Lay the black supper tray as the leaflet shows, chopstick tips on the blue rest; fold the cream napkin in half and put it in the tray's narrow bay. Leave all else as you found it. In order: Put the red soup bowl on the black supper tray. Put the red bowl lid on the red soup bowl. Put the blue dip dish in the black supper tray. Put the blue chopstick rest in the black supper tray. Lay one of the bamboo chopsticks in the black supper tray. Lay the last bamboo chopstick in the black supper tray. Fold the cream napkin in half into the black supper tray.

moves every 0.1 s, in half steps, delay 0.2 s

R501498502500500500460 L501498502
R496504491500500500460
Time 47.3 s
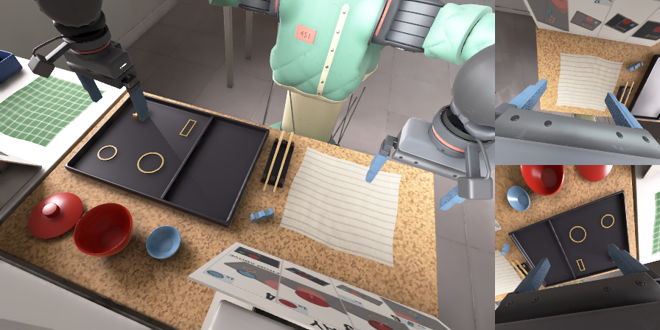C554 R436600359500600500409500542110e382565472 L569601313500600500409500542110e691565339

R486516474499498498460
R476534452498496496460
R464548433497496495464
R459554420497496495500e511526442
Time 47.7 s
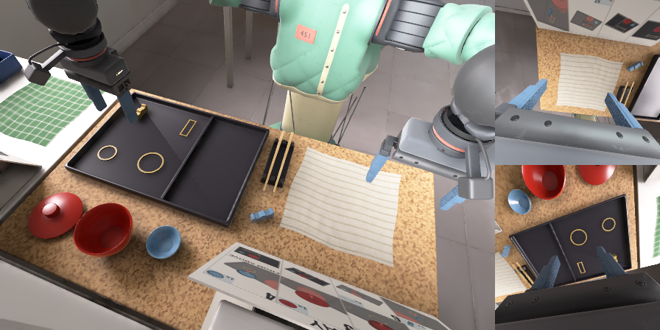C554 R435602356501600500409500542070e382566470 L569601313500600500409500542110e691565339

R456558415497494495500e513526439
R458558414496494495500e516528435
R458558414496494495500e517536433
R457556416496494495500e521532431
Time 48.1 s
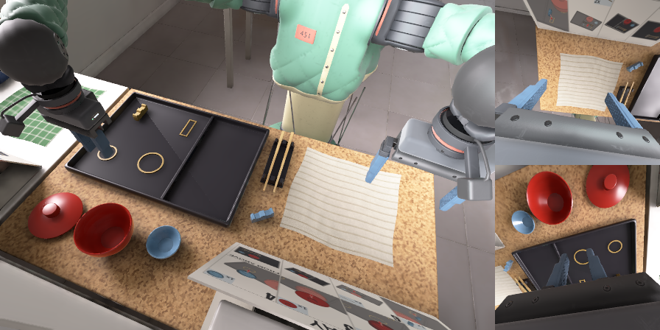C554 R425615338505600499408505538034e384571461 L569601312500600500409500542110e691565339

R457556416496494495500
R463550429496496495500
R473534446497498497500
R484518470497498499500
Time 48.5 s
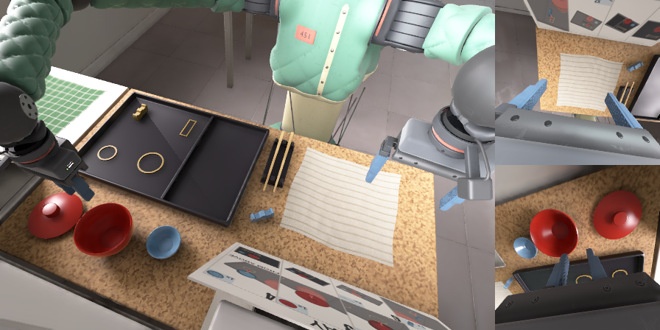C554 R416627321509600497407510534034e387577448 L569601312500600500409500542110e691565339

R495506489
hold
hold
hold
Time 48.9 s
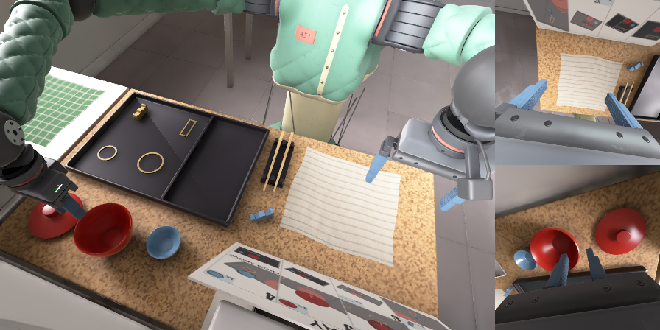C554 R414631315511599496406511533034e389580443 L569601313500600500409500542110e691565339

hold
R499496503
R500494504
hold
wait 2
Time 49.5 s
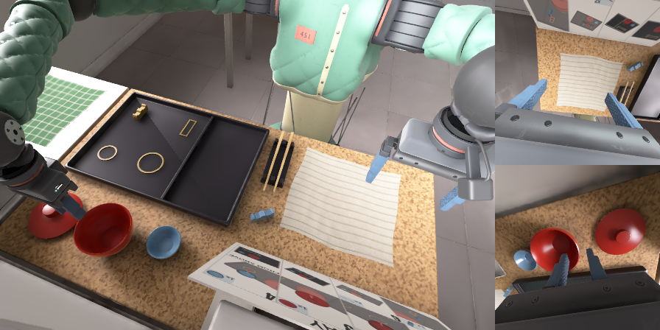C554 R413631315510599496406511533034e389580443 L569601312500600500409500542110e691565339

R503514501
R506530499
R506540499e506522480
R503540501e506520480 L499496503
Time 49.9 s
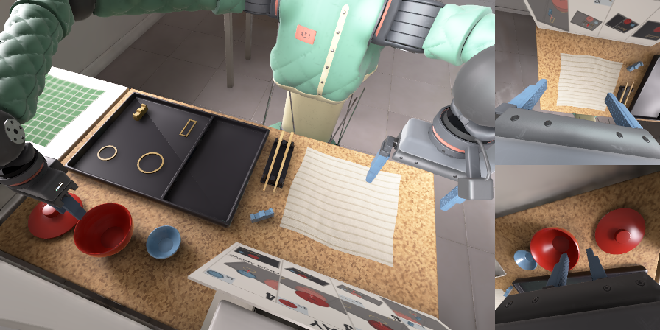C554 R414632315510599496406511533034e389581443 L569601312500600500409500542110e691565339

R501540502e505520487
R501532502499500498500
R501516502
hold
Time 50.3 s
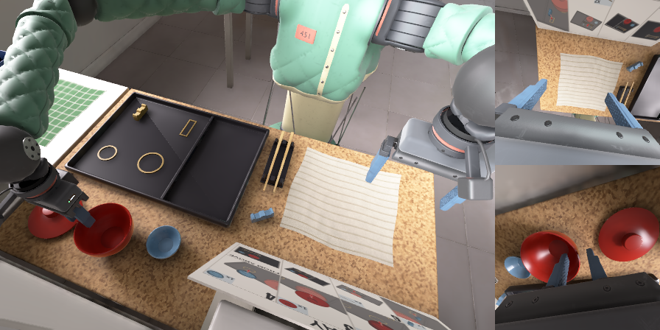C554 R415641314510599496406511533034e389584442 L569601313500600500409500542110e691565339

hold
R499498503500500500466
hold
hold
R501496502
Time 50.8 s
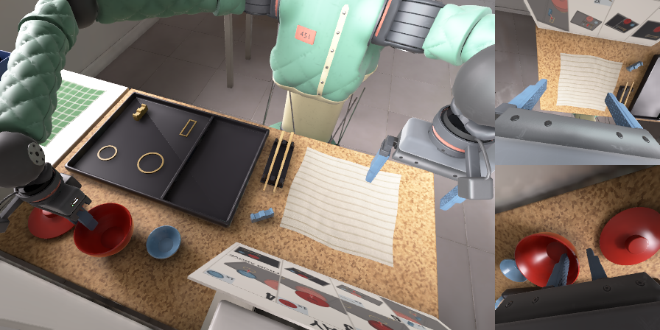C554 R415644314511599496406512533034e389585442 L569601313500600500409500542110e691565339

hold
hold
hold
hold
hold
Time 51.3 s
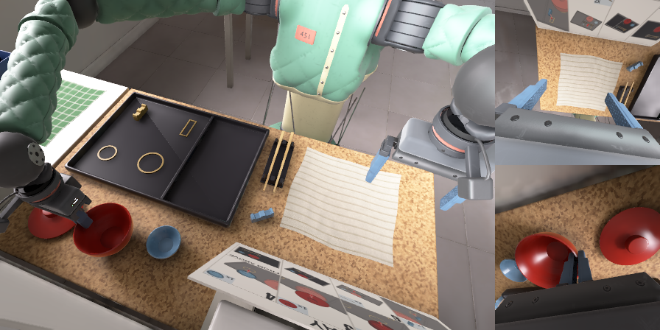C554 R415644314511599496406512533005e389585442 L569601313500600500409500542110e691565339

hold
R501478506
R502458514
R508454541
R515466570e481490544
R518478595e473494565
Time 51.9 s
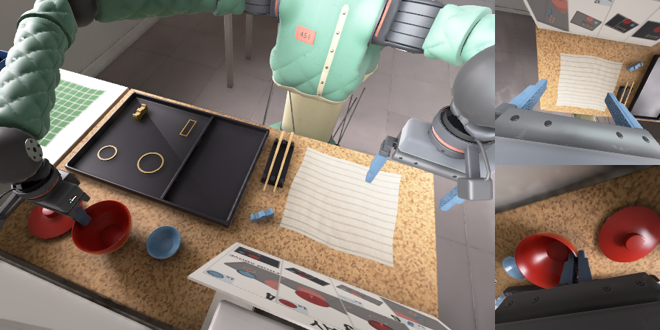C554 R415641315511599496406511533005e388584443 L569601312500600500409500542110e691565339

R520482605e472502573
R521488612e473506579
R522492609e476506577
R522494609e478508581
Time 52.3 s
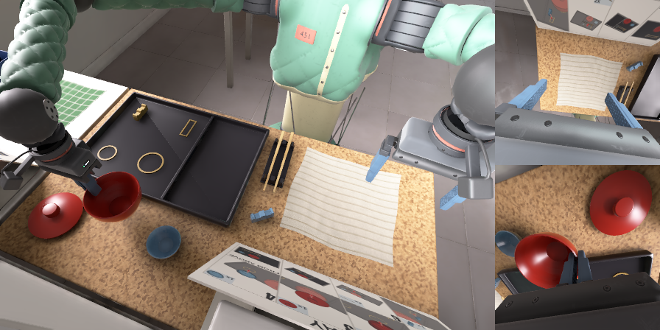C554 R418635330510599496406511533005e382582459 L569601313500600500409500542110e691565339

R521494607e482510579
R518496595e486512566
R515502575e490512551
R513514551e495510531
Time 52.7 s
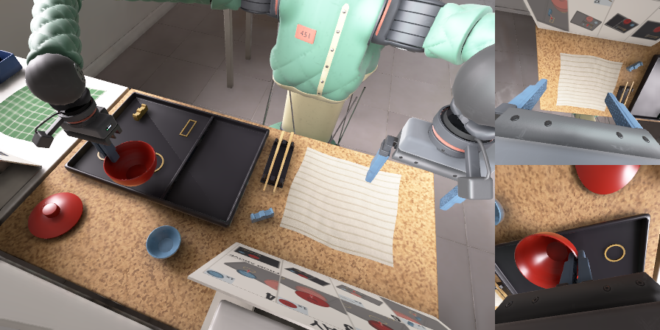C554 R422634352511599496406511533005e377582477 L569601313500600500409500542110e691565339

R508524532
R504516514
hold
hold
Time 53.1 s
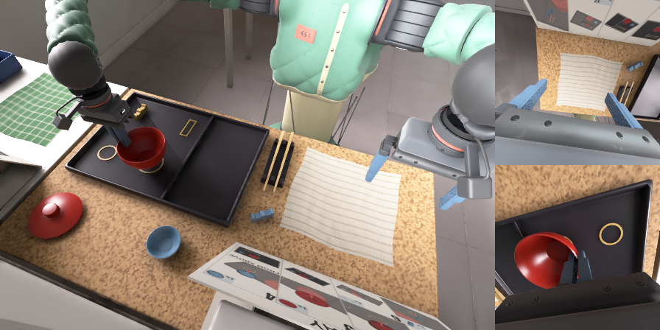C554 R425637366511599496406511533005e376584487 L569601313500600500409500542110e691565339

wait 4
R503496501
hold
hold
hold
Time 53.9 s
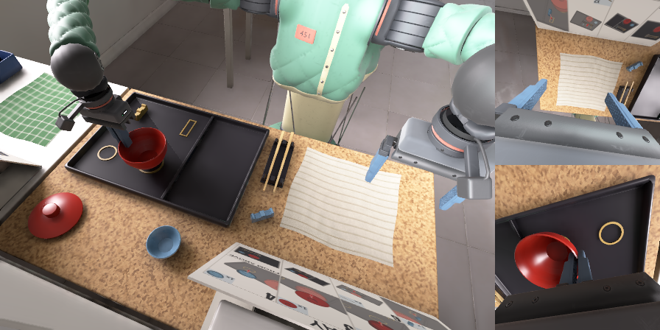C554 R425638366511599496406512533005e376585487 L568601313500600500409500542110e690565339

R501506502500502500500
R500514500501502502500
R500516500
R503512501
R501508502
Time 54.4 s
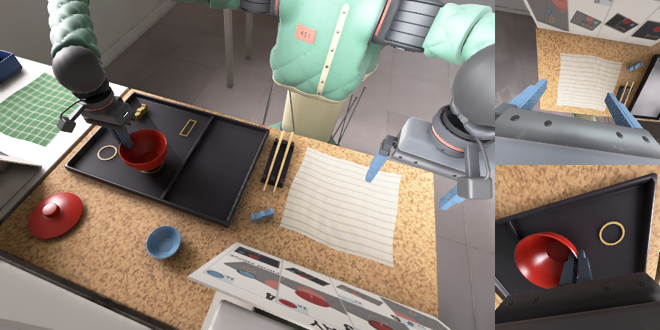C554 R425639366511599496407511534005e376585487 L569601313500600500409500542110e691565339

hold
hold
hold
R501500502500500500521
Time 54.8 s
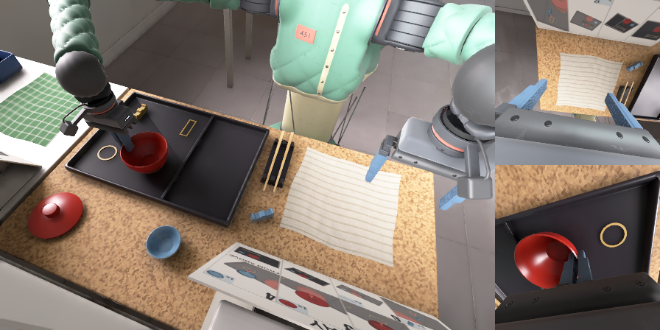C554 R425642366511599497407511534005e376586487 L569601313500600500409500542110e690565339

hold
hold
hold
R503484501
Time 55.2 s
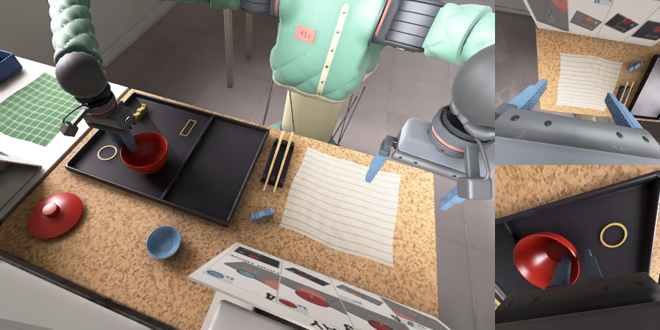C554 R425642366511599497407511534026e376586487 L568601313500600500409500542110e690565339

R503464501
R493448490499500503500
R476440472
R459454449502500504500e510476449
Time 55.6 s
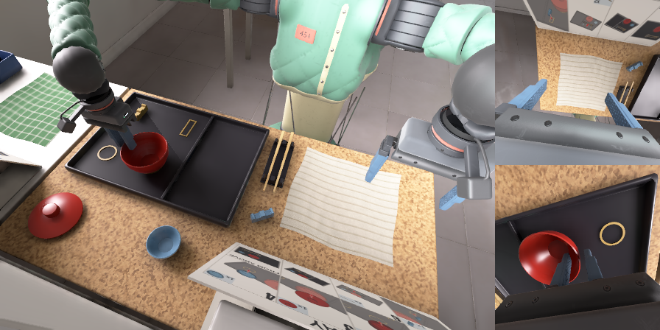C554 R425639366511599497407511534026e376586487 L568601313500600500409500542110e690565339

R444482431503500505500
R436506419503498507526
R433514417501498506500
R435514418501500506500e518500421
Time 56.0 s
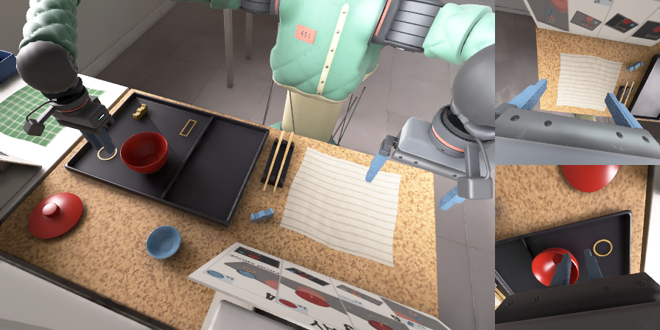C554 R415632354508600498406508534026e377581480 L569601313500600500409500542110e690565339

R434512418502500508500e522498419
R436510419502500508500e526500413
R436514419501500506500e528506417
R444510431499500507500
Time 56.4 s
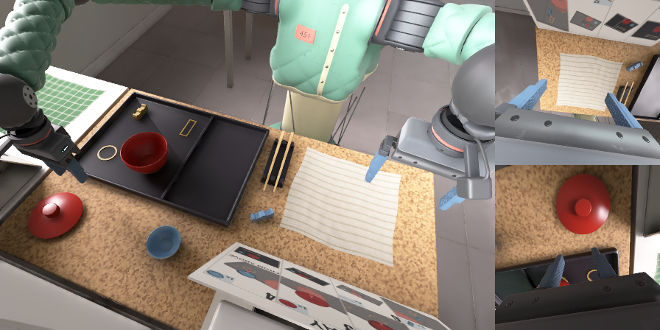C554 R401635337503600500406503533052e380581465 L568601313500600500409500542110e691565339

R456508448
R472504469500500504500
R488500488
hold
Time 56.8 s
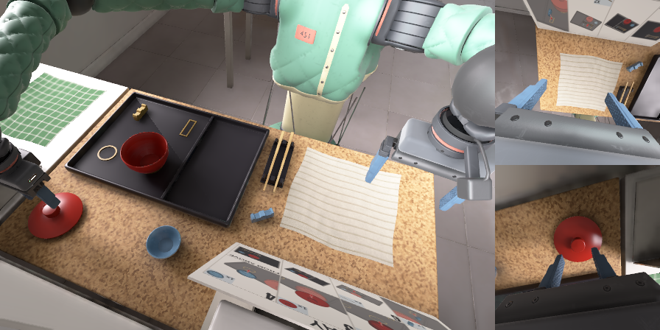C554 R391637324500600500406500533052e385581452 L569601312500600500409500542110e691565339

hold
hold
R501512502
R503526503
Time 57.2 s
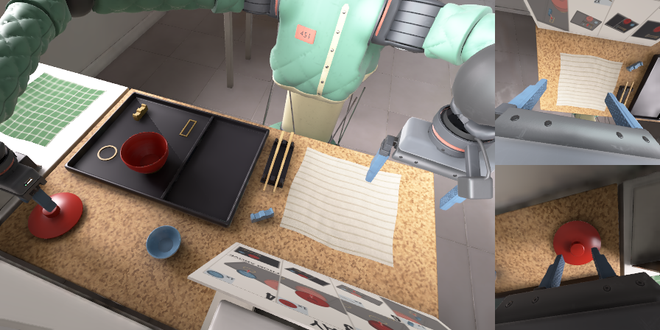C554 R390637323500600500406499533052e385582450 L569601313500600500409500542110e691565339

R502536504
R502536504
R502534504
R503526503e505514487
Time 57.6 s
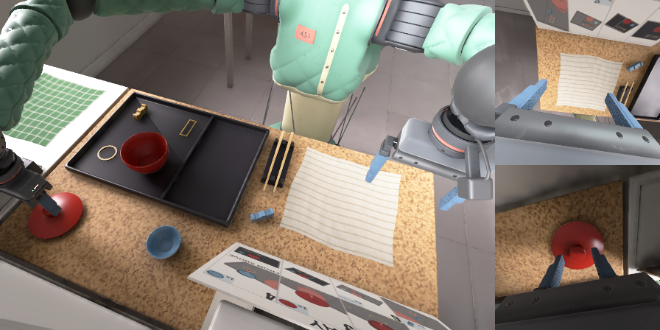C554 R390643323499600500406499533052e385584450 L569601312500600500409500542110e691565339

R501514502e506508484
R501504502e506504489
hold
R501496502499500498460
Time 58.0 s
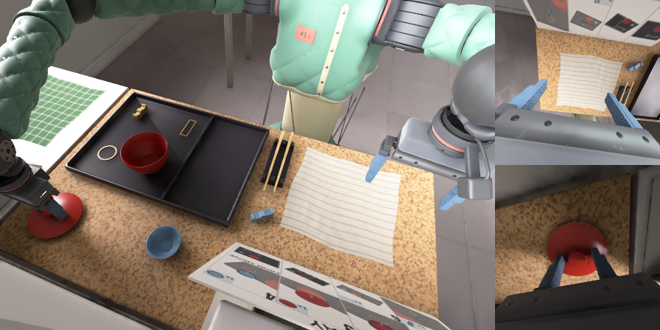C554 R390648323499600500406499533052e385586450 L569601313500600500409500542110e691565339

R501496502499500498460
R501496502500500500460
R501498502500500500468
hold
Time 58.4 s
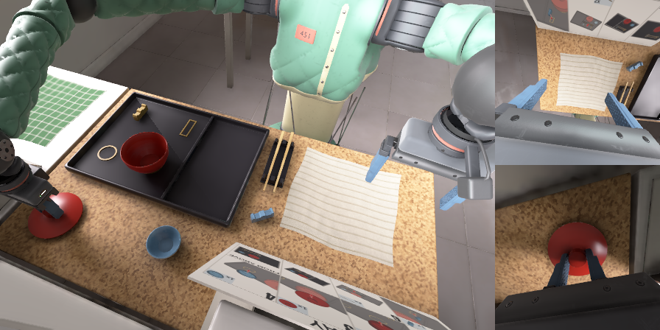C554 R390648323500600500406500533031e385586451 L569601313500600500409500542110e691565339

hold
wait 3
R501478502
R502456504
R507434506
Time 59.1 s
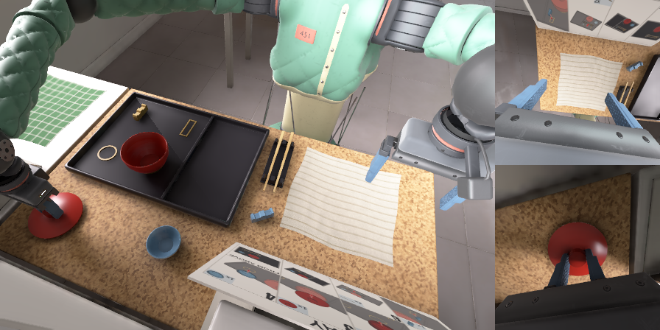C554 R390648323500600500406500533030e385586450 L569601313500600500409500542110e691565339

R515428513
R532434527e501476506
R548448542e496478520
R565462556
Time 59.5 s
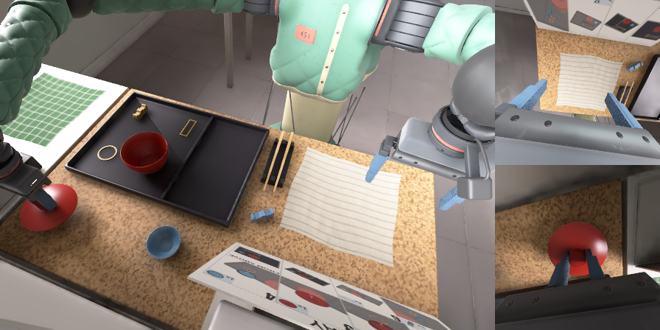C554 R391639324500600500406500533030e385582452 L569601313500600500409500542110e691565339

R575472562500500500500
R582478568
R580482569e492494530
R583486570e493494528
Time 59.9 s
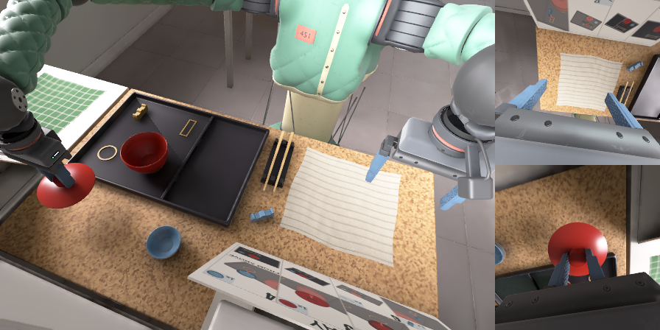C554 R404629334500600499406500533030e382578460 L569601313500600500409500542110e691565339

R582486568e495494522
R582488568
R579490565
R567494555
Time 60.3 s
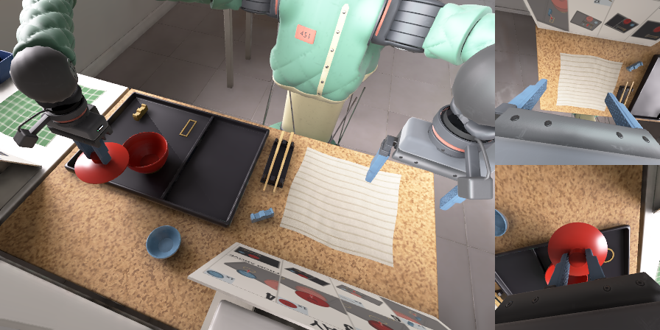C554 R421626348499600499406500533030e380576468 L569601313500600500409500542110e691565339

R554500545
R537512532
R522522519e500506496
R510516508
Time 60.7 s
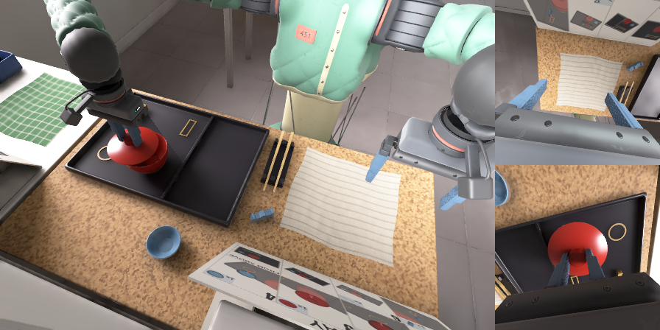C554 R435626359500600499406500533030e379577473 L569601313500600500409500542110e691565339

R503504503
hold
hold
R499504503
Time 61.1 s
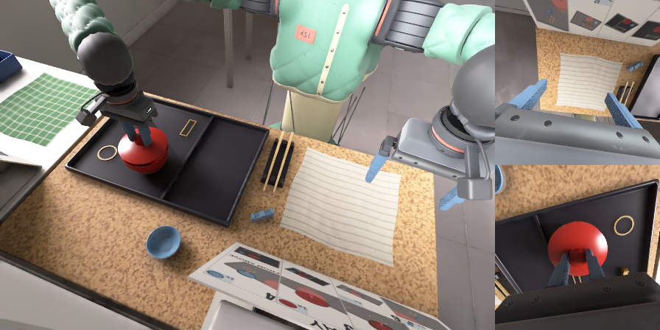C554 R438629361500600500406500533030e379577474 L569601313500600500409500542110e690565339

R499512503
R499516503
R501514502
hold
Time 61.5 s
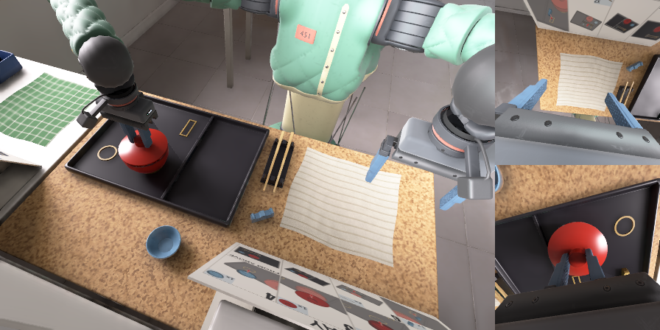C554 R438630362500600500406500533030e379578474 L569601313500600500409500542110e690565339

hold
hold
R501500502502500499516
hold
hold
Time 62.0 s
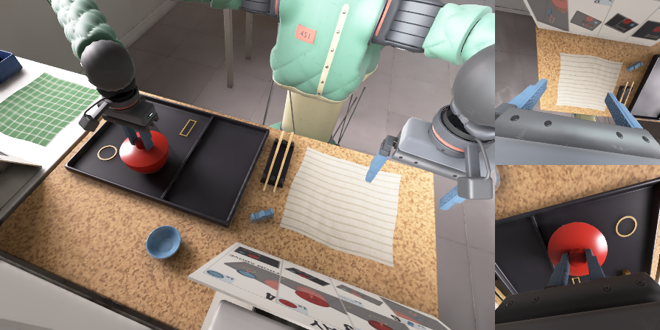C554 R438632362500600500406500533030e379579474 L569601313500600500409500542110e690565339

hold
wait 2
R501484502
R500464500
R507456481498504501500
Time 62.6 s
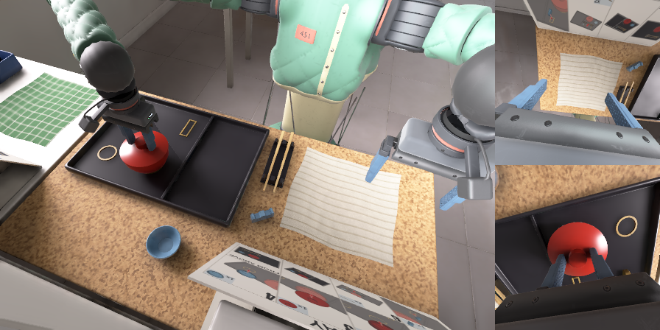C554 R438633362500600500406500533046e379579473 L569601313500600500409500542110e690565339

R519470451498510501500
R531492424500516500500e527486410
R536510406500526500500e534490396
R538520401500532500540e538498392
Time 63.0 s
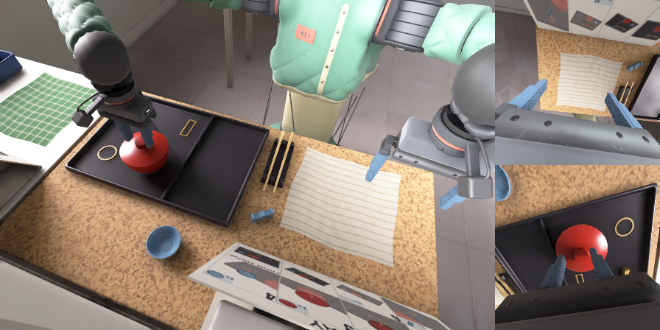C554 R439626357500600500407500536046e380576469 L569600313500600500409500542110e691565339

R539526398500532500540e542508390
R537528399500530500540e547508392
R538528401498528501540
R538528401498528501500
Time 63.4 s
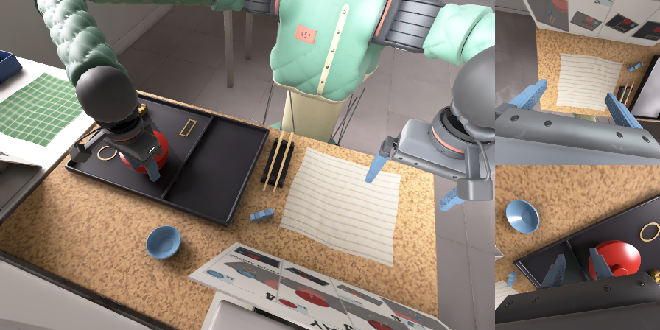C554 R447630337500600501416500554052e387574448 L569601312500600500409500542110e690565339

R535528404497526499500
R529524416497524499500
R522516437498518501500e544512433
R514510463498512501500e532506454
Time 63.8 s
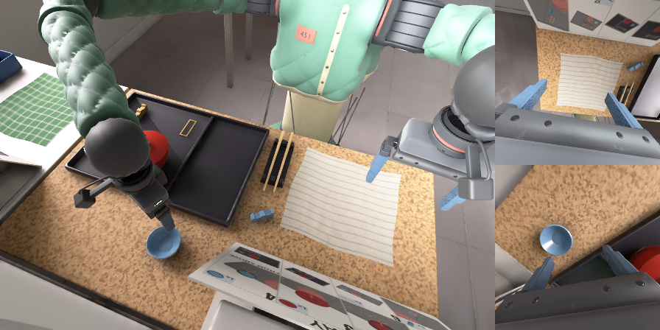C554 R454637315501600501428500570092e398576429 L569601312500600500409500542110e691565339

R507502486
hold
hold
hold
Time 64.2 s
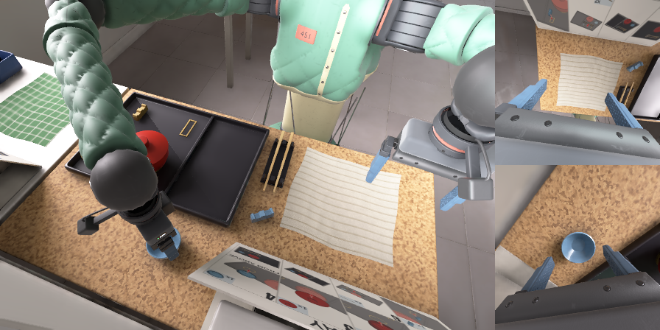C554 R458640306500600500435500576092e403577420 L569601312500600500409500542110e691565339

R498498501
R498500501
R497514503
R496528506500498500500
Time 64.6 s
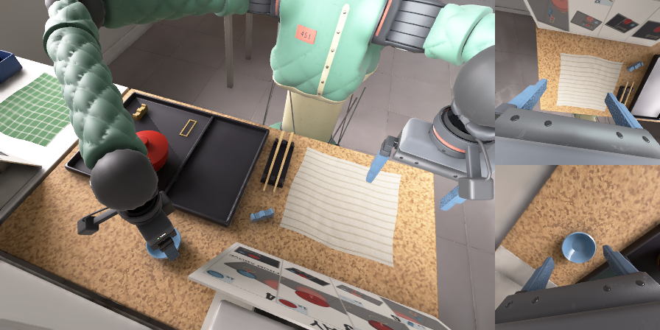C554 R458640306500600500435500576092e403577420 L569601312500600500409500542110e691565339

R494538507
R495540504
R499538503
R502530504
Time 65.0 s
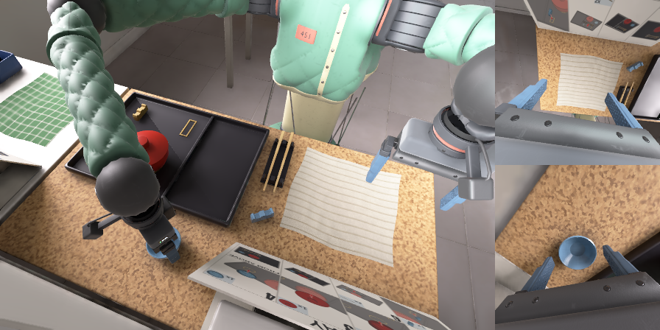C554 R457646306500600500435500576092e403580420 L569601312500600500409500542110e691565339

R502516504
R499504503
hold
R499496503500500500460
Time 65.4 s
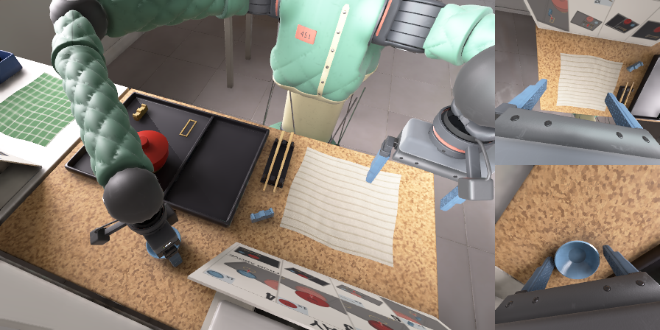C554 R457652306500600500435500576092e402583420 L569601312500600500409500542110e691565339

R499496503500500500460
R499496503500500500460
R499498503500500500460
R499498503500500500460
R499498503500500500490
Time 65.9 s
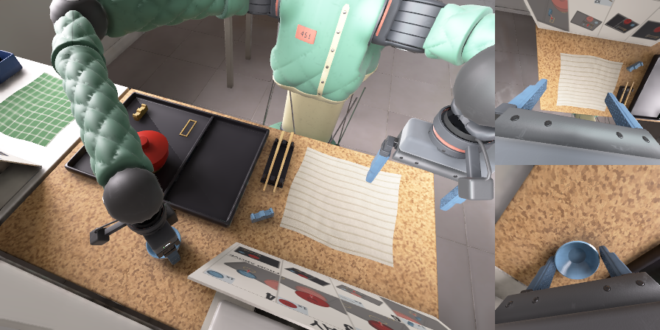C554 R457652306500600500435500576073e402584420 L569601312500600500409500542110e691565339

R499498503500500500490
R499498503500500500490
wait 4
R499476503e510488489
R499452503
R495430509
R487426519
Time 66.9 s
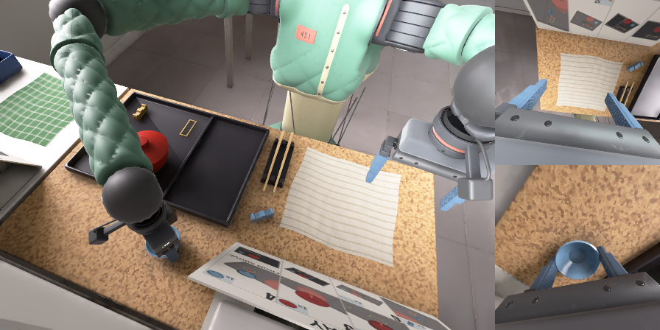C554 R457651306500600501435500576072e402582420 L569601312500600500409500542110e691565339

R469434538500504500500
R455450556500506500500e471484547
R440466574500510500500e460490565
R434474581500512500500e457498573
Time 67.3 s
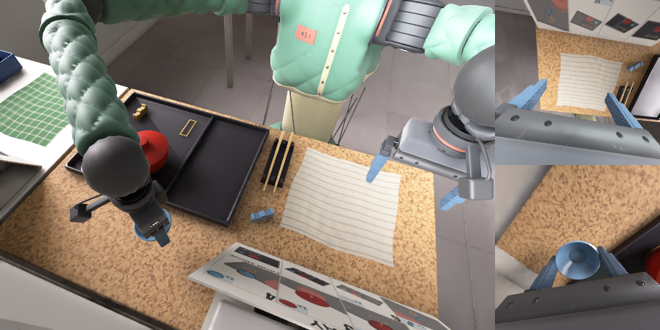C554 R453636312500600500436500577072e400576425 L569601312500600500409500542110e691565339

R430482587500512500500e456504580
R430484587500510500500e457508584
R432486587502510499500e463508581
R430486587502510499500e464510585
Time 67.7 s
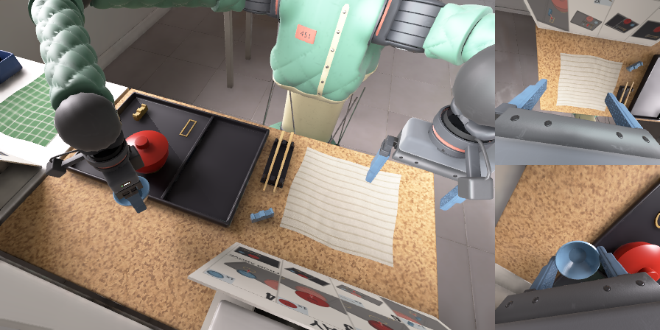C554 R440632328500600500442500581072e390574442 L569601313500600500409500542110e691565339

R428486588500512500500e468510588
R430486587500512500500e472508588
R430490587500512500500
R432492587502510499500
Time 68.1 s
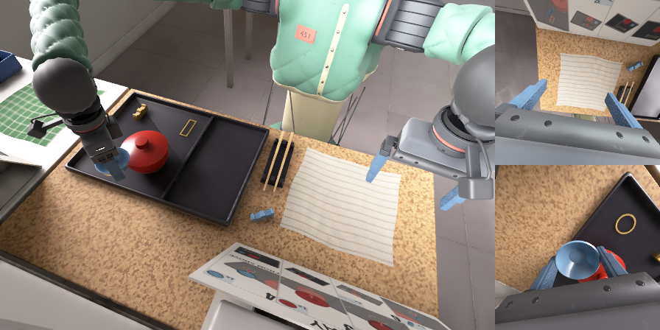C554 R425629346500600500449500586072e382575463 L569601313500600500409500542110e691565339

R439502577502510499500
R445510567500510500500
R460524552e492516545
R471536538
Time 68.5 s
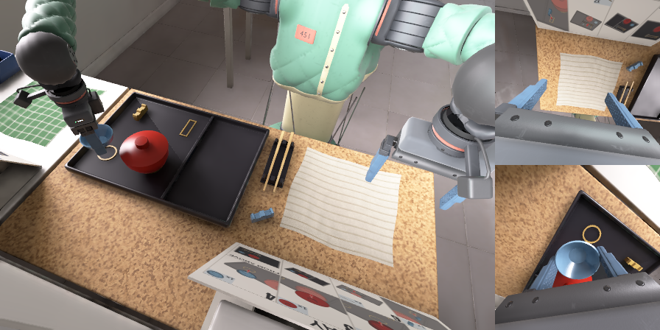C554 R412629363501600500455500589072e377578483 L569600313500600500409500542110e691565339

R484550523
R496558511
R501554502
R501546502
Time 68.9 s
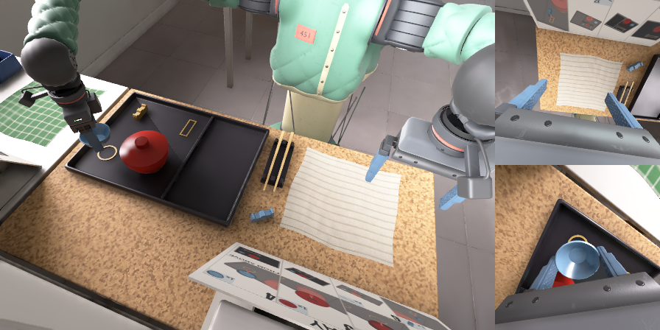C554 R406638369501600500457500590072e376582492 L569601313500600500409500542110e691565339

R503524501500502500500
R503504501
hold
hold
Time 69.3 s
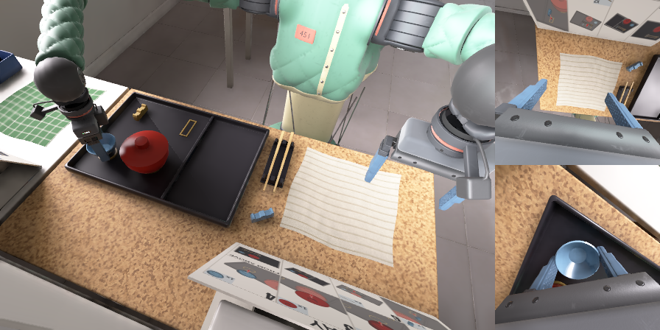C554 R406647369501600500457500590072e375586493 L568601313500600500409500542110e690565339

R503504501501498502500
R504512500
R504516500e501500484
R503512501
R503506501
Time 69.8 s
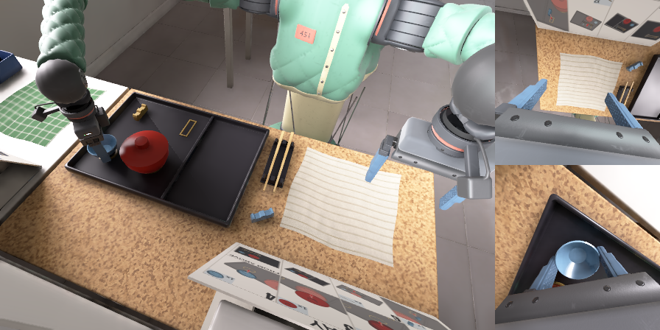C554 R406648369500600501457499590072e375586492 L568601313500600500409500542110e690565339

hold
hold
hold
R501500502500500500513
hold
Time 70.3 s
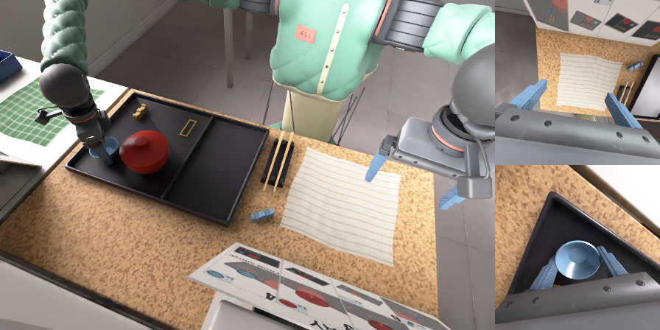C554 R407650369500600500457500590072e375586492 L568601313500600500409500542110e690565339

hold
hold
R501482502
R501460502
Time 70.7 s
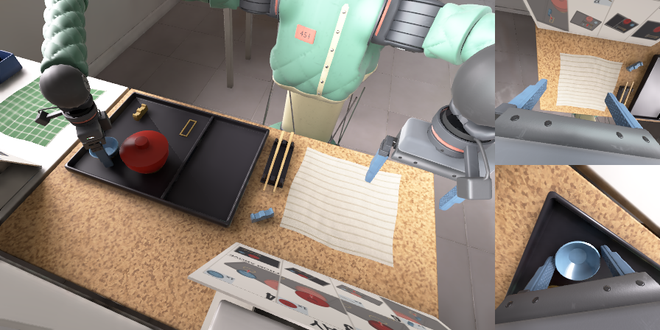C554 R406650369500600500457500590085e375586492 L568601313500600500409500542110e690565339

R504432500
R512410497
R532406488e507464468
R563420475500502500500e511460447
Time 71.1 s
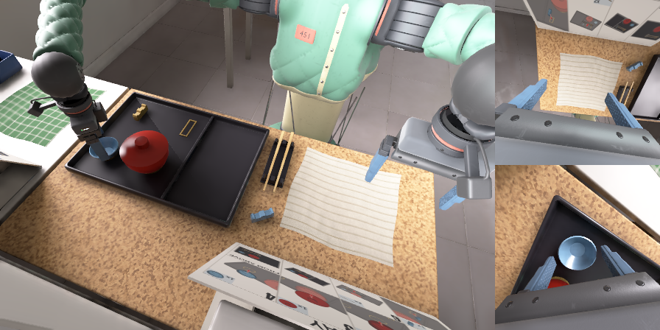C554 R407641369500600500457500590085e375584492 L568601313500600500409500542110e691565339

R591446464500502500460e514468425
R602470459500504500460e516478415
R606486458500504500460e519480412
R610492456500504500469e523482406
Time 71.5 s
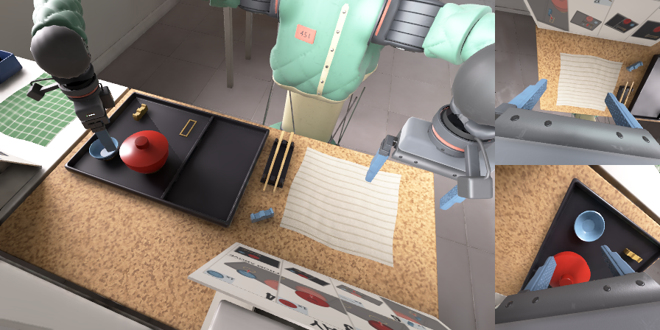C554 R418628364500600500457500591085e377577484 L569600313500600500409500542110e690565339

R609494459e526486404
R610496458499502498500e530488402
R606496458499504498500e533486405
R606496458e539486403
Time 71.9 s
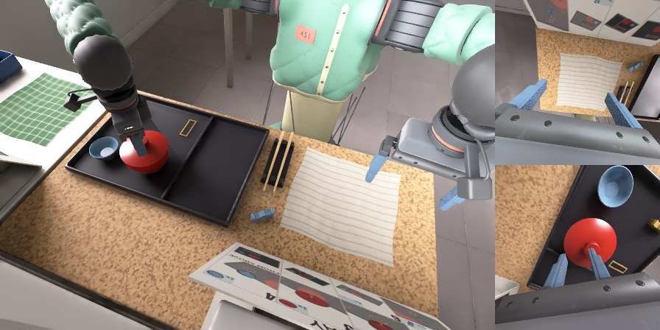C554 R443626354500600501460499592040e381572467 L569601312500600500409500542110e690565339

R604496458500504500500e541490404
R606496458e547490401
R606496458499504498500e550490404
R607496459e554492407
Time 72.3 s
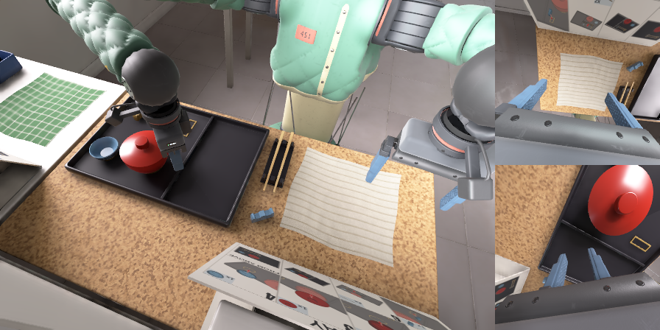C554 R462626346500600501462499593040e389569448 L569601312500600500409500542110e691565339

R605496460497502499500e560494406 L505504502
R606496458498504501500e563496407 L516516501500498500500
R604500458e566500410 L531532501
R608508457499504498500e571502410 L544548500500496500500
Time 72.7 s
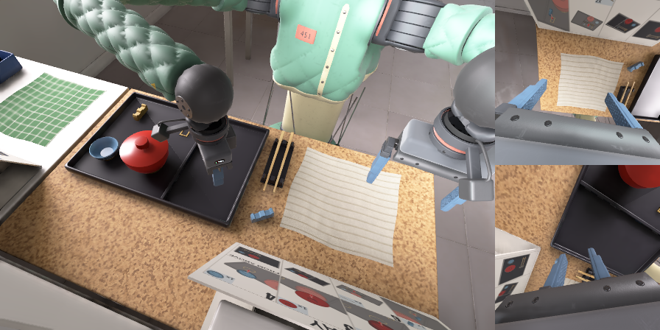C554 R485626336500600500464500593040e400565430 L569601312500600500409500542110e691565339

R595524463499504498500 L552558498500494500500
R573548473 L547560498
R547562483 L535556499500496500500
R521558493 L518546501
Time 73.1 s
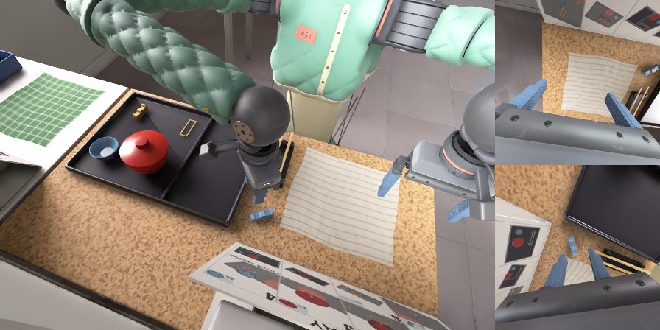C554 R508629326500600500467500594040e413564413 L579612311500600500408500539110e699571343

R504540500 L505528502
R497518503 L500512504
hold
hold
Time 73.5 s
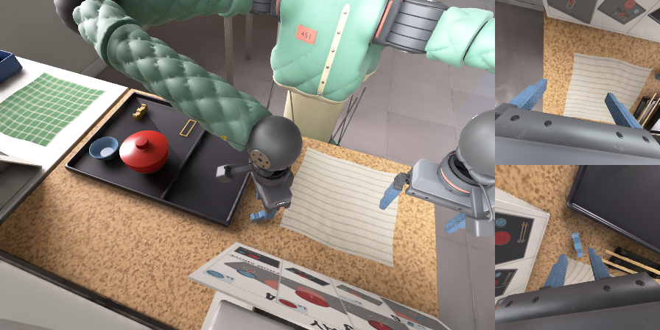C554 R512640324500600500467500594040e417570407 L583621311500600500408500538110e703577345

L501496502
hold
hold
R497498503 L497494503
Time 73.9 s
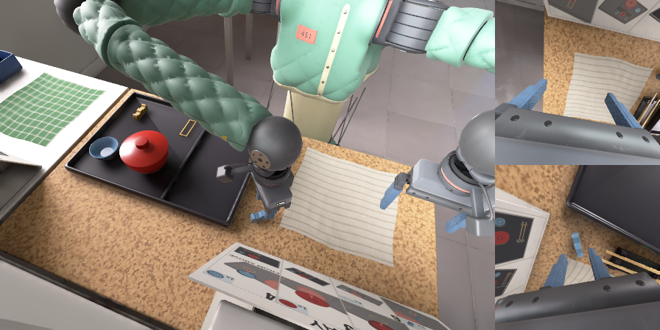C554 R512640325500600500467500594040e417571407 L583622311500600500407500538110e704577345

R495498504 L497492503
hold
hold
hold
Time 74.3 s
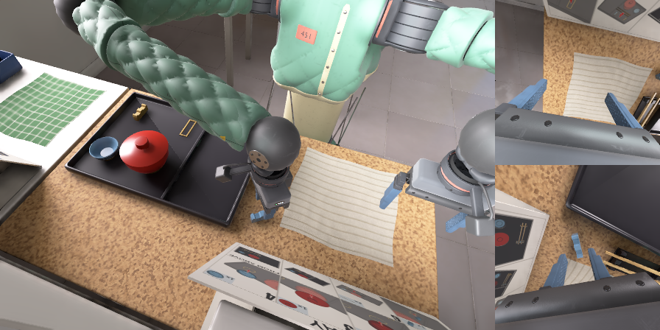C554 R512640325501600500467500594040e416571407 L583621311500600500408500538110e704577345

R499512503500500500494
R499528503e508518488
R499540503e508520488
R499538503498500501500e506522489
R499536503
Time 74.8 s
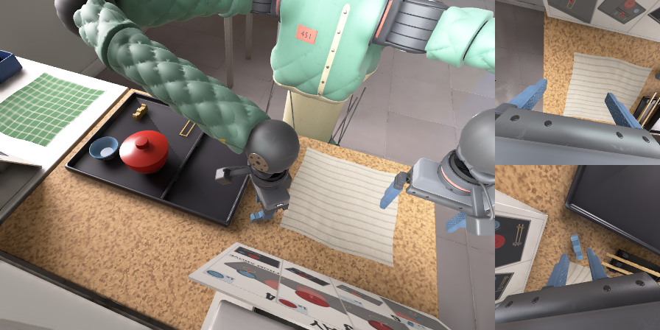C554 R512644325501600500467500594034e416572407 L583621311500600500408500538110e704577345

R499528503
R497518503
hold
hold
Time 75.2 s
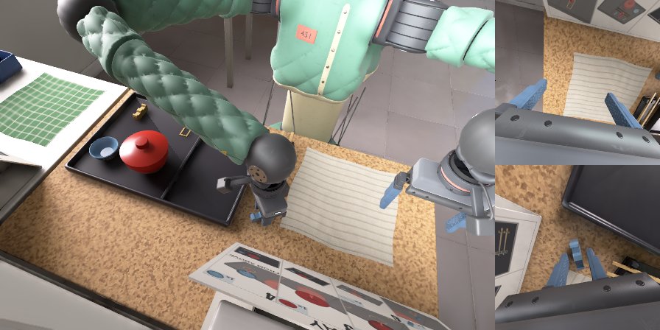C554 R512651325500600500467500594034e416576406 L583621311500600500408500538110e704577345

R501496502500500500466
hold
hold
hold
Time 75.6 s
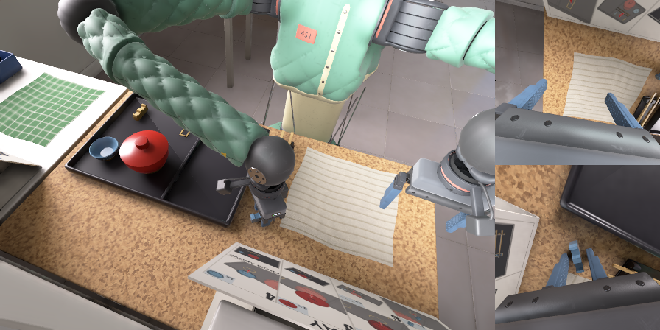C554 R512652325500600500467500594028e416576406 L583621311500600500408500538110e704577345

hold
hold
R499476503
R496456506
R482452524
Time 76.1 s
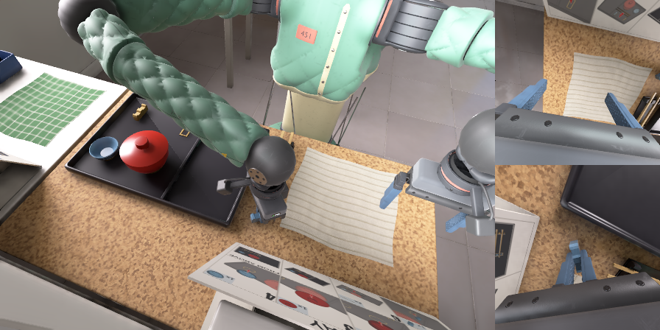C554 R512652325500600500467500594013e416576406 L583621311500600500408500538110e704577345

R467460544500496500500
R456470558500484500500e463490544
R451480565500472500500e457496551
R444490574500466500500e449506561
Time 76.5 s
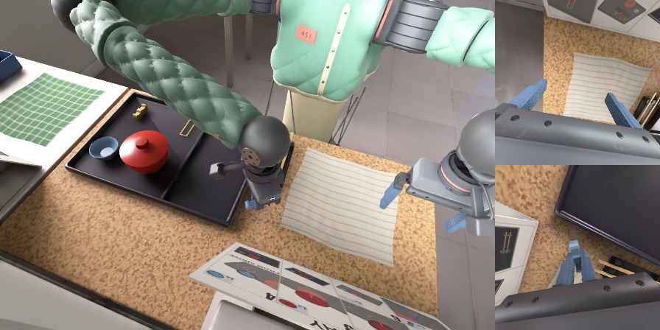C554 R507644330500600500465500594013e412573410 L583621311500600500408500538110e703577345

R438494581502464499500e444512570
R436496585503466501500
R436496585501468502500
R435496588500468500500
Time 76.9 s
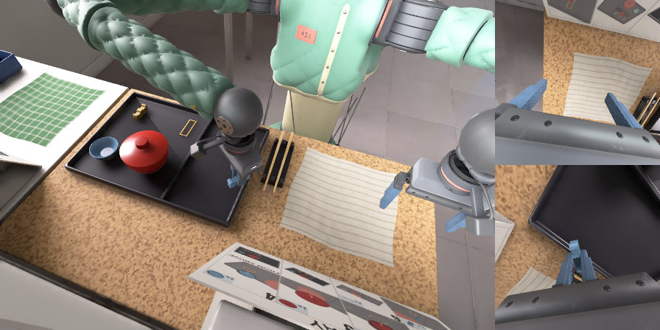C554 R496642346500600500444500583013e401572425 L583621311500600500408500538110e704577345

R434496586500470500500e451516589
R433498588502468499500e451512598 L499498503
R435496588502468499500
R435498588500468500500
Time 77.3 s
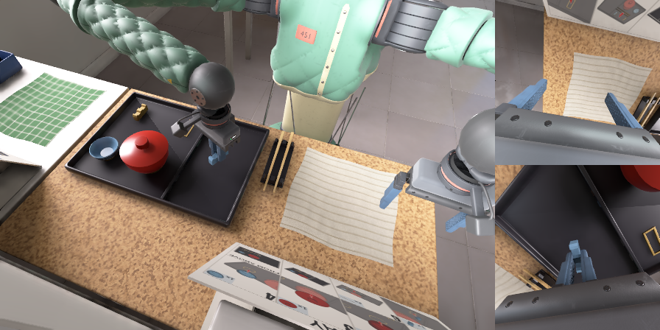C554 R482642363500600499427500568013e389574444 L583621311500600500408500538110e704577345

R436498585501468502500
R439500579501466502500
R445500572500466500500e477516594
R452504564502474499500
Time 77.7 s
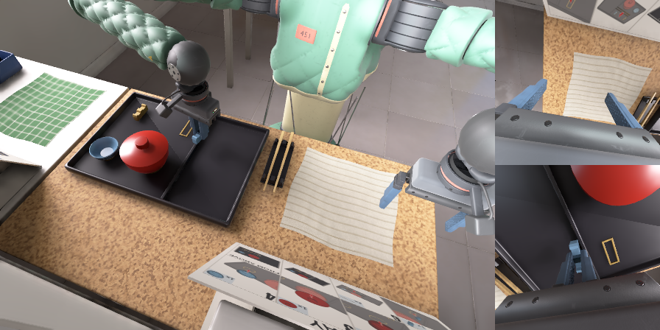C554 R471642379500600499414500551013e380578467 L583621311500600500408500538110e704577345

R461506553502486499500
R471516538501494502500
R485524520
R495518509
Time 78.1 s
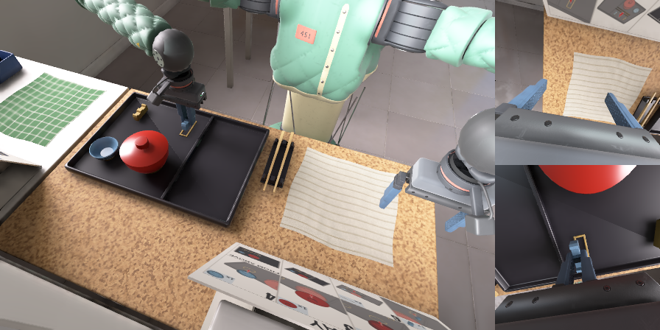C554 R460643393500600500406501534013e376581486 L583621311500600500408500538110e704577345

R500506504
hold
hold
hold
hold
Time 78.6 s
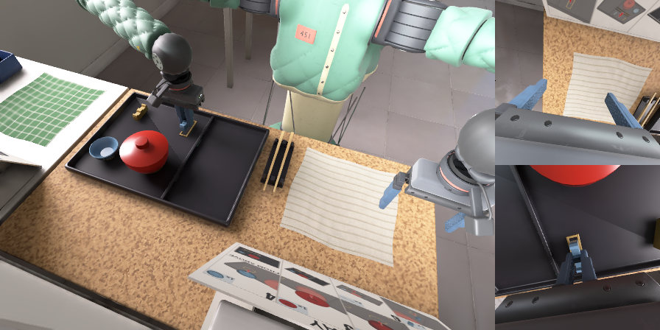C554 R458647395500600500406500534013e376583490 L583621311500600500408500538110e704577345

R502498499
hold
hold
hold
R501506502499498498500
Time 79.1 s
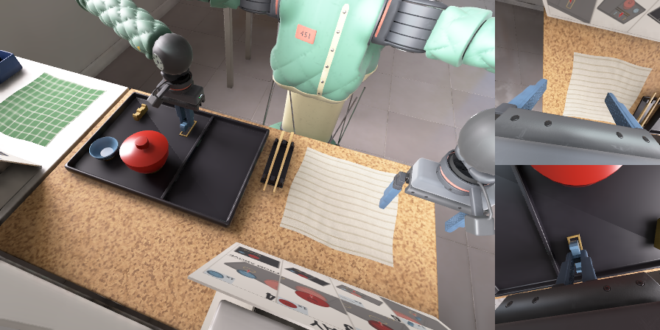C554 R458647394500600500406500534013e376583489 L583621311500600500408500538110e704577345

R501514502
R501518502
R501514502
R502508504
hold
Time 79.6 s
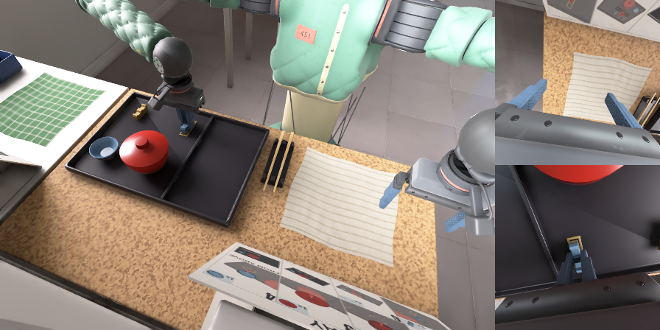C554 R459649394500600500406500533013e376585489 L583621311500600500408500538110e704577345

hold
hold
R501500502500500500514
hold
hold
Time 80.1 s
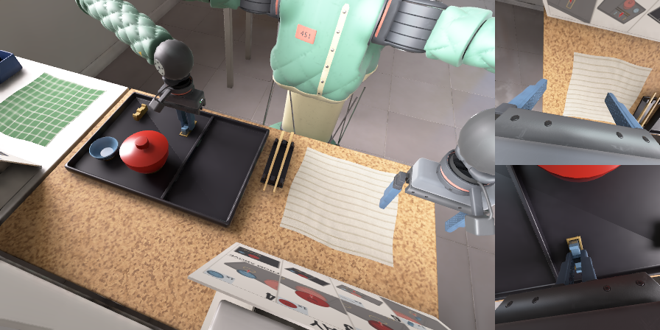C554 R459650395500600500406500533013e376585489 L583621311500600500408500538110e704577345

hold
R499486503
R499466503
R515448495e504472480
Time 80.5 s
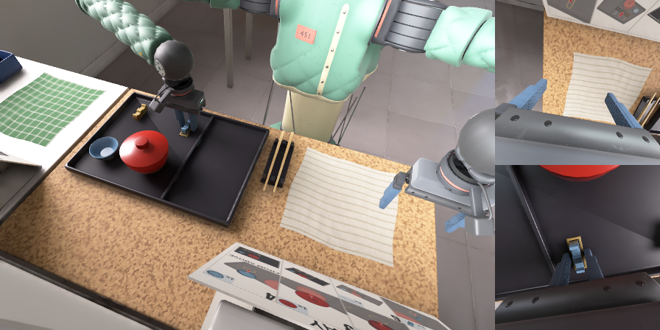C554 R459651395500600500406500533027e376585489 L583621311500600500408500538110e704577345

R542440485
R571446476
R590464470
R599480465500498500503e530470380
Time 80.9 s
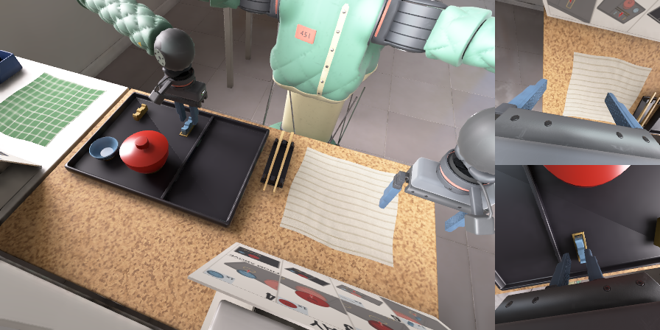C554 R462642393500600500406500533027e377580485 L583621311500600500408500538110e704577345

R603488466e539472374
R605490465500498500500e545474373
R601492466e548480381
R599492467499498498500e552484388
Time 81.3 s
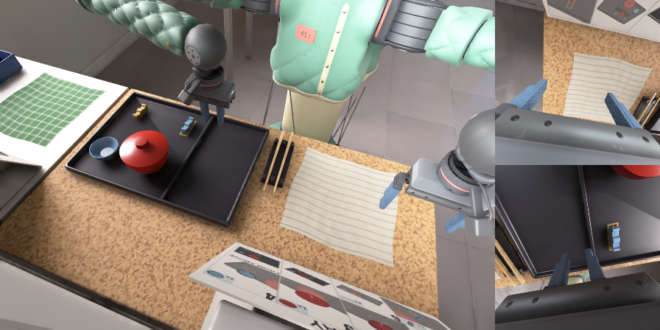C554 R482637386500600500405500532030e382573463 L583621311500600500408500538110e704577345

R601492466e559484389
R601492466499498498500
R595492467500498500500
R582492473
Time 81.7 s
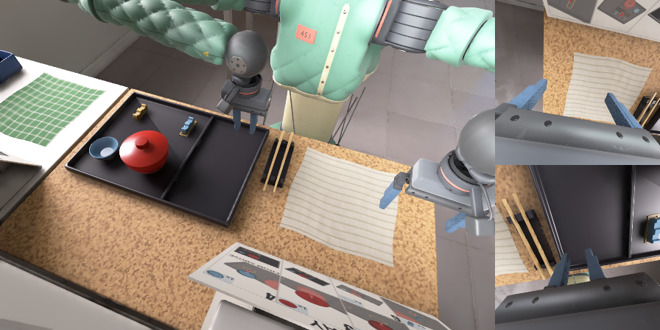C554 R503636378500600500405500531030e394568439 L583621311500600500408500538110e704577345

R563494480499498498500
R540496490
hold
R503496501
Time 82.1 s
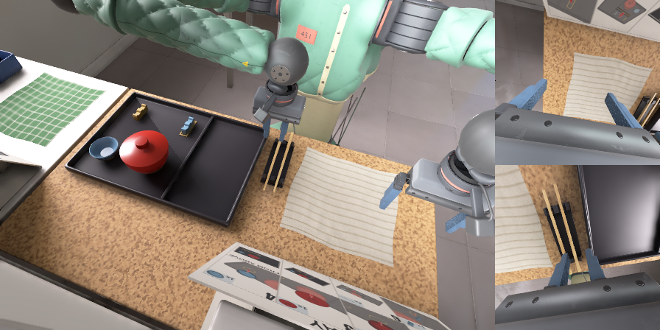C554 R520635372500600501405500530030e405566421 L583621311500600500408500538110e703577345

R498496501500500500500
hold
R497508497500500500486
R493528490e499516494
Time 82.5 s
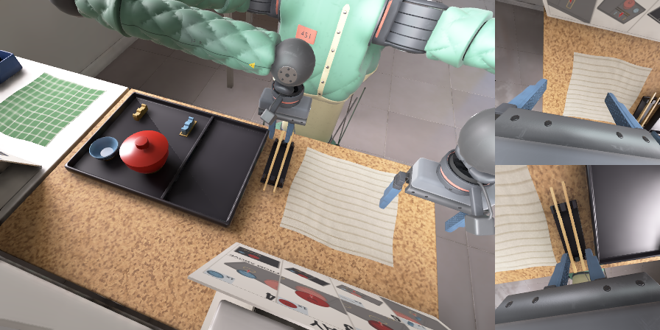C554 R523635371500600500404500529030e407566419 L583621311500600500408500538110e703577345

R491548486
R492558488
R495558494
R499548498498500501500
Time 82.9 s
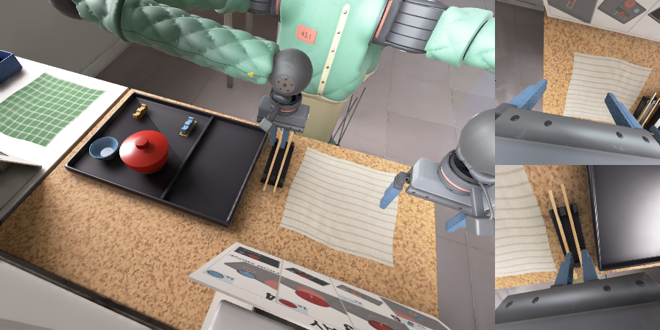C554 R522640369500600501404500529016e407568418 L583621311500600500408500538110e703577345

R501532502
R500514504
hold
R499496503
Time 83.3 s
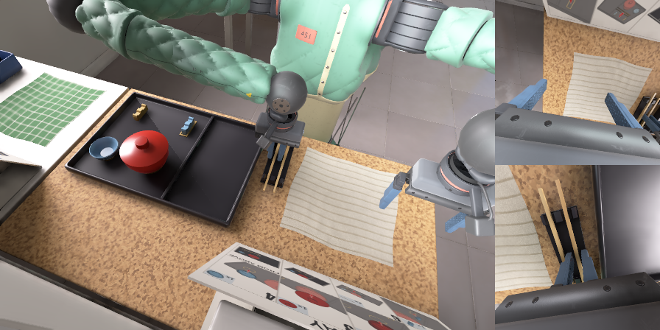C554 R521651368500600500404500530016e407574416 L583621311500600500408500538110e703577345

R499498503500500500484
hold
hold
hold
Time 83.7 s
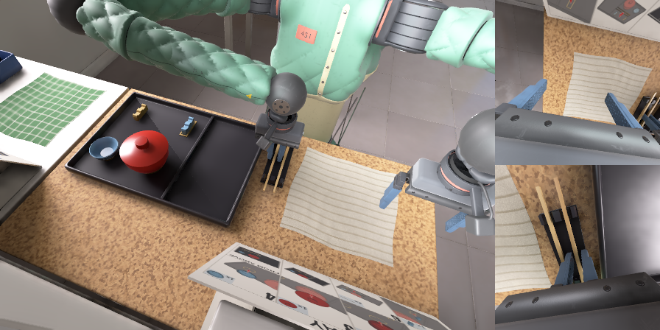C554 R521651368500600500404500530016e407575416 L583621311500600500408500538110e703577345

hold
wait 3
R495476503
R487458506500498500500
R468458512500494500500e478484532
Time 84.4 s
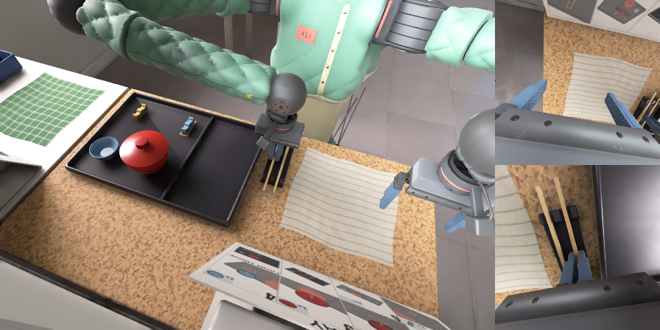C554 R521651368500600500404500530005e407575416 L583621311500600500408500538110e703577345

R450474521500488500500e465494547
R442484522500476500500e462508551
R446490521500466500500e463512548
R446492521500462500500e465516549
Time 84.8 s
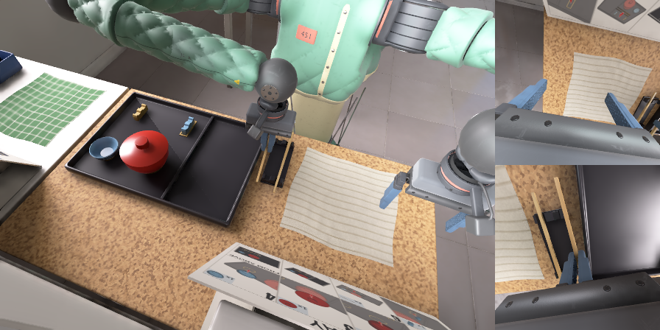C554 R515645370500600500403500525005e402571423 L583621311500600500408500538110e703577345

R440492523500460500500e462514557
R433494527500460500500e461518564
R427494527500460500500e460518571
R426494530500462500500e462518575
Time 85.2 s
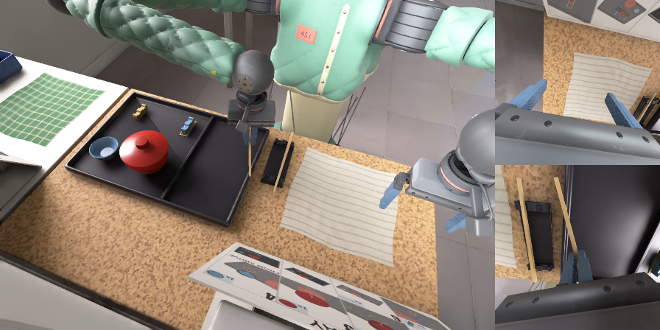C554 R502643375500600500400500496005e394573435 L583621311500600500408500538110e704577345

R425494528500462500500e465518576 L499496503
R425494528500462500500e469514576
R423496529501460502500
R426494530501460502500
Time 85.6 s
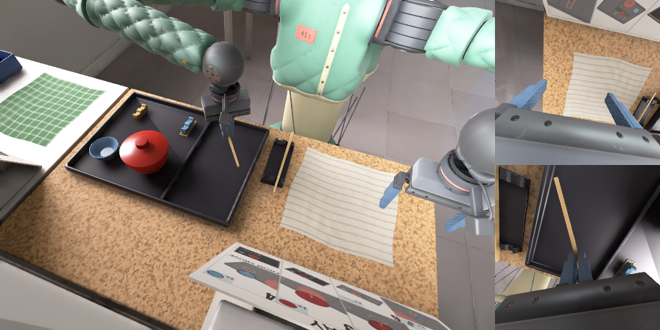C554 R487642380500600500405500468005e386576452 L583621311500600500408500538110e704577345

R423494529500460500500
R423494529500462500500
R423496529500460500500
R428496529500460500500e486514575
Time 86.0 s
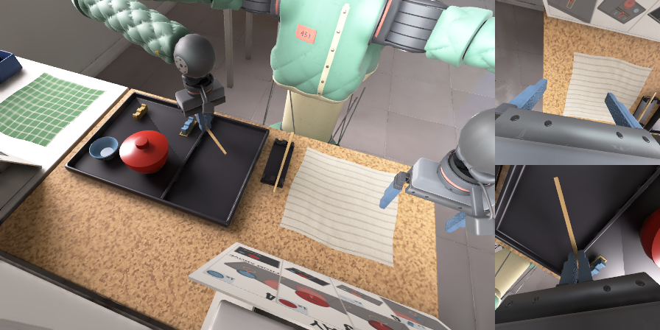C554 R473642385500600500416500446005e380579470 L583621311500600500408500538110e704577345

R427496527500462500500e490510573
R430494526498462501500
R437496525499460503500
R444498522501460502500
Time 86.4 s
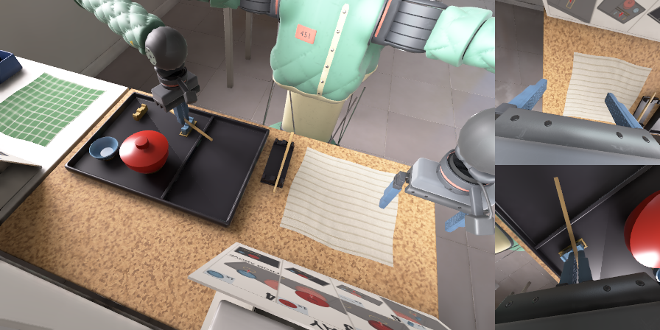C554 R455641392500600500437500422005e376582488 L583621311500600500408500538110e704577345

R447498520500462500500
R449500519500472500500
R449504519500480500500
R463514515
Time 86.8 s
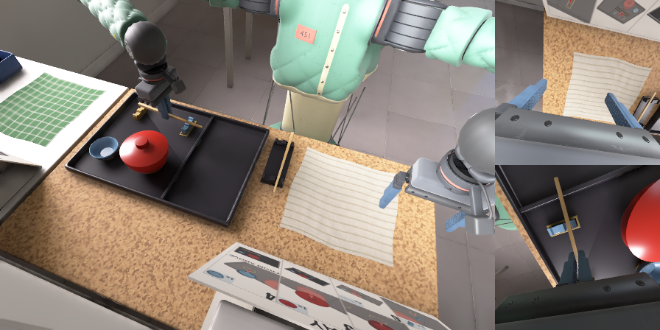C554 R443641396500600500461500408005e375586501 L582621311500600500408500538110e704577345

R475524512
R487520506
R496506502499500503500
hold
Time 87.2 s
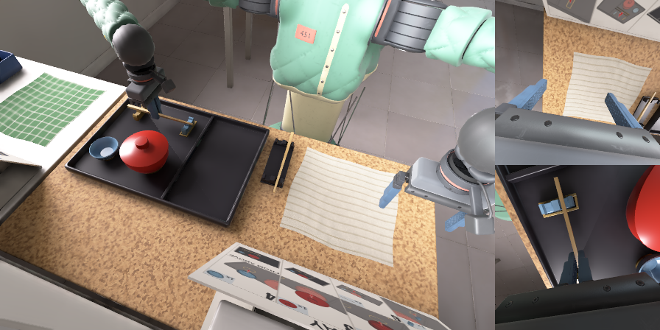C554 R436645399500600500467500406005e375589509 L582621311500600500408500538110e704577345

hold
hold
hold
R503506503499500498500
R503514503
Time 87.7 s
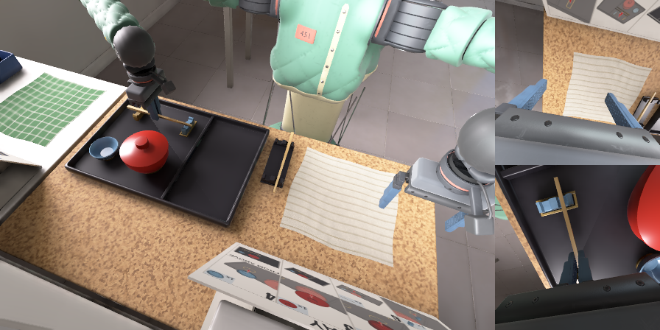C554 R436645399499600500467500406005e375589509 L582621311500600500408500538110e704577345

R503516503e500498491
R501514502 Le494492496
hold
hold
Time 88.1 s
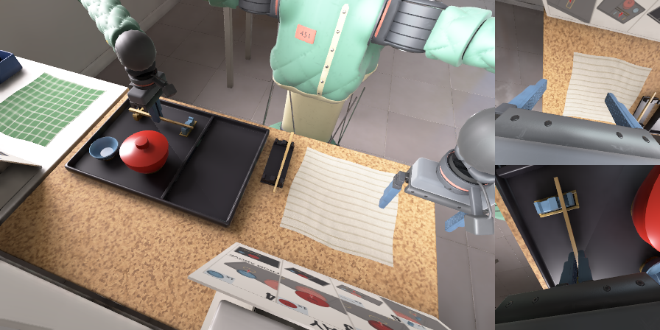C554 R436648399500600500467500406005e375590509 L582621311500600500408500538110e704577345

hold
hold
R501498502500500500510
hold
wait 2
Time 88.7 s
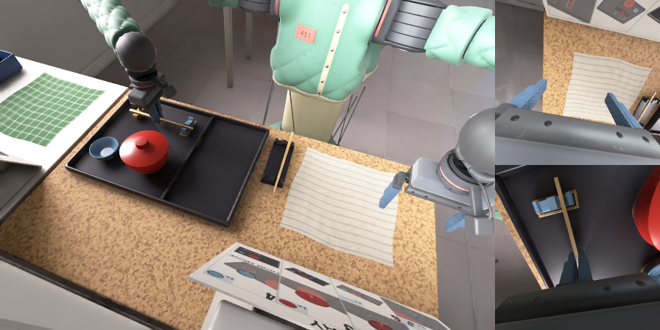C554 R436649399500600500467500406005e375589509 L582621311500600500408500538110e704576345

R503494501
R506478499
R512460497
R532460492500506500500
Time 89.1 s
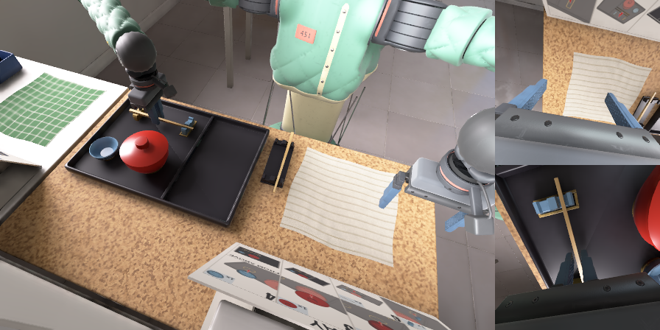C554 R437649399500600500467500406015e375589509 L582621311500600500408500538110e704576345

R553472486500514500500
R560482483500524500500
R558486482500532500515
R560488483500538500500
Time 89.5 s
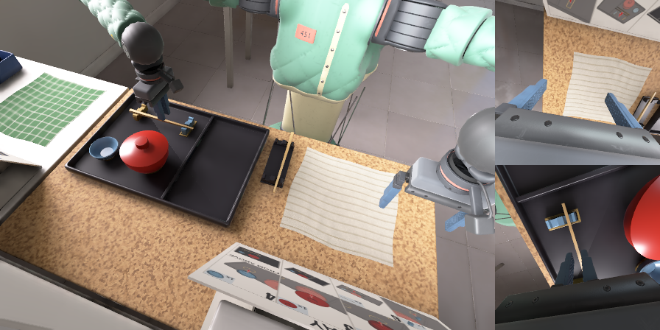C554 R444642397500600500461500408015e375587504 L582621311500600500408500538110e704576346

R567490482500540500500e507482424
R572490480499538498500e512478417
R576490478499538498500e512478417
R581490476499538498500e517478408
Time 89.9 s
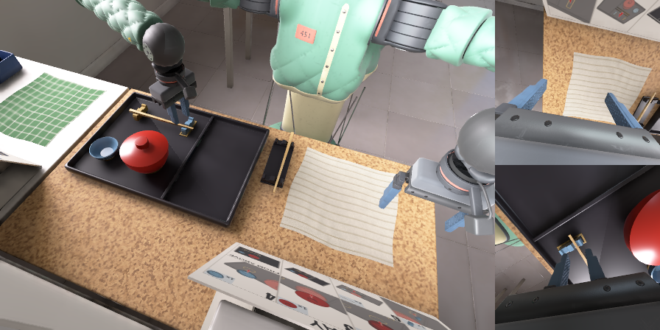C554 R457640392500600500437500422030e376583491 L582621311500600500408500538110e704576345

R581492476500538500500
R581492476500540500500
R579492476499540498500
R580492478499538498500e532480408
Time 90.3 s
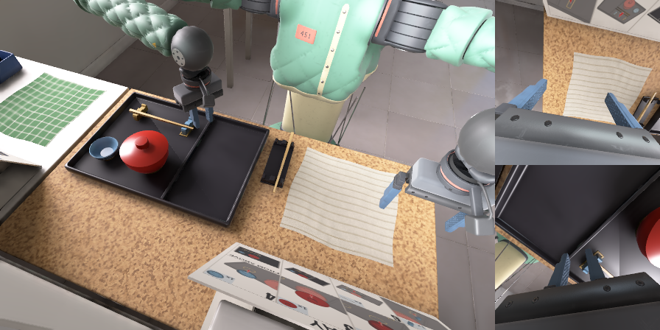C554 R474639387500600500418500442030e379578473 L583621311500600500408500538110e704576346

R580492478500538500500e536478406
R582490477500538500500e540478406
R579492476499538498500e543482412
R578492477499538498500e546484415
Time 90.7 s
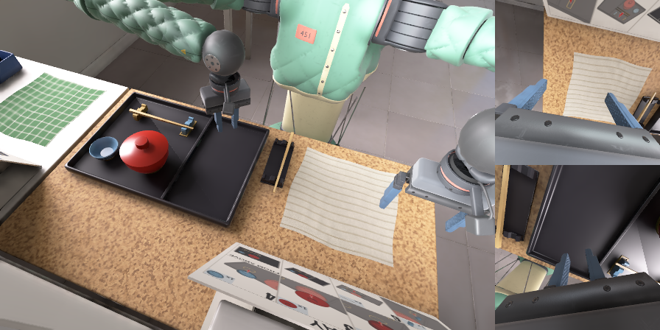C554 R491637382499600500406499467030e385573454 L583621311500600500408500538110e704576346

R579490476499540498500e549482416
R580492478500538500500e552482417
R580490478500538500500e555480419
R580492478499538498500
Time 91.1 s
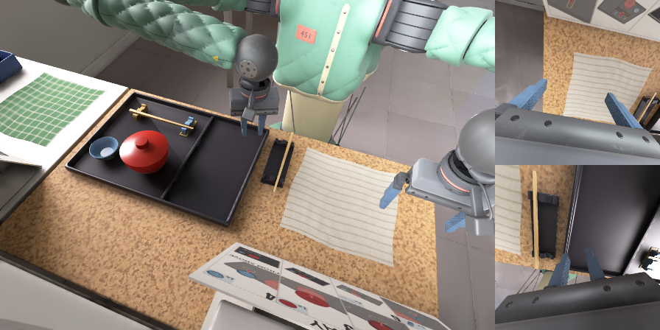C554 R507636376500600500400500495030e395568436 L583621311500600500408500538110e704576346

R579490476499538498500
R566492481500532500500
R552494485500526500500
R528496494499514498500
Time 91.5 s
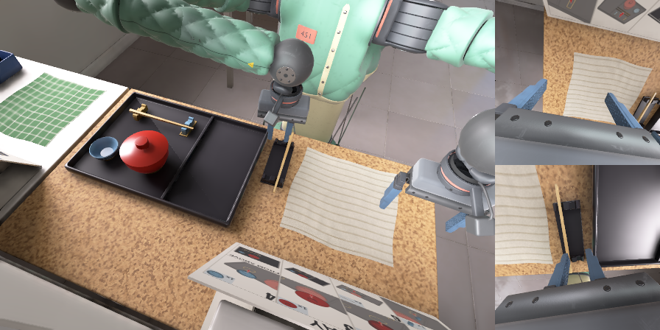C554 R522635372500600500402500518030e407563420 L583621311500600500408500538110e704576345

R509496500
hold
hold
R496518495500500500486
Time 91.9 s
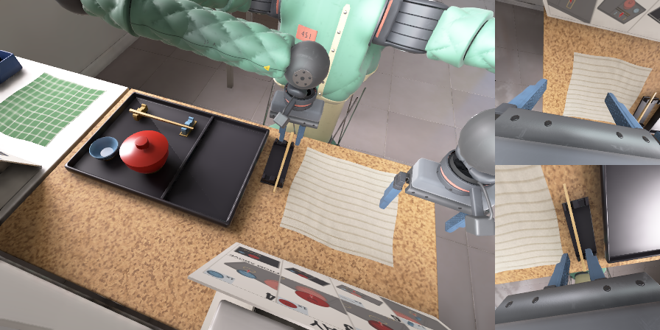C554 R529635369500600500405500530030e413562414 L583621311500600500408500538110e703576345

R493540490e499526489
R491558491e500534487
R493560494498502501500
R495556498
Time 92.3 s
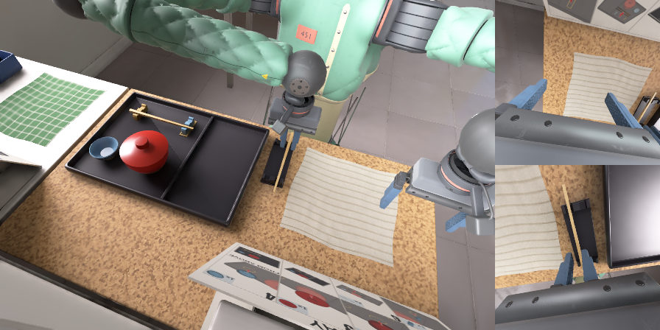C554 R528640368500600500405500530016e412564413 L583621311500600500408500538110e704576345

R498542501
R499522503
R499506503
hold
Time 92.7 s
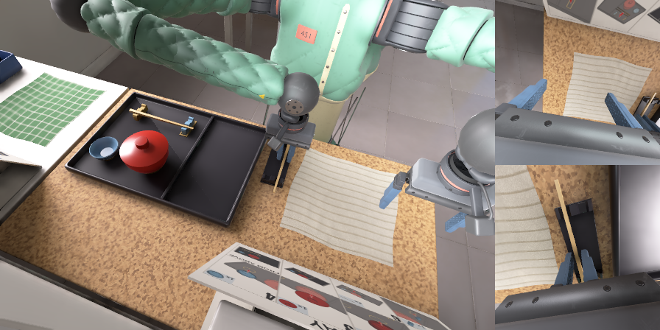C554 R527651367500600500405500531016e412570411 L583621311500600500408500538110e703576345

R499498503500500500484
hold
hold
hold
hold
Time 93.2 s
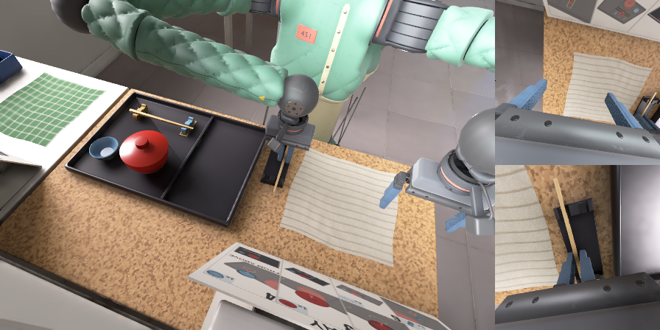C554 R527651367500600500405500531006e412571411 L583621311500600500408500538110e703576345

hold
R495476504
R488458508500498500500
R467458515500492500500
R449472524500486500500e461492549
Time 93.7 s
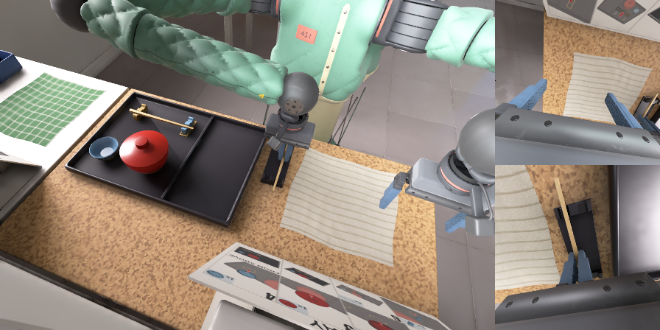C554 R527650367500600500405500531005e412570412 L583621311500600500408500538110e703576345

R442484527500476500500
R444488526500466500500
R444492526500462500500
R438494529500462500500
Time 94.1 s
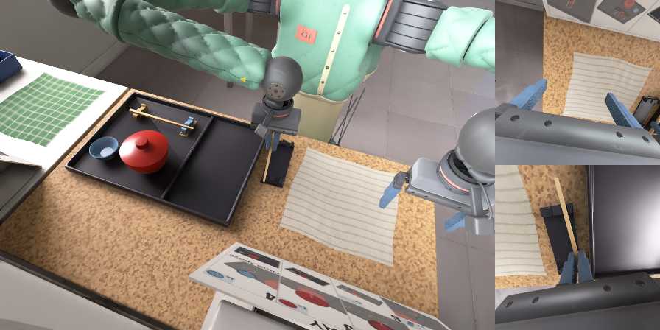C554 R517644371500600500402500518005e405568421 L583621311500600500408500538110e703576345

R428494531500462500500
R421494534500460500500e451514580
R420494537501460502500
R422494536501460502500
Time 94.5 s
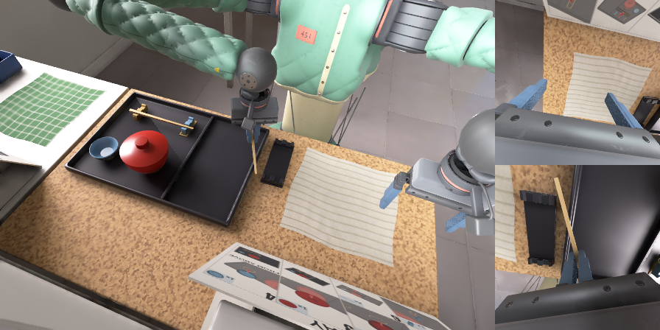C554 R503643377501600500401501489005e395571435 L583621311500600500408500538110e704576346

R422494536500460500500
R421494534500462500500
R419494535500460500500e466518593
R419496535501460502500
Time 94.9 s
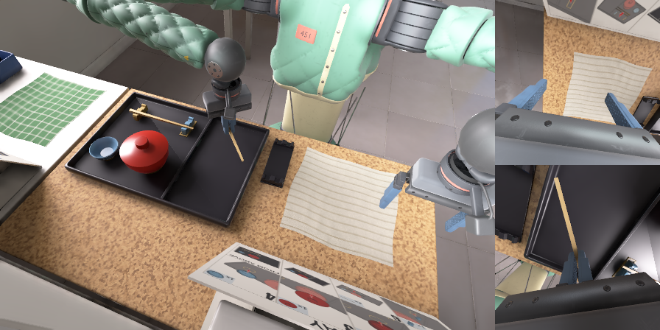C554 R487642384501600500408500462005e385574454 L583621311500600500408500538110e704576346

R419494535501460502500
R421494534500462500500
R420494537500460500500
R424496535500460500500e486518588
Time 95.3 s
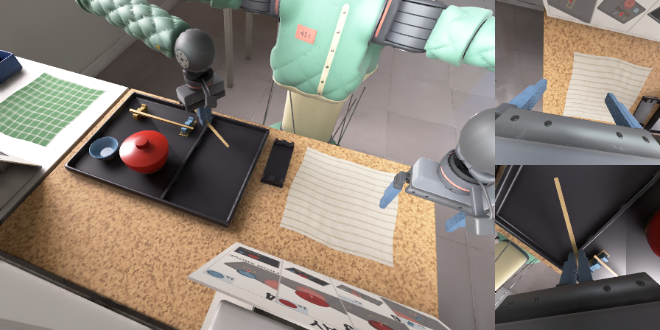C554 R473642390500600500420500440005e379578474 L583621311500600500408500538110e704576346

R427496532501460502500e489514580
R430496530501462502500e493518571
R440498528498462501500e498518563
R446498525498462501500
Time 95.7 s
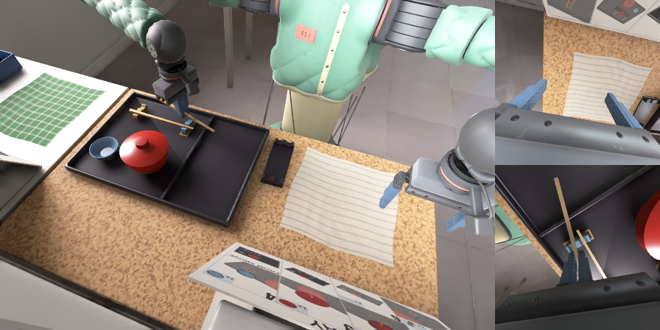C554 R455641398500600500443500418005e376582494 L583621311500600500408500538110e704576346

R449498524500470500500
R451504523501480502500
R460516518501490502500
R475524512
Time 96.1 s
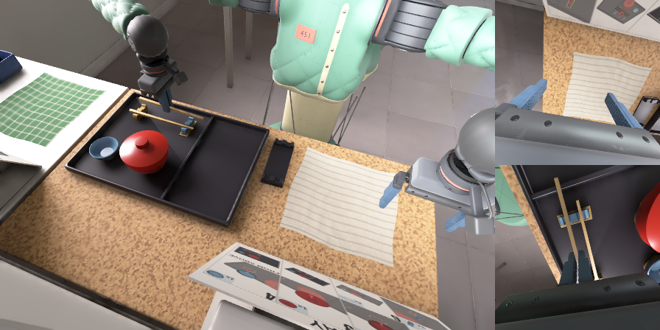C554 R445641402500600500462500407005e375586508 L582621311500600500408500538110e704576346

R487518506
hold
hold
hold
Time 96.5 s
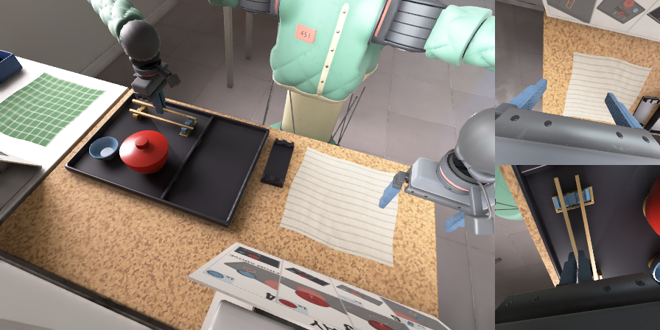C554 R438645405500600500467500406005e375589514 L582621311500600500408500538110e704576345

hold
R503508501499500498500
R503516501
R501518502
R501514502
R503508501
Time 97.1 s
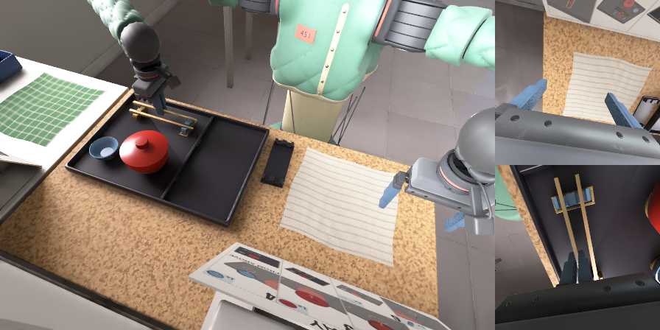C554 R438647405500600500467500406005e375589514 L582621311500600500408500538110e704576345

hold
hold
hold
R501500502500500500510
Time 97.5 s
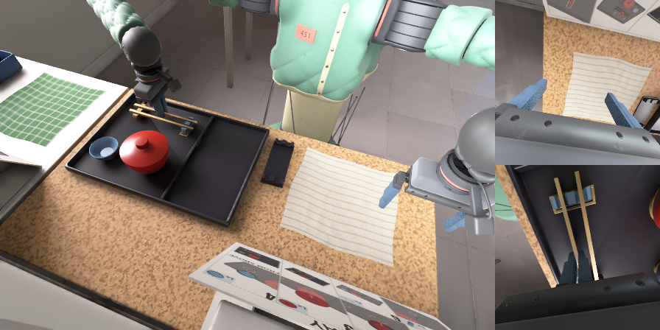C554 R439649405501600500467500406005e375590514 L582621311500600500408500538110e704576345

hold
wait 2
R503486501
R506466499
R523456494500504500500e498478472
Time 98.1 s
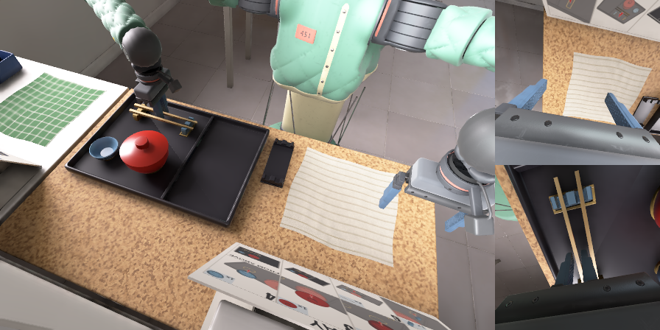C554 R439649405501600500467500406015e375590514 L582621311500600500408500538110e704576345

R547466487500514500500e498476448
R572478480500524500500e498474424
R593490472500532500500e502476395
R602496468500536500525e505476383
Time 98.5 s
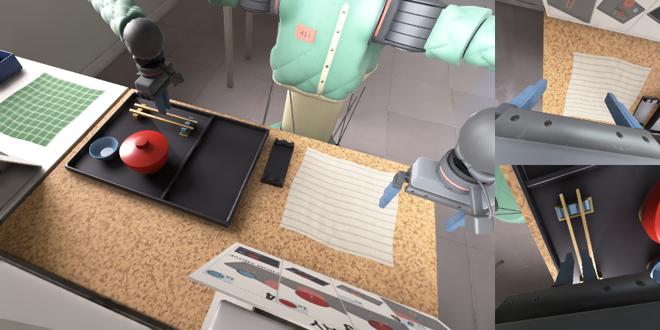C554 R443643403501600500463500407015e375587510 L582621311500600500408500538110e704576345

R605498469500536500500e510476379
R607496470500536500500e516474373
R609498469500536500500e525474367
R611498468499538498500e534476365
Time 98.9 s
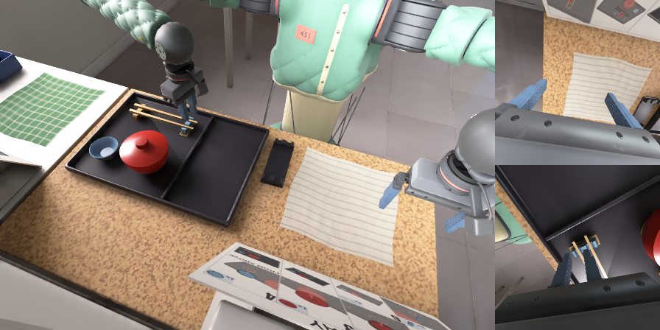C554 R463642397500600500441500419034e376581488 L582621311500600500408500538110e703576345

R609498469499538498500e539478370
R606498471499536498500e549480372
R607498470500536500500e554480369
R607500468500536500500e562482372
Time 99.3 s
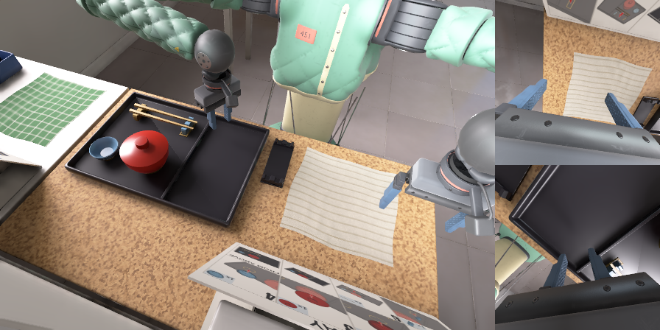C554 R486642390500600500422500437040e383575461 L583621311500600500408500538110e704576345

R608500467499538498500e567484379
R608498467499538498500
R607496470499536498500
R607498470500536500500 L491502504500500500460
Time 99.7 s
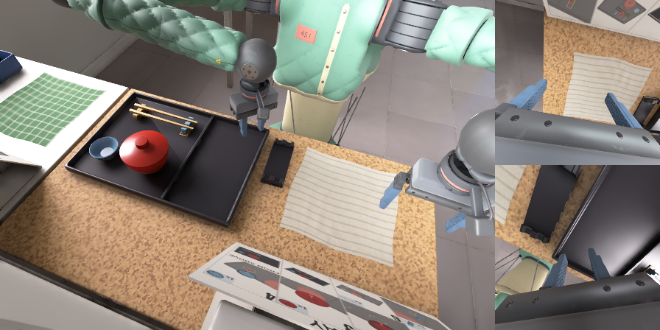C554 R508643383500600500409500460040e395570435 L583621311500600500408500538110e704576346

R606498471498536501500e588486400 L479512503500500500460
R605498469497536499500e590488408 L461524502498500501460
R605498469499536498500e590494414 L444536502498498501460
R607498468499538498500e598494417 L430544501500498500460
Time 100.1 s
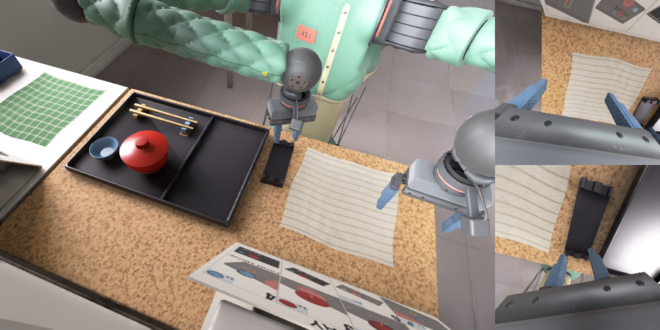C554 R531643376499600500401499485040e413566412 L581623311500600501408500538102e702576344

R605500469499536498500e602494424 L426550501500498500500
R607498470499536498500 L424550502500498500500
R601498471500534500500 L431546503
R592496475500530500500 L439538502498498501500
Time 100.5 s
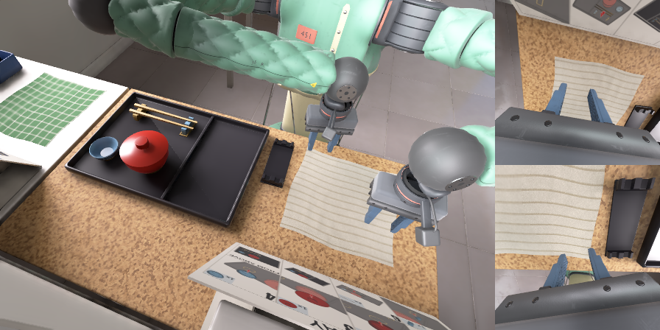C554 R553643369500600500401500512040e433563395 L568632311500600501407500537040e691576337

R569498481497524499500 L454528501
R541498490497516499500 L470516503
R516496497 L486504504
L495498504500500500500
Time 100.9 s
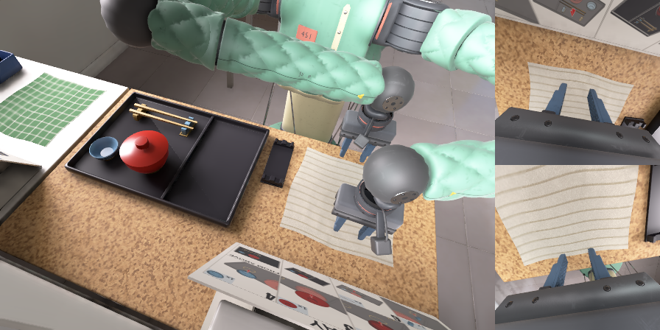C554 R572643363499600500405499533040e451562385 L556641311500600500407500536040e679577330

hold
hold
hold
R499498503
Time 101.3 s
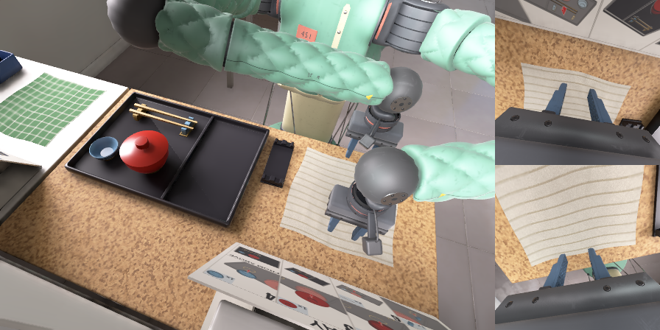C554 R574643363500600500407500535040e453561384 L554642311500600500407500536040e678578329

R497498503
hold
hold
hold
R499516503 L499516503500498500500
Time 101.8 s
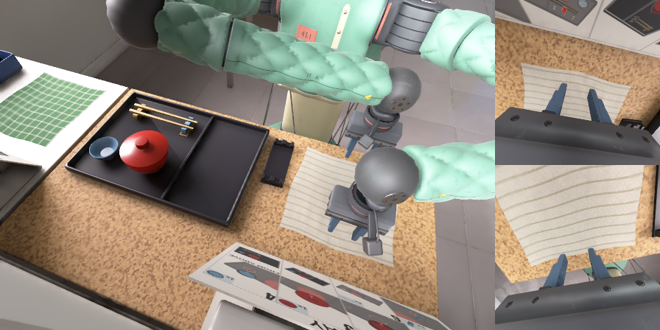C554 R574643363500600500406500535040e453562384 L554642311500600500407500536040e678578329

R498534501500498500500e498526492 L498534501
R496542502e500530491 L498544501500498500500
R498534501499498498500e501526493 L498538501500498500500
R499528503 L499530503
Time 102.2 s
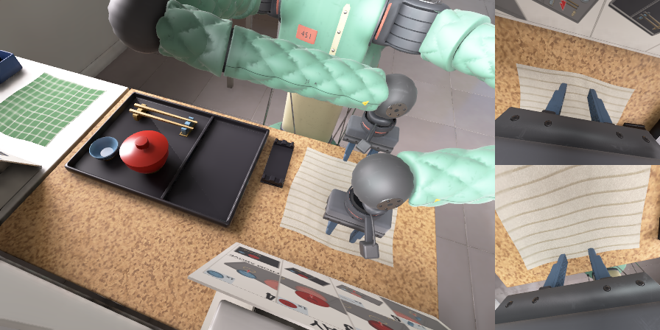C554 R574648363500600500406500535040e453564383 L554647311500600500406500535040e678579329

R500522504 L499524503e496512495
R499512503500500500500 L501512502e497504497
R499502503500500500494 L499500503500500500494
L499498503
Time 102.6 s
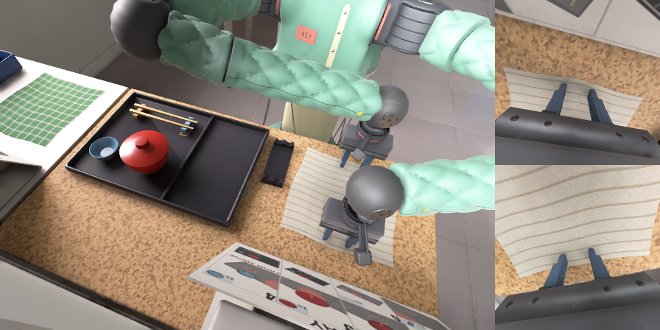C554 R574654363500600500406500534040e453567382 L554653311500600501406500534040e677582328

R499500503500500500490 L499498503500500500490
R499500503500502500490 L501498502498500501490
R501500502500502500490 L499498503498500501490
L499498503500502500500
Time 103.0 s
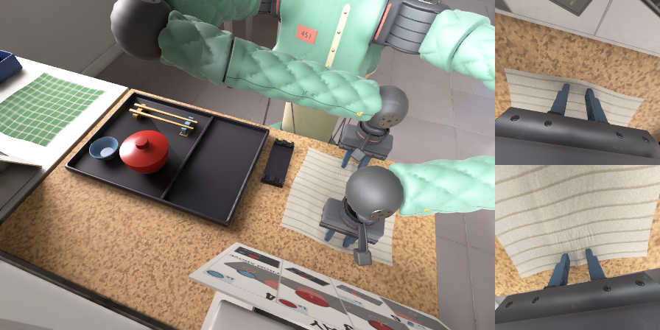C554 R573654363500600500406500534026e453567382 L554654311500600500406500534025e677582328

R498500501500500500493 L499498503500502500493
hold
R499500503500500500494 L499498503500500500495
hold
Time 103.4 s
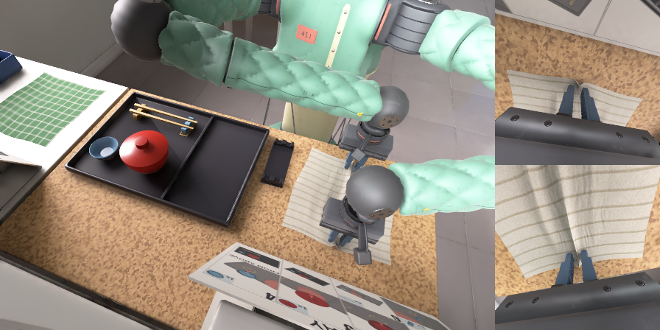C554 R574654363500600501406500535015e453567382 L554654311500600500406500535014e678582328

R499500503498500501497 L498498501500500500497
hold
R499500503500502500505 L499498503500502500505
hold
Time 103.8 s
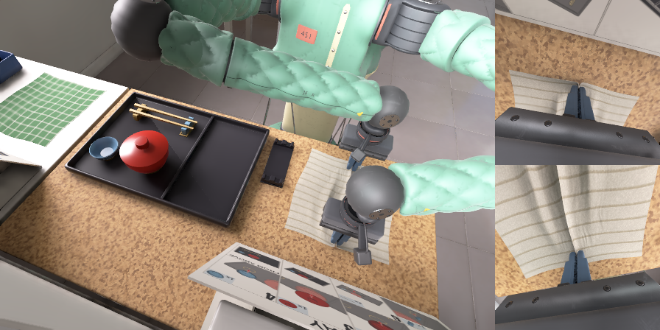C554 R574654363500600500406500535002e453567382 L554654311500600500406500535002e678582328

R499500503500500500495 L498498501500500500495
hold
hold
hold
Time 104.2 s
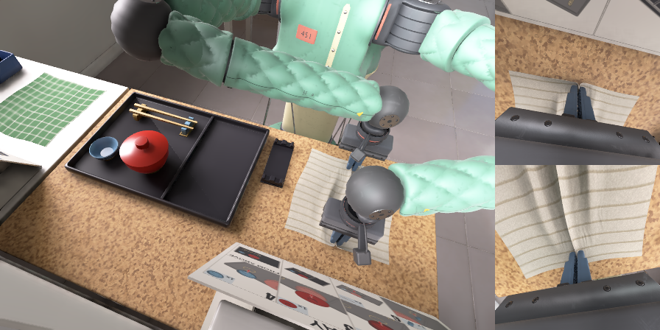C554 R573654363500600500406500535002e453567382 L554654311500600500406500535002e677582328

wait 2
R499478503 L499474503
R499452503 L499450503
R499424503 L497424503
R494410505 L494410505e492468502
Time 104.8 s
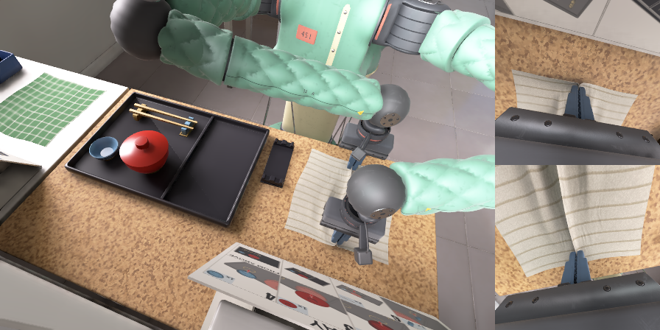C554 R573651362500600500406500535002e453566382 L554651311500600501406499535001e678582328

R480408509 L479406507e479462497
R463414515e462464533 L462412513e462464489
R441420521e443466544 L443420520e443466482
R428430525e432476549 L429432524e431466479
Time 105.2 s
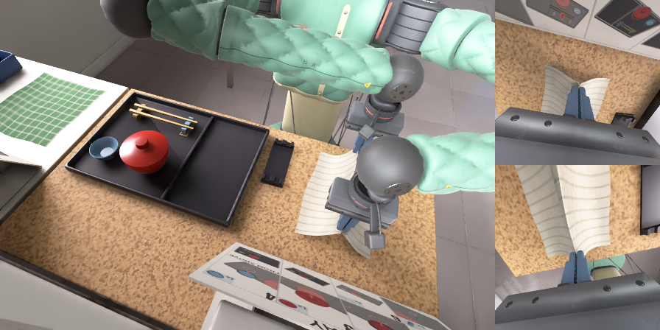C554 R571634364500600500406500535002e450558386 L551634312499600500406499535001e677575329

R419440529e424486555 L418440527
R417448530e423492558 L416446528
R410454530e419498564 L412454530
R409462531e417504567 L409462531500498500500
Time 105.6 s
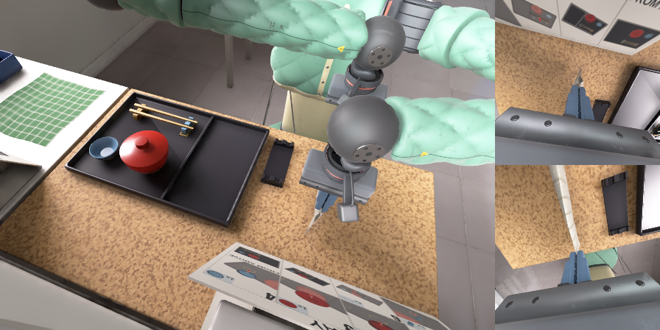C554 R556620368500600500406500535002e437551397 L536620316500600500406500535001e664566326

R404474531e415512573 L402472532
R402484532500498500500e418518575 L402480532
R400490531 L402490530
R400494531 L402496530
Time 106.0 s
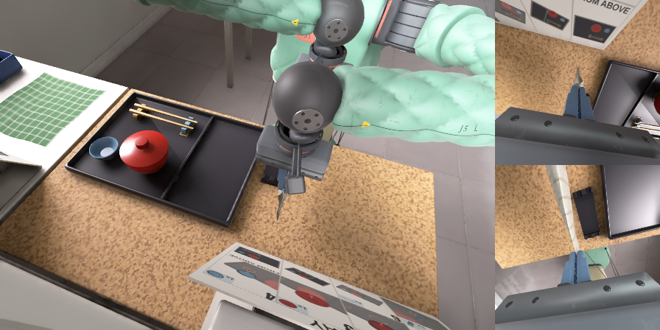C554 R539614374500600500406500535002e420550412 L520614322500600501406500534001e645560322

R400500531 L400500531e393500492
R398500532 L400500531e393498497
R401500533 L402498532498498501500e394500500
R402498532 L404500531e396504504
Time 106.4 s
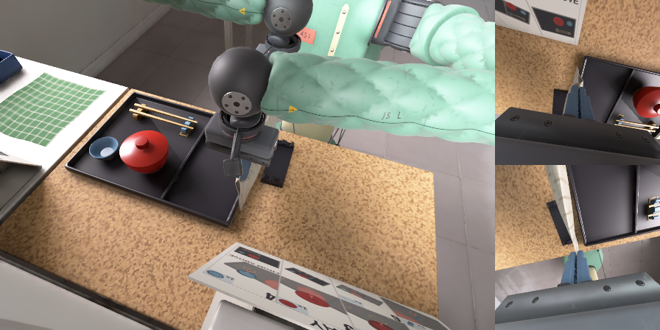C554 R516613380501600500406501534002e403554430 L496613328500600501406500534001e625557321

R402500530501498502500 L402500530e391506508
R402500530 L401498528e393508512
R405500528 L405498528e397508515
R411498528 L411498528e402510517
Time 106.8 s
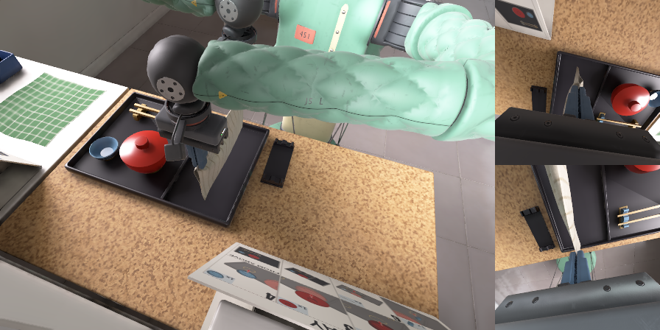C554 R494614387501600500406501534002e390561451 L476614335501600500406500533001e604556322

R429498522 L429498522e417512516
R448496515 L448498517e438512513
R475496507 L477498506
R493496503 L495496503
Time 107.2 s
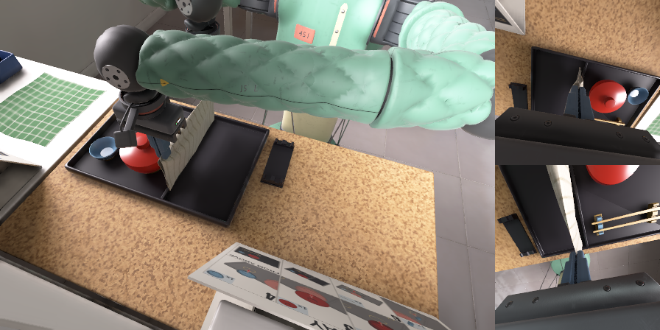C554 R477614392501600500406501533002e382567471 L458614340501600500406500533001e585556326

hold
L503498501
hold
hold
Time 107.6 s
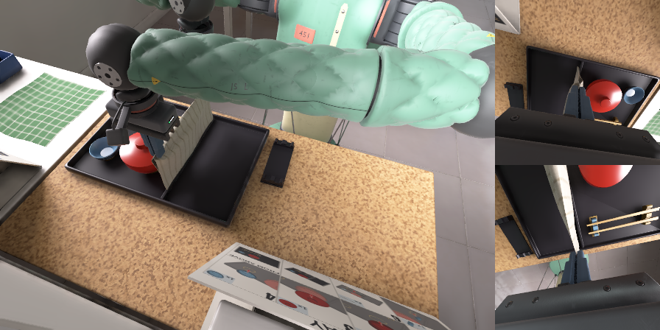C554 R474614392500600500406500534002e381568475 L456614340500600500406500534001e582556326

R504496500 L505498502
R507496501
L506498499
hold
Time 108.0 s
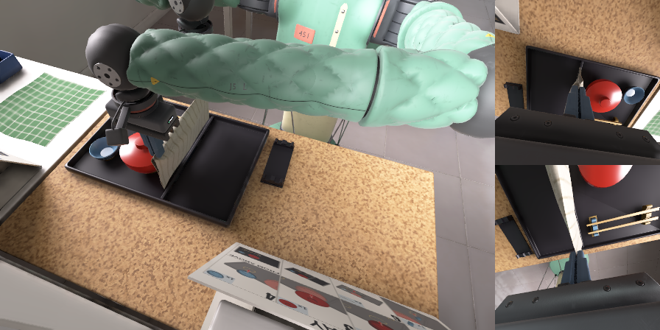C554 R474614392500600500406500534002e380568475 L456614340500600500406500534001e582556327

hold
hold
hold
hold
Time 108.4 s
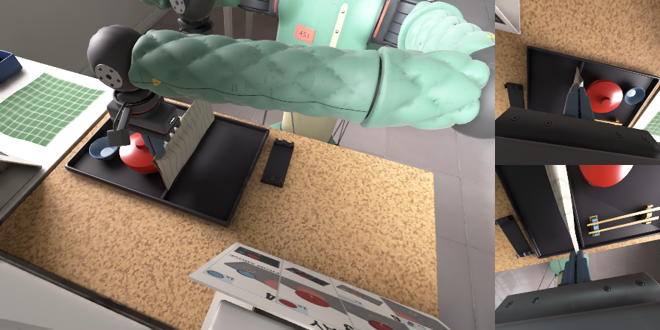C554 R475614393500600500406500534002e381568475 L456614340500600500406500534001e582556326

L503496501
R506506499 L506506499
R514522496 L513522499
R523540494 L522540494501500502500
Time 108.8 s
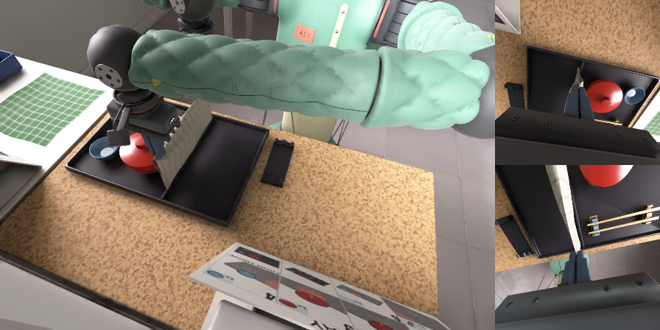C554 R475614392500600500406500534002e381568474 L456614340500600500406500534001e582556326

R531550490502500504500 L531548490502500504500
R537552489502500510500e517506437 L538552487502500510500e543542478
R542548487507500519500e529490414 L542548487507500519500e562550471
R549546486509500524500 L549546486509500524500e581560469
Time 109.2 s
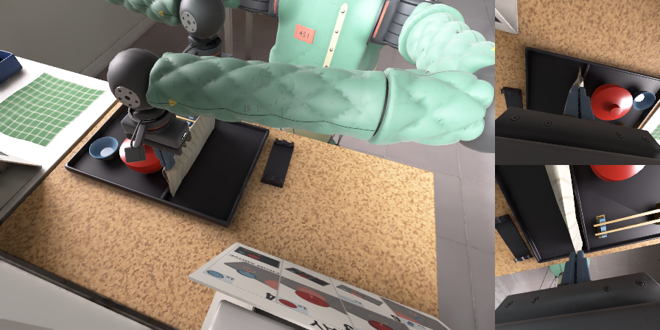C554 R478622391499600501406499534002e381570469 L460622339499600501406499534001e586561324

R551544485510500526500 L550542484510498526500e586566471
R549544486508500527500 L548544484511498528500e586570476
R546544485508500527500 L547544487511500528500
R546542485508500527500 L546542485508500527500
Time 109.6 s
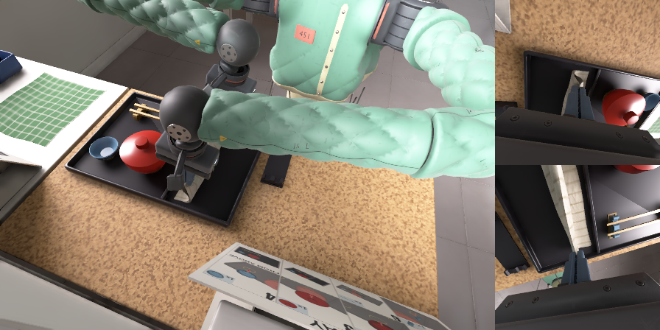C554 R488633388482598507408480533002e389566449 L470633335482598507407480532001e603570318

R544538486509500524500 L544540486507500525500
R541534490507498521500 L539534489507500521500
R535528490505498515500e552494432 L533528491505500515500
R528522494503500512500e551474448 L527522492503500512500
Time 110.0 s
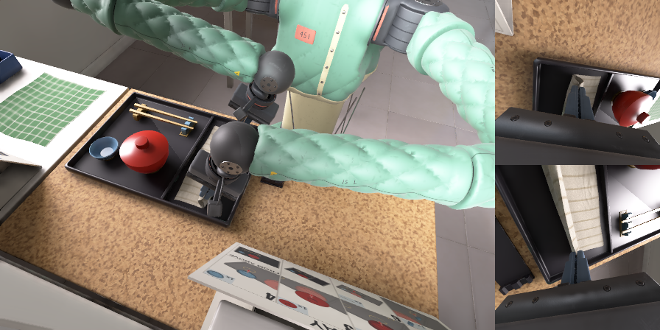C554 R497642384464592513413462531002e402564426 L479642332464592513413462531001e622583315

R524518495502500508500e549470458 L524520495502500510500
R518514496503500505500e534486469 L518514496503500507500
R510506498 L508506498
hold
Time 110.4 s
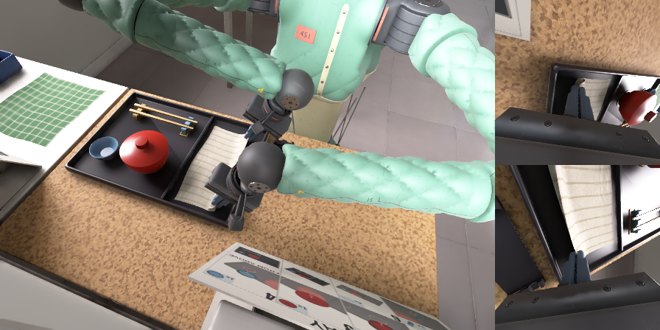C554 R503648382456589515416454529002e414559414 L485648330456589515416454529001e634591315

hold
hold
hold
hold
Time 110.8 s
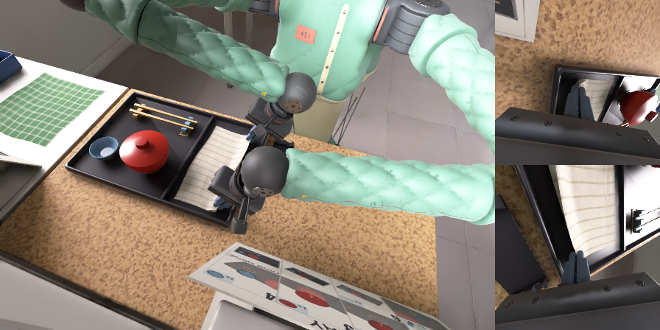C554 R504648382456589516416454529002e416559412 L485648330456588516417453529001e635592315

R499498503 L499496503
R497498503
hold
hold
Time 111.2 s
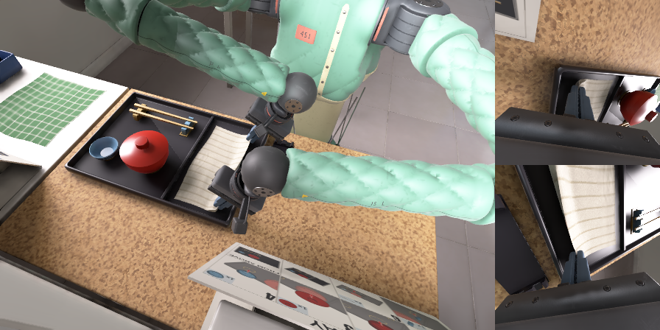C554 R504648382456589516416453529002e416559412 L485648330456588516417453529001e635592315

hold
R501498502500500500514 L499498503500500500514
hold
hold
hold
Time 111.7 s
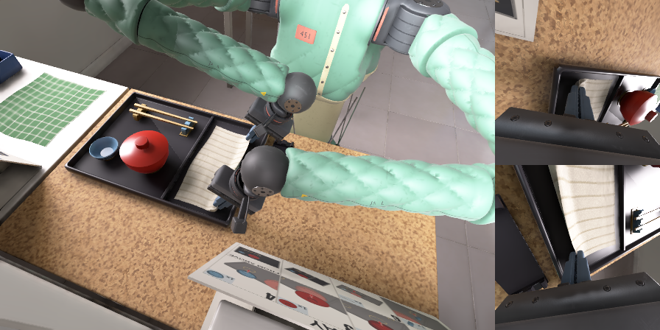C554 R504648382456589516416454529005e416559412 L485648330456588516417453529001e635592315

R501494502 L503494501
R508478498 L511478499
R518460496 L518460496
R525442497 L527446496e520478504
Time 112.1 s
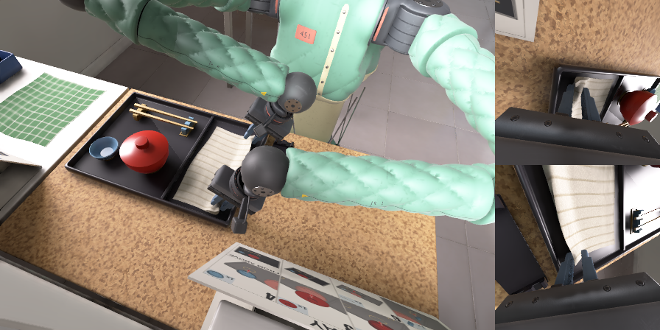C554 R504648382456589516416453529016e416559412 L486648330456588516417453529015e635592315

R526432503499500498500 L536440497499500498500
R516426519493500485500 L551434505496500491500
R502426539489500472500 L563438517493500479500
R490424551488500464500 L574436527489500472500
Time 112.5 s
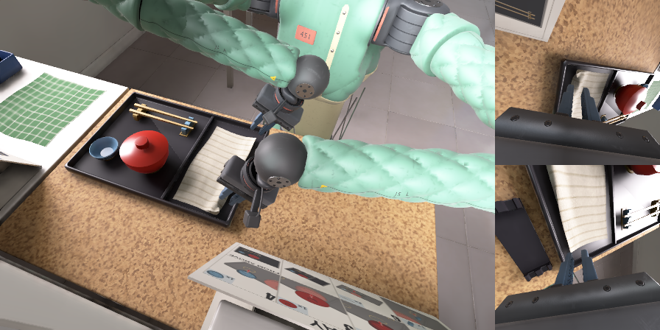C554 R509636382457589515416455529016e418553412 L492637328456589516416454529015e641587316

R487424557488500464540e419506606 L582436530490500469540
R488426556488502464540e421510611 L589434531490500469540
R491428553489502466540 L589438531490502469540
R492438544491500471540 L589438530489502467540e517438518
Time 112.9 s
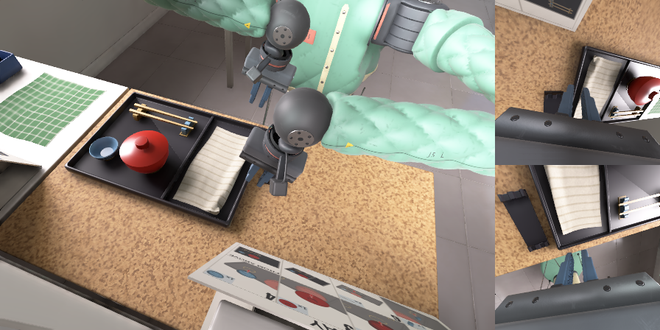C554 R507621392481598506408480532016e404551431 L508624334474596509409472531017e647575319

R495456533494500478540 L579442527490500469531e513442518
R498476519497500488524 L566452523493500475500
L550464517494500483500
L528480509498500490500
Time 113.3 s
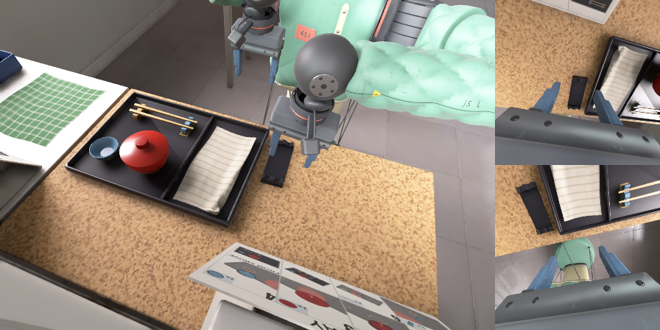C554 R506610400500600500406500534080e393553450 L525612339494600502406494533074e653562323

hold
hold
hold
hold
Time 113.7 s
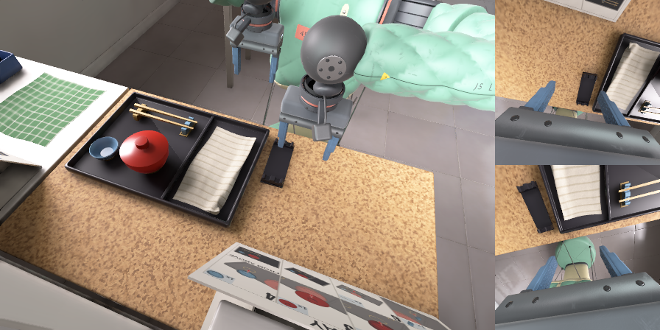C554 R506609400500600500406500533080e392553452 L530609341500600500406500533080e655558325

hold
hold
hold
hold
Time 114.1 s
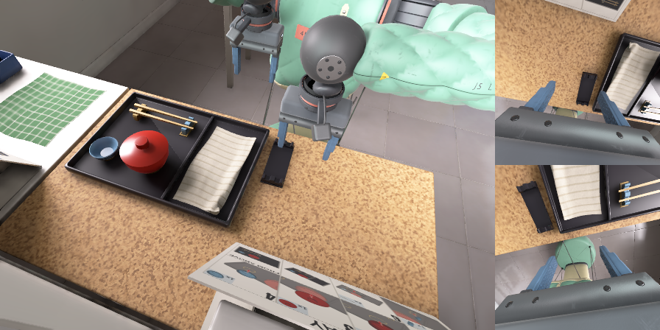C554 R506609400500600500406500533080e392553452 L530609341500600500406500533080e655558325

hold
hold
hold
hold
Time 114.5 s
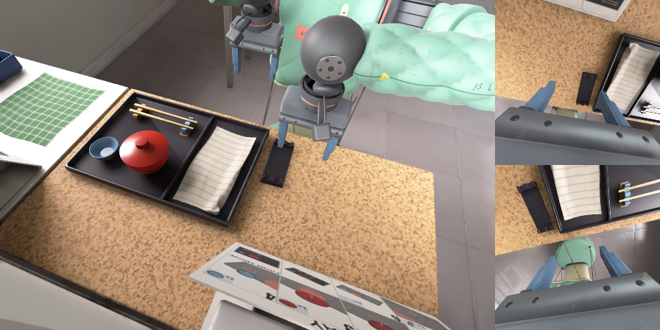C554 R506609400500600500406500533080e392553452 L530609341500600500406500533080e655558325

done
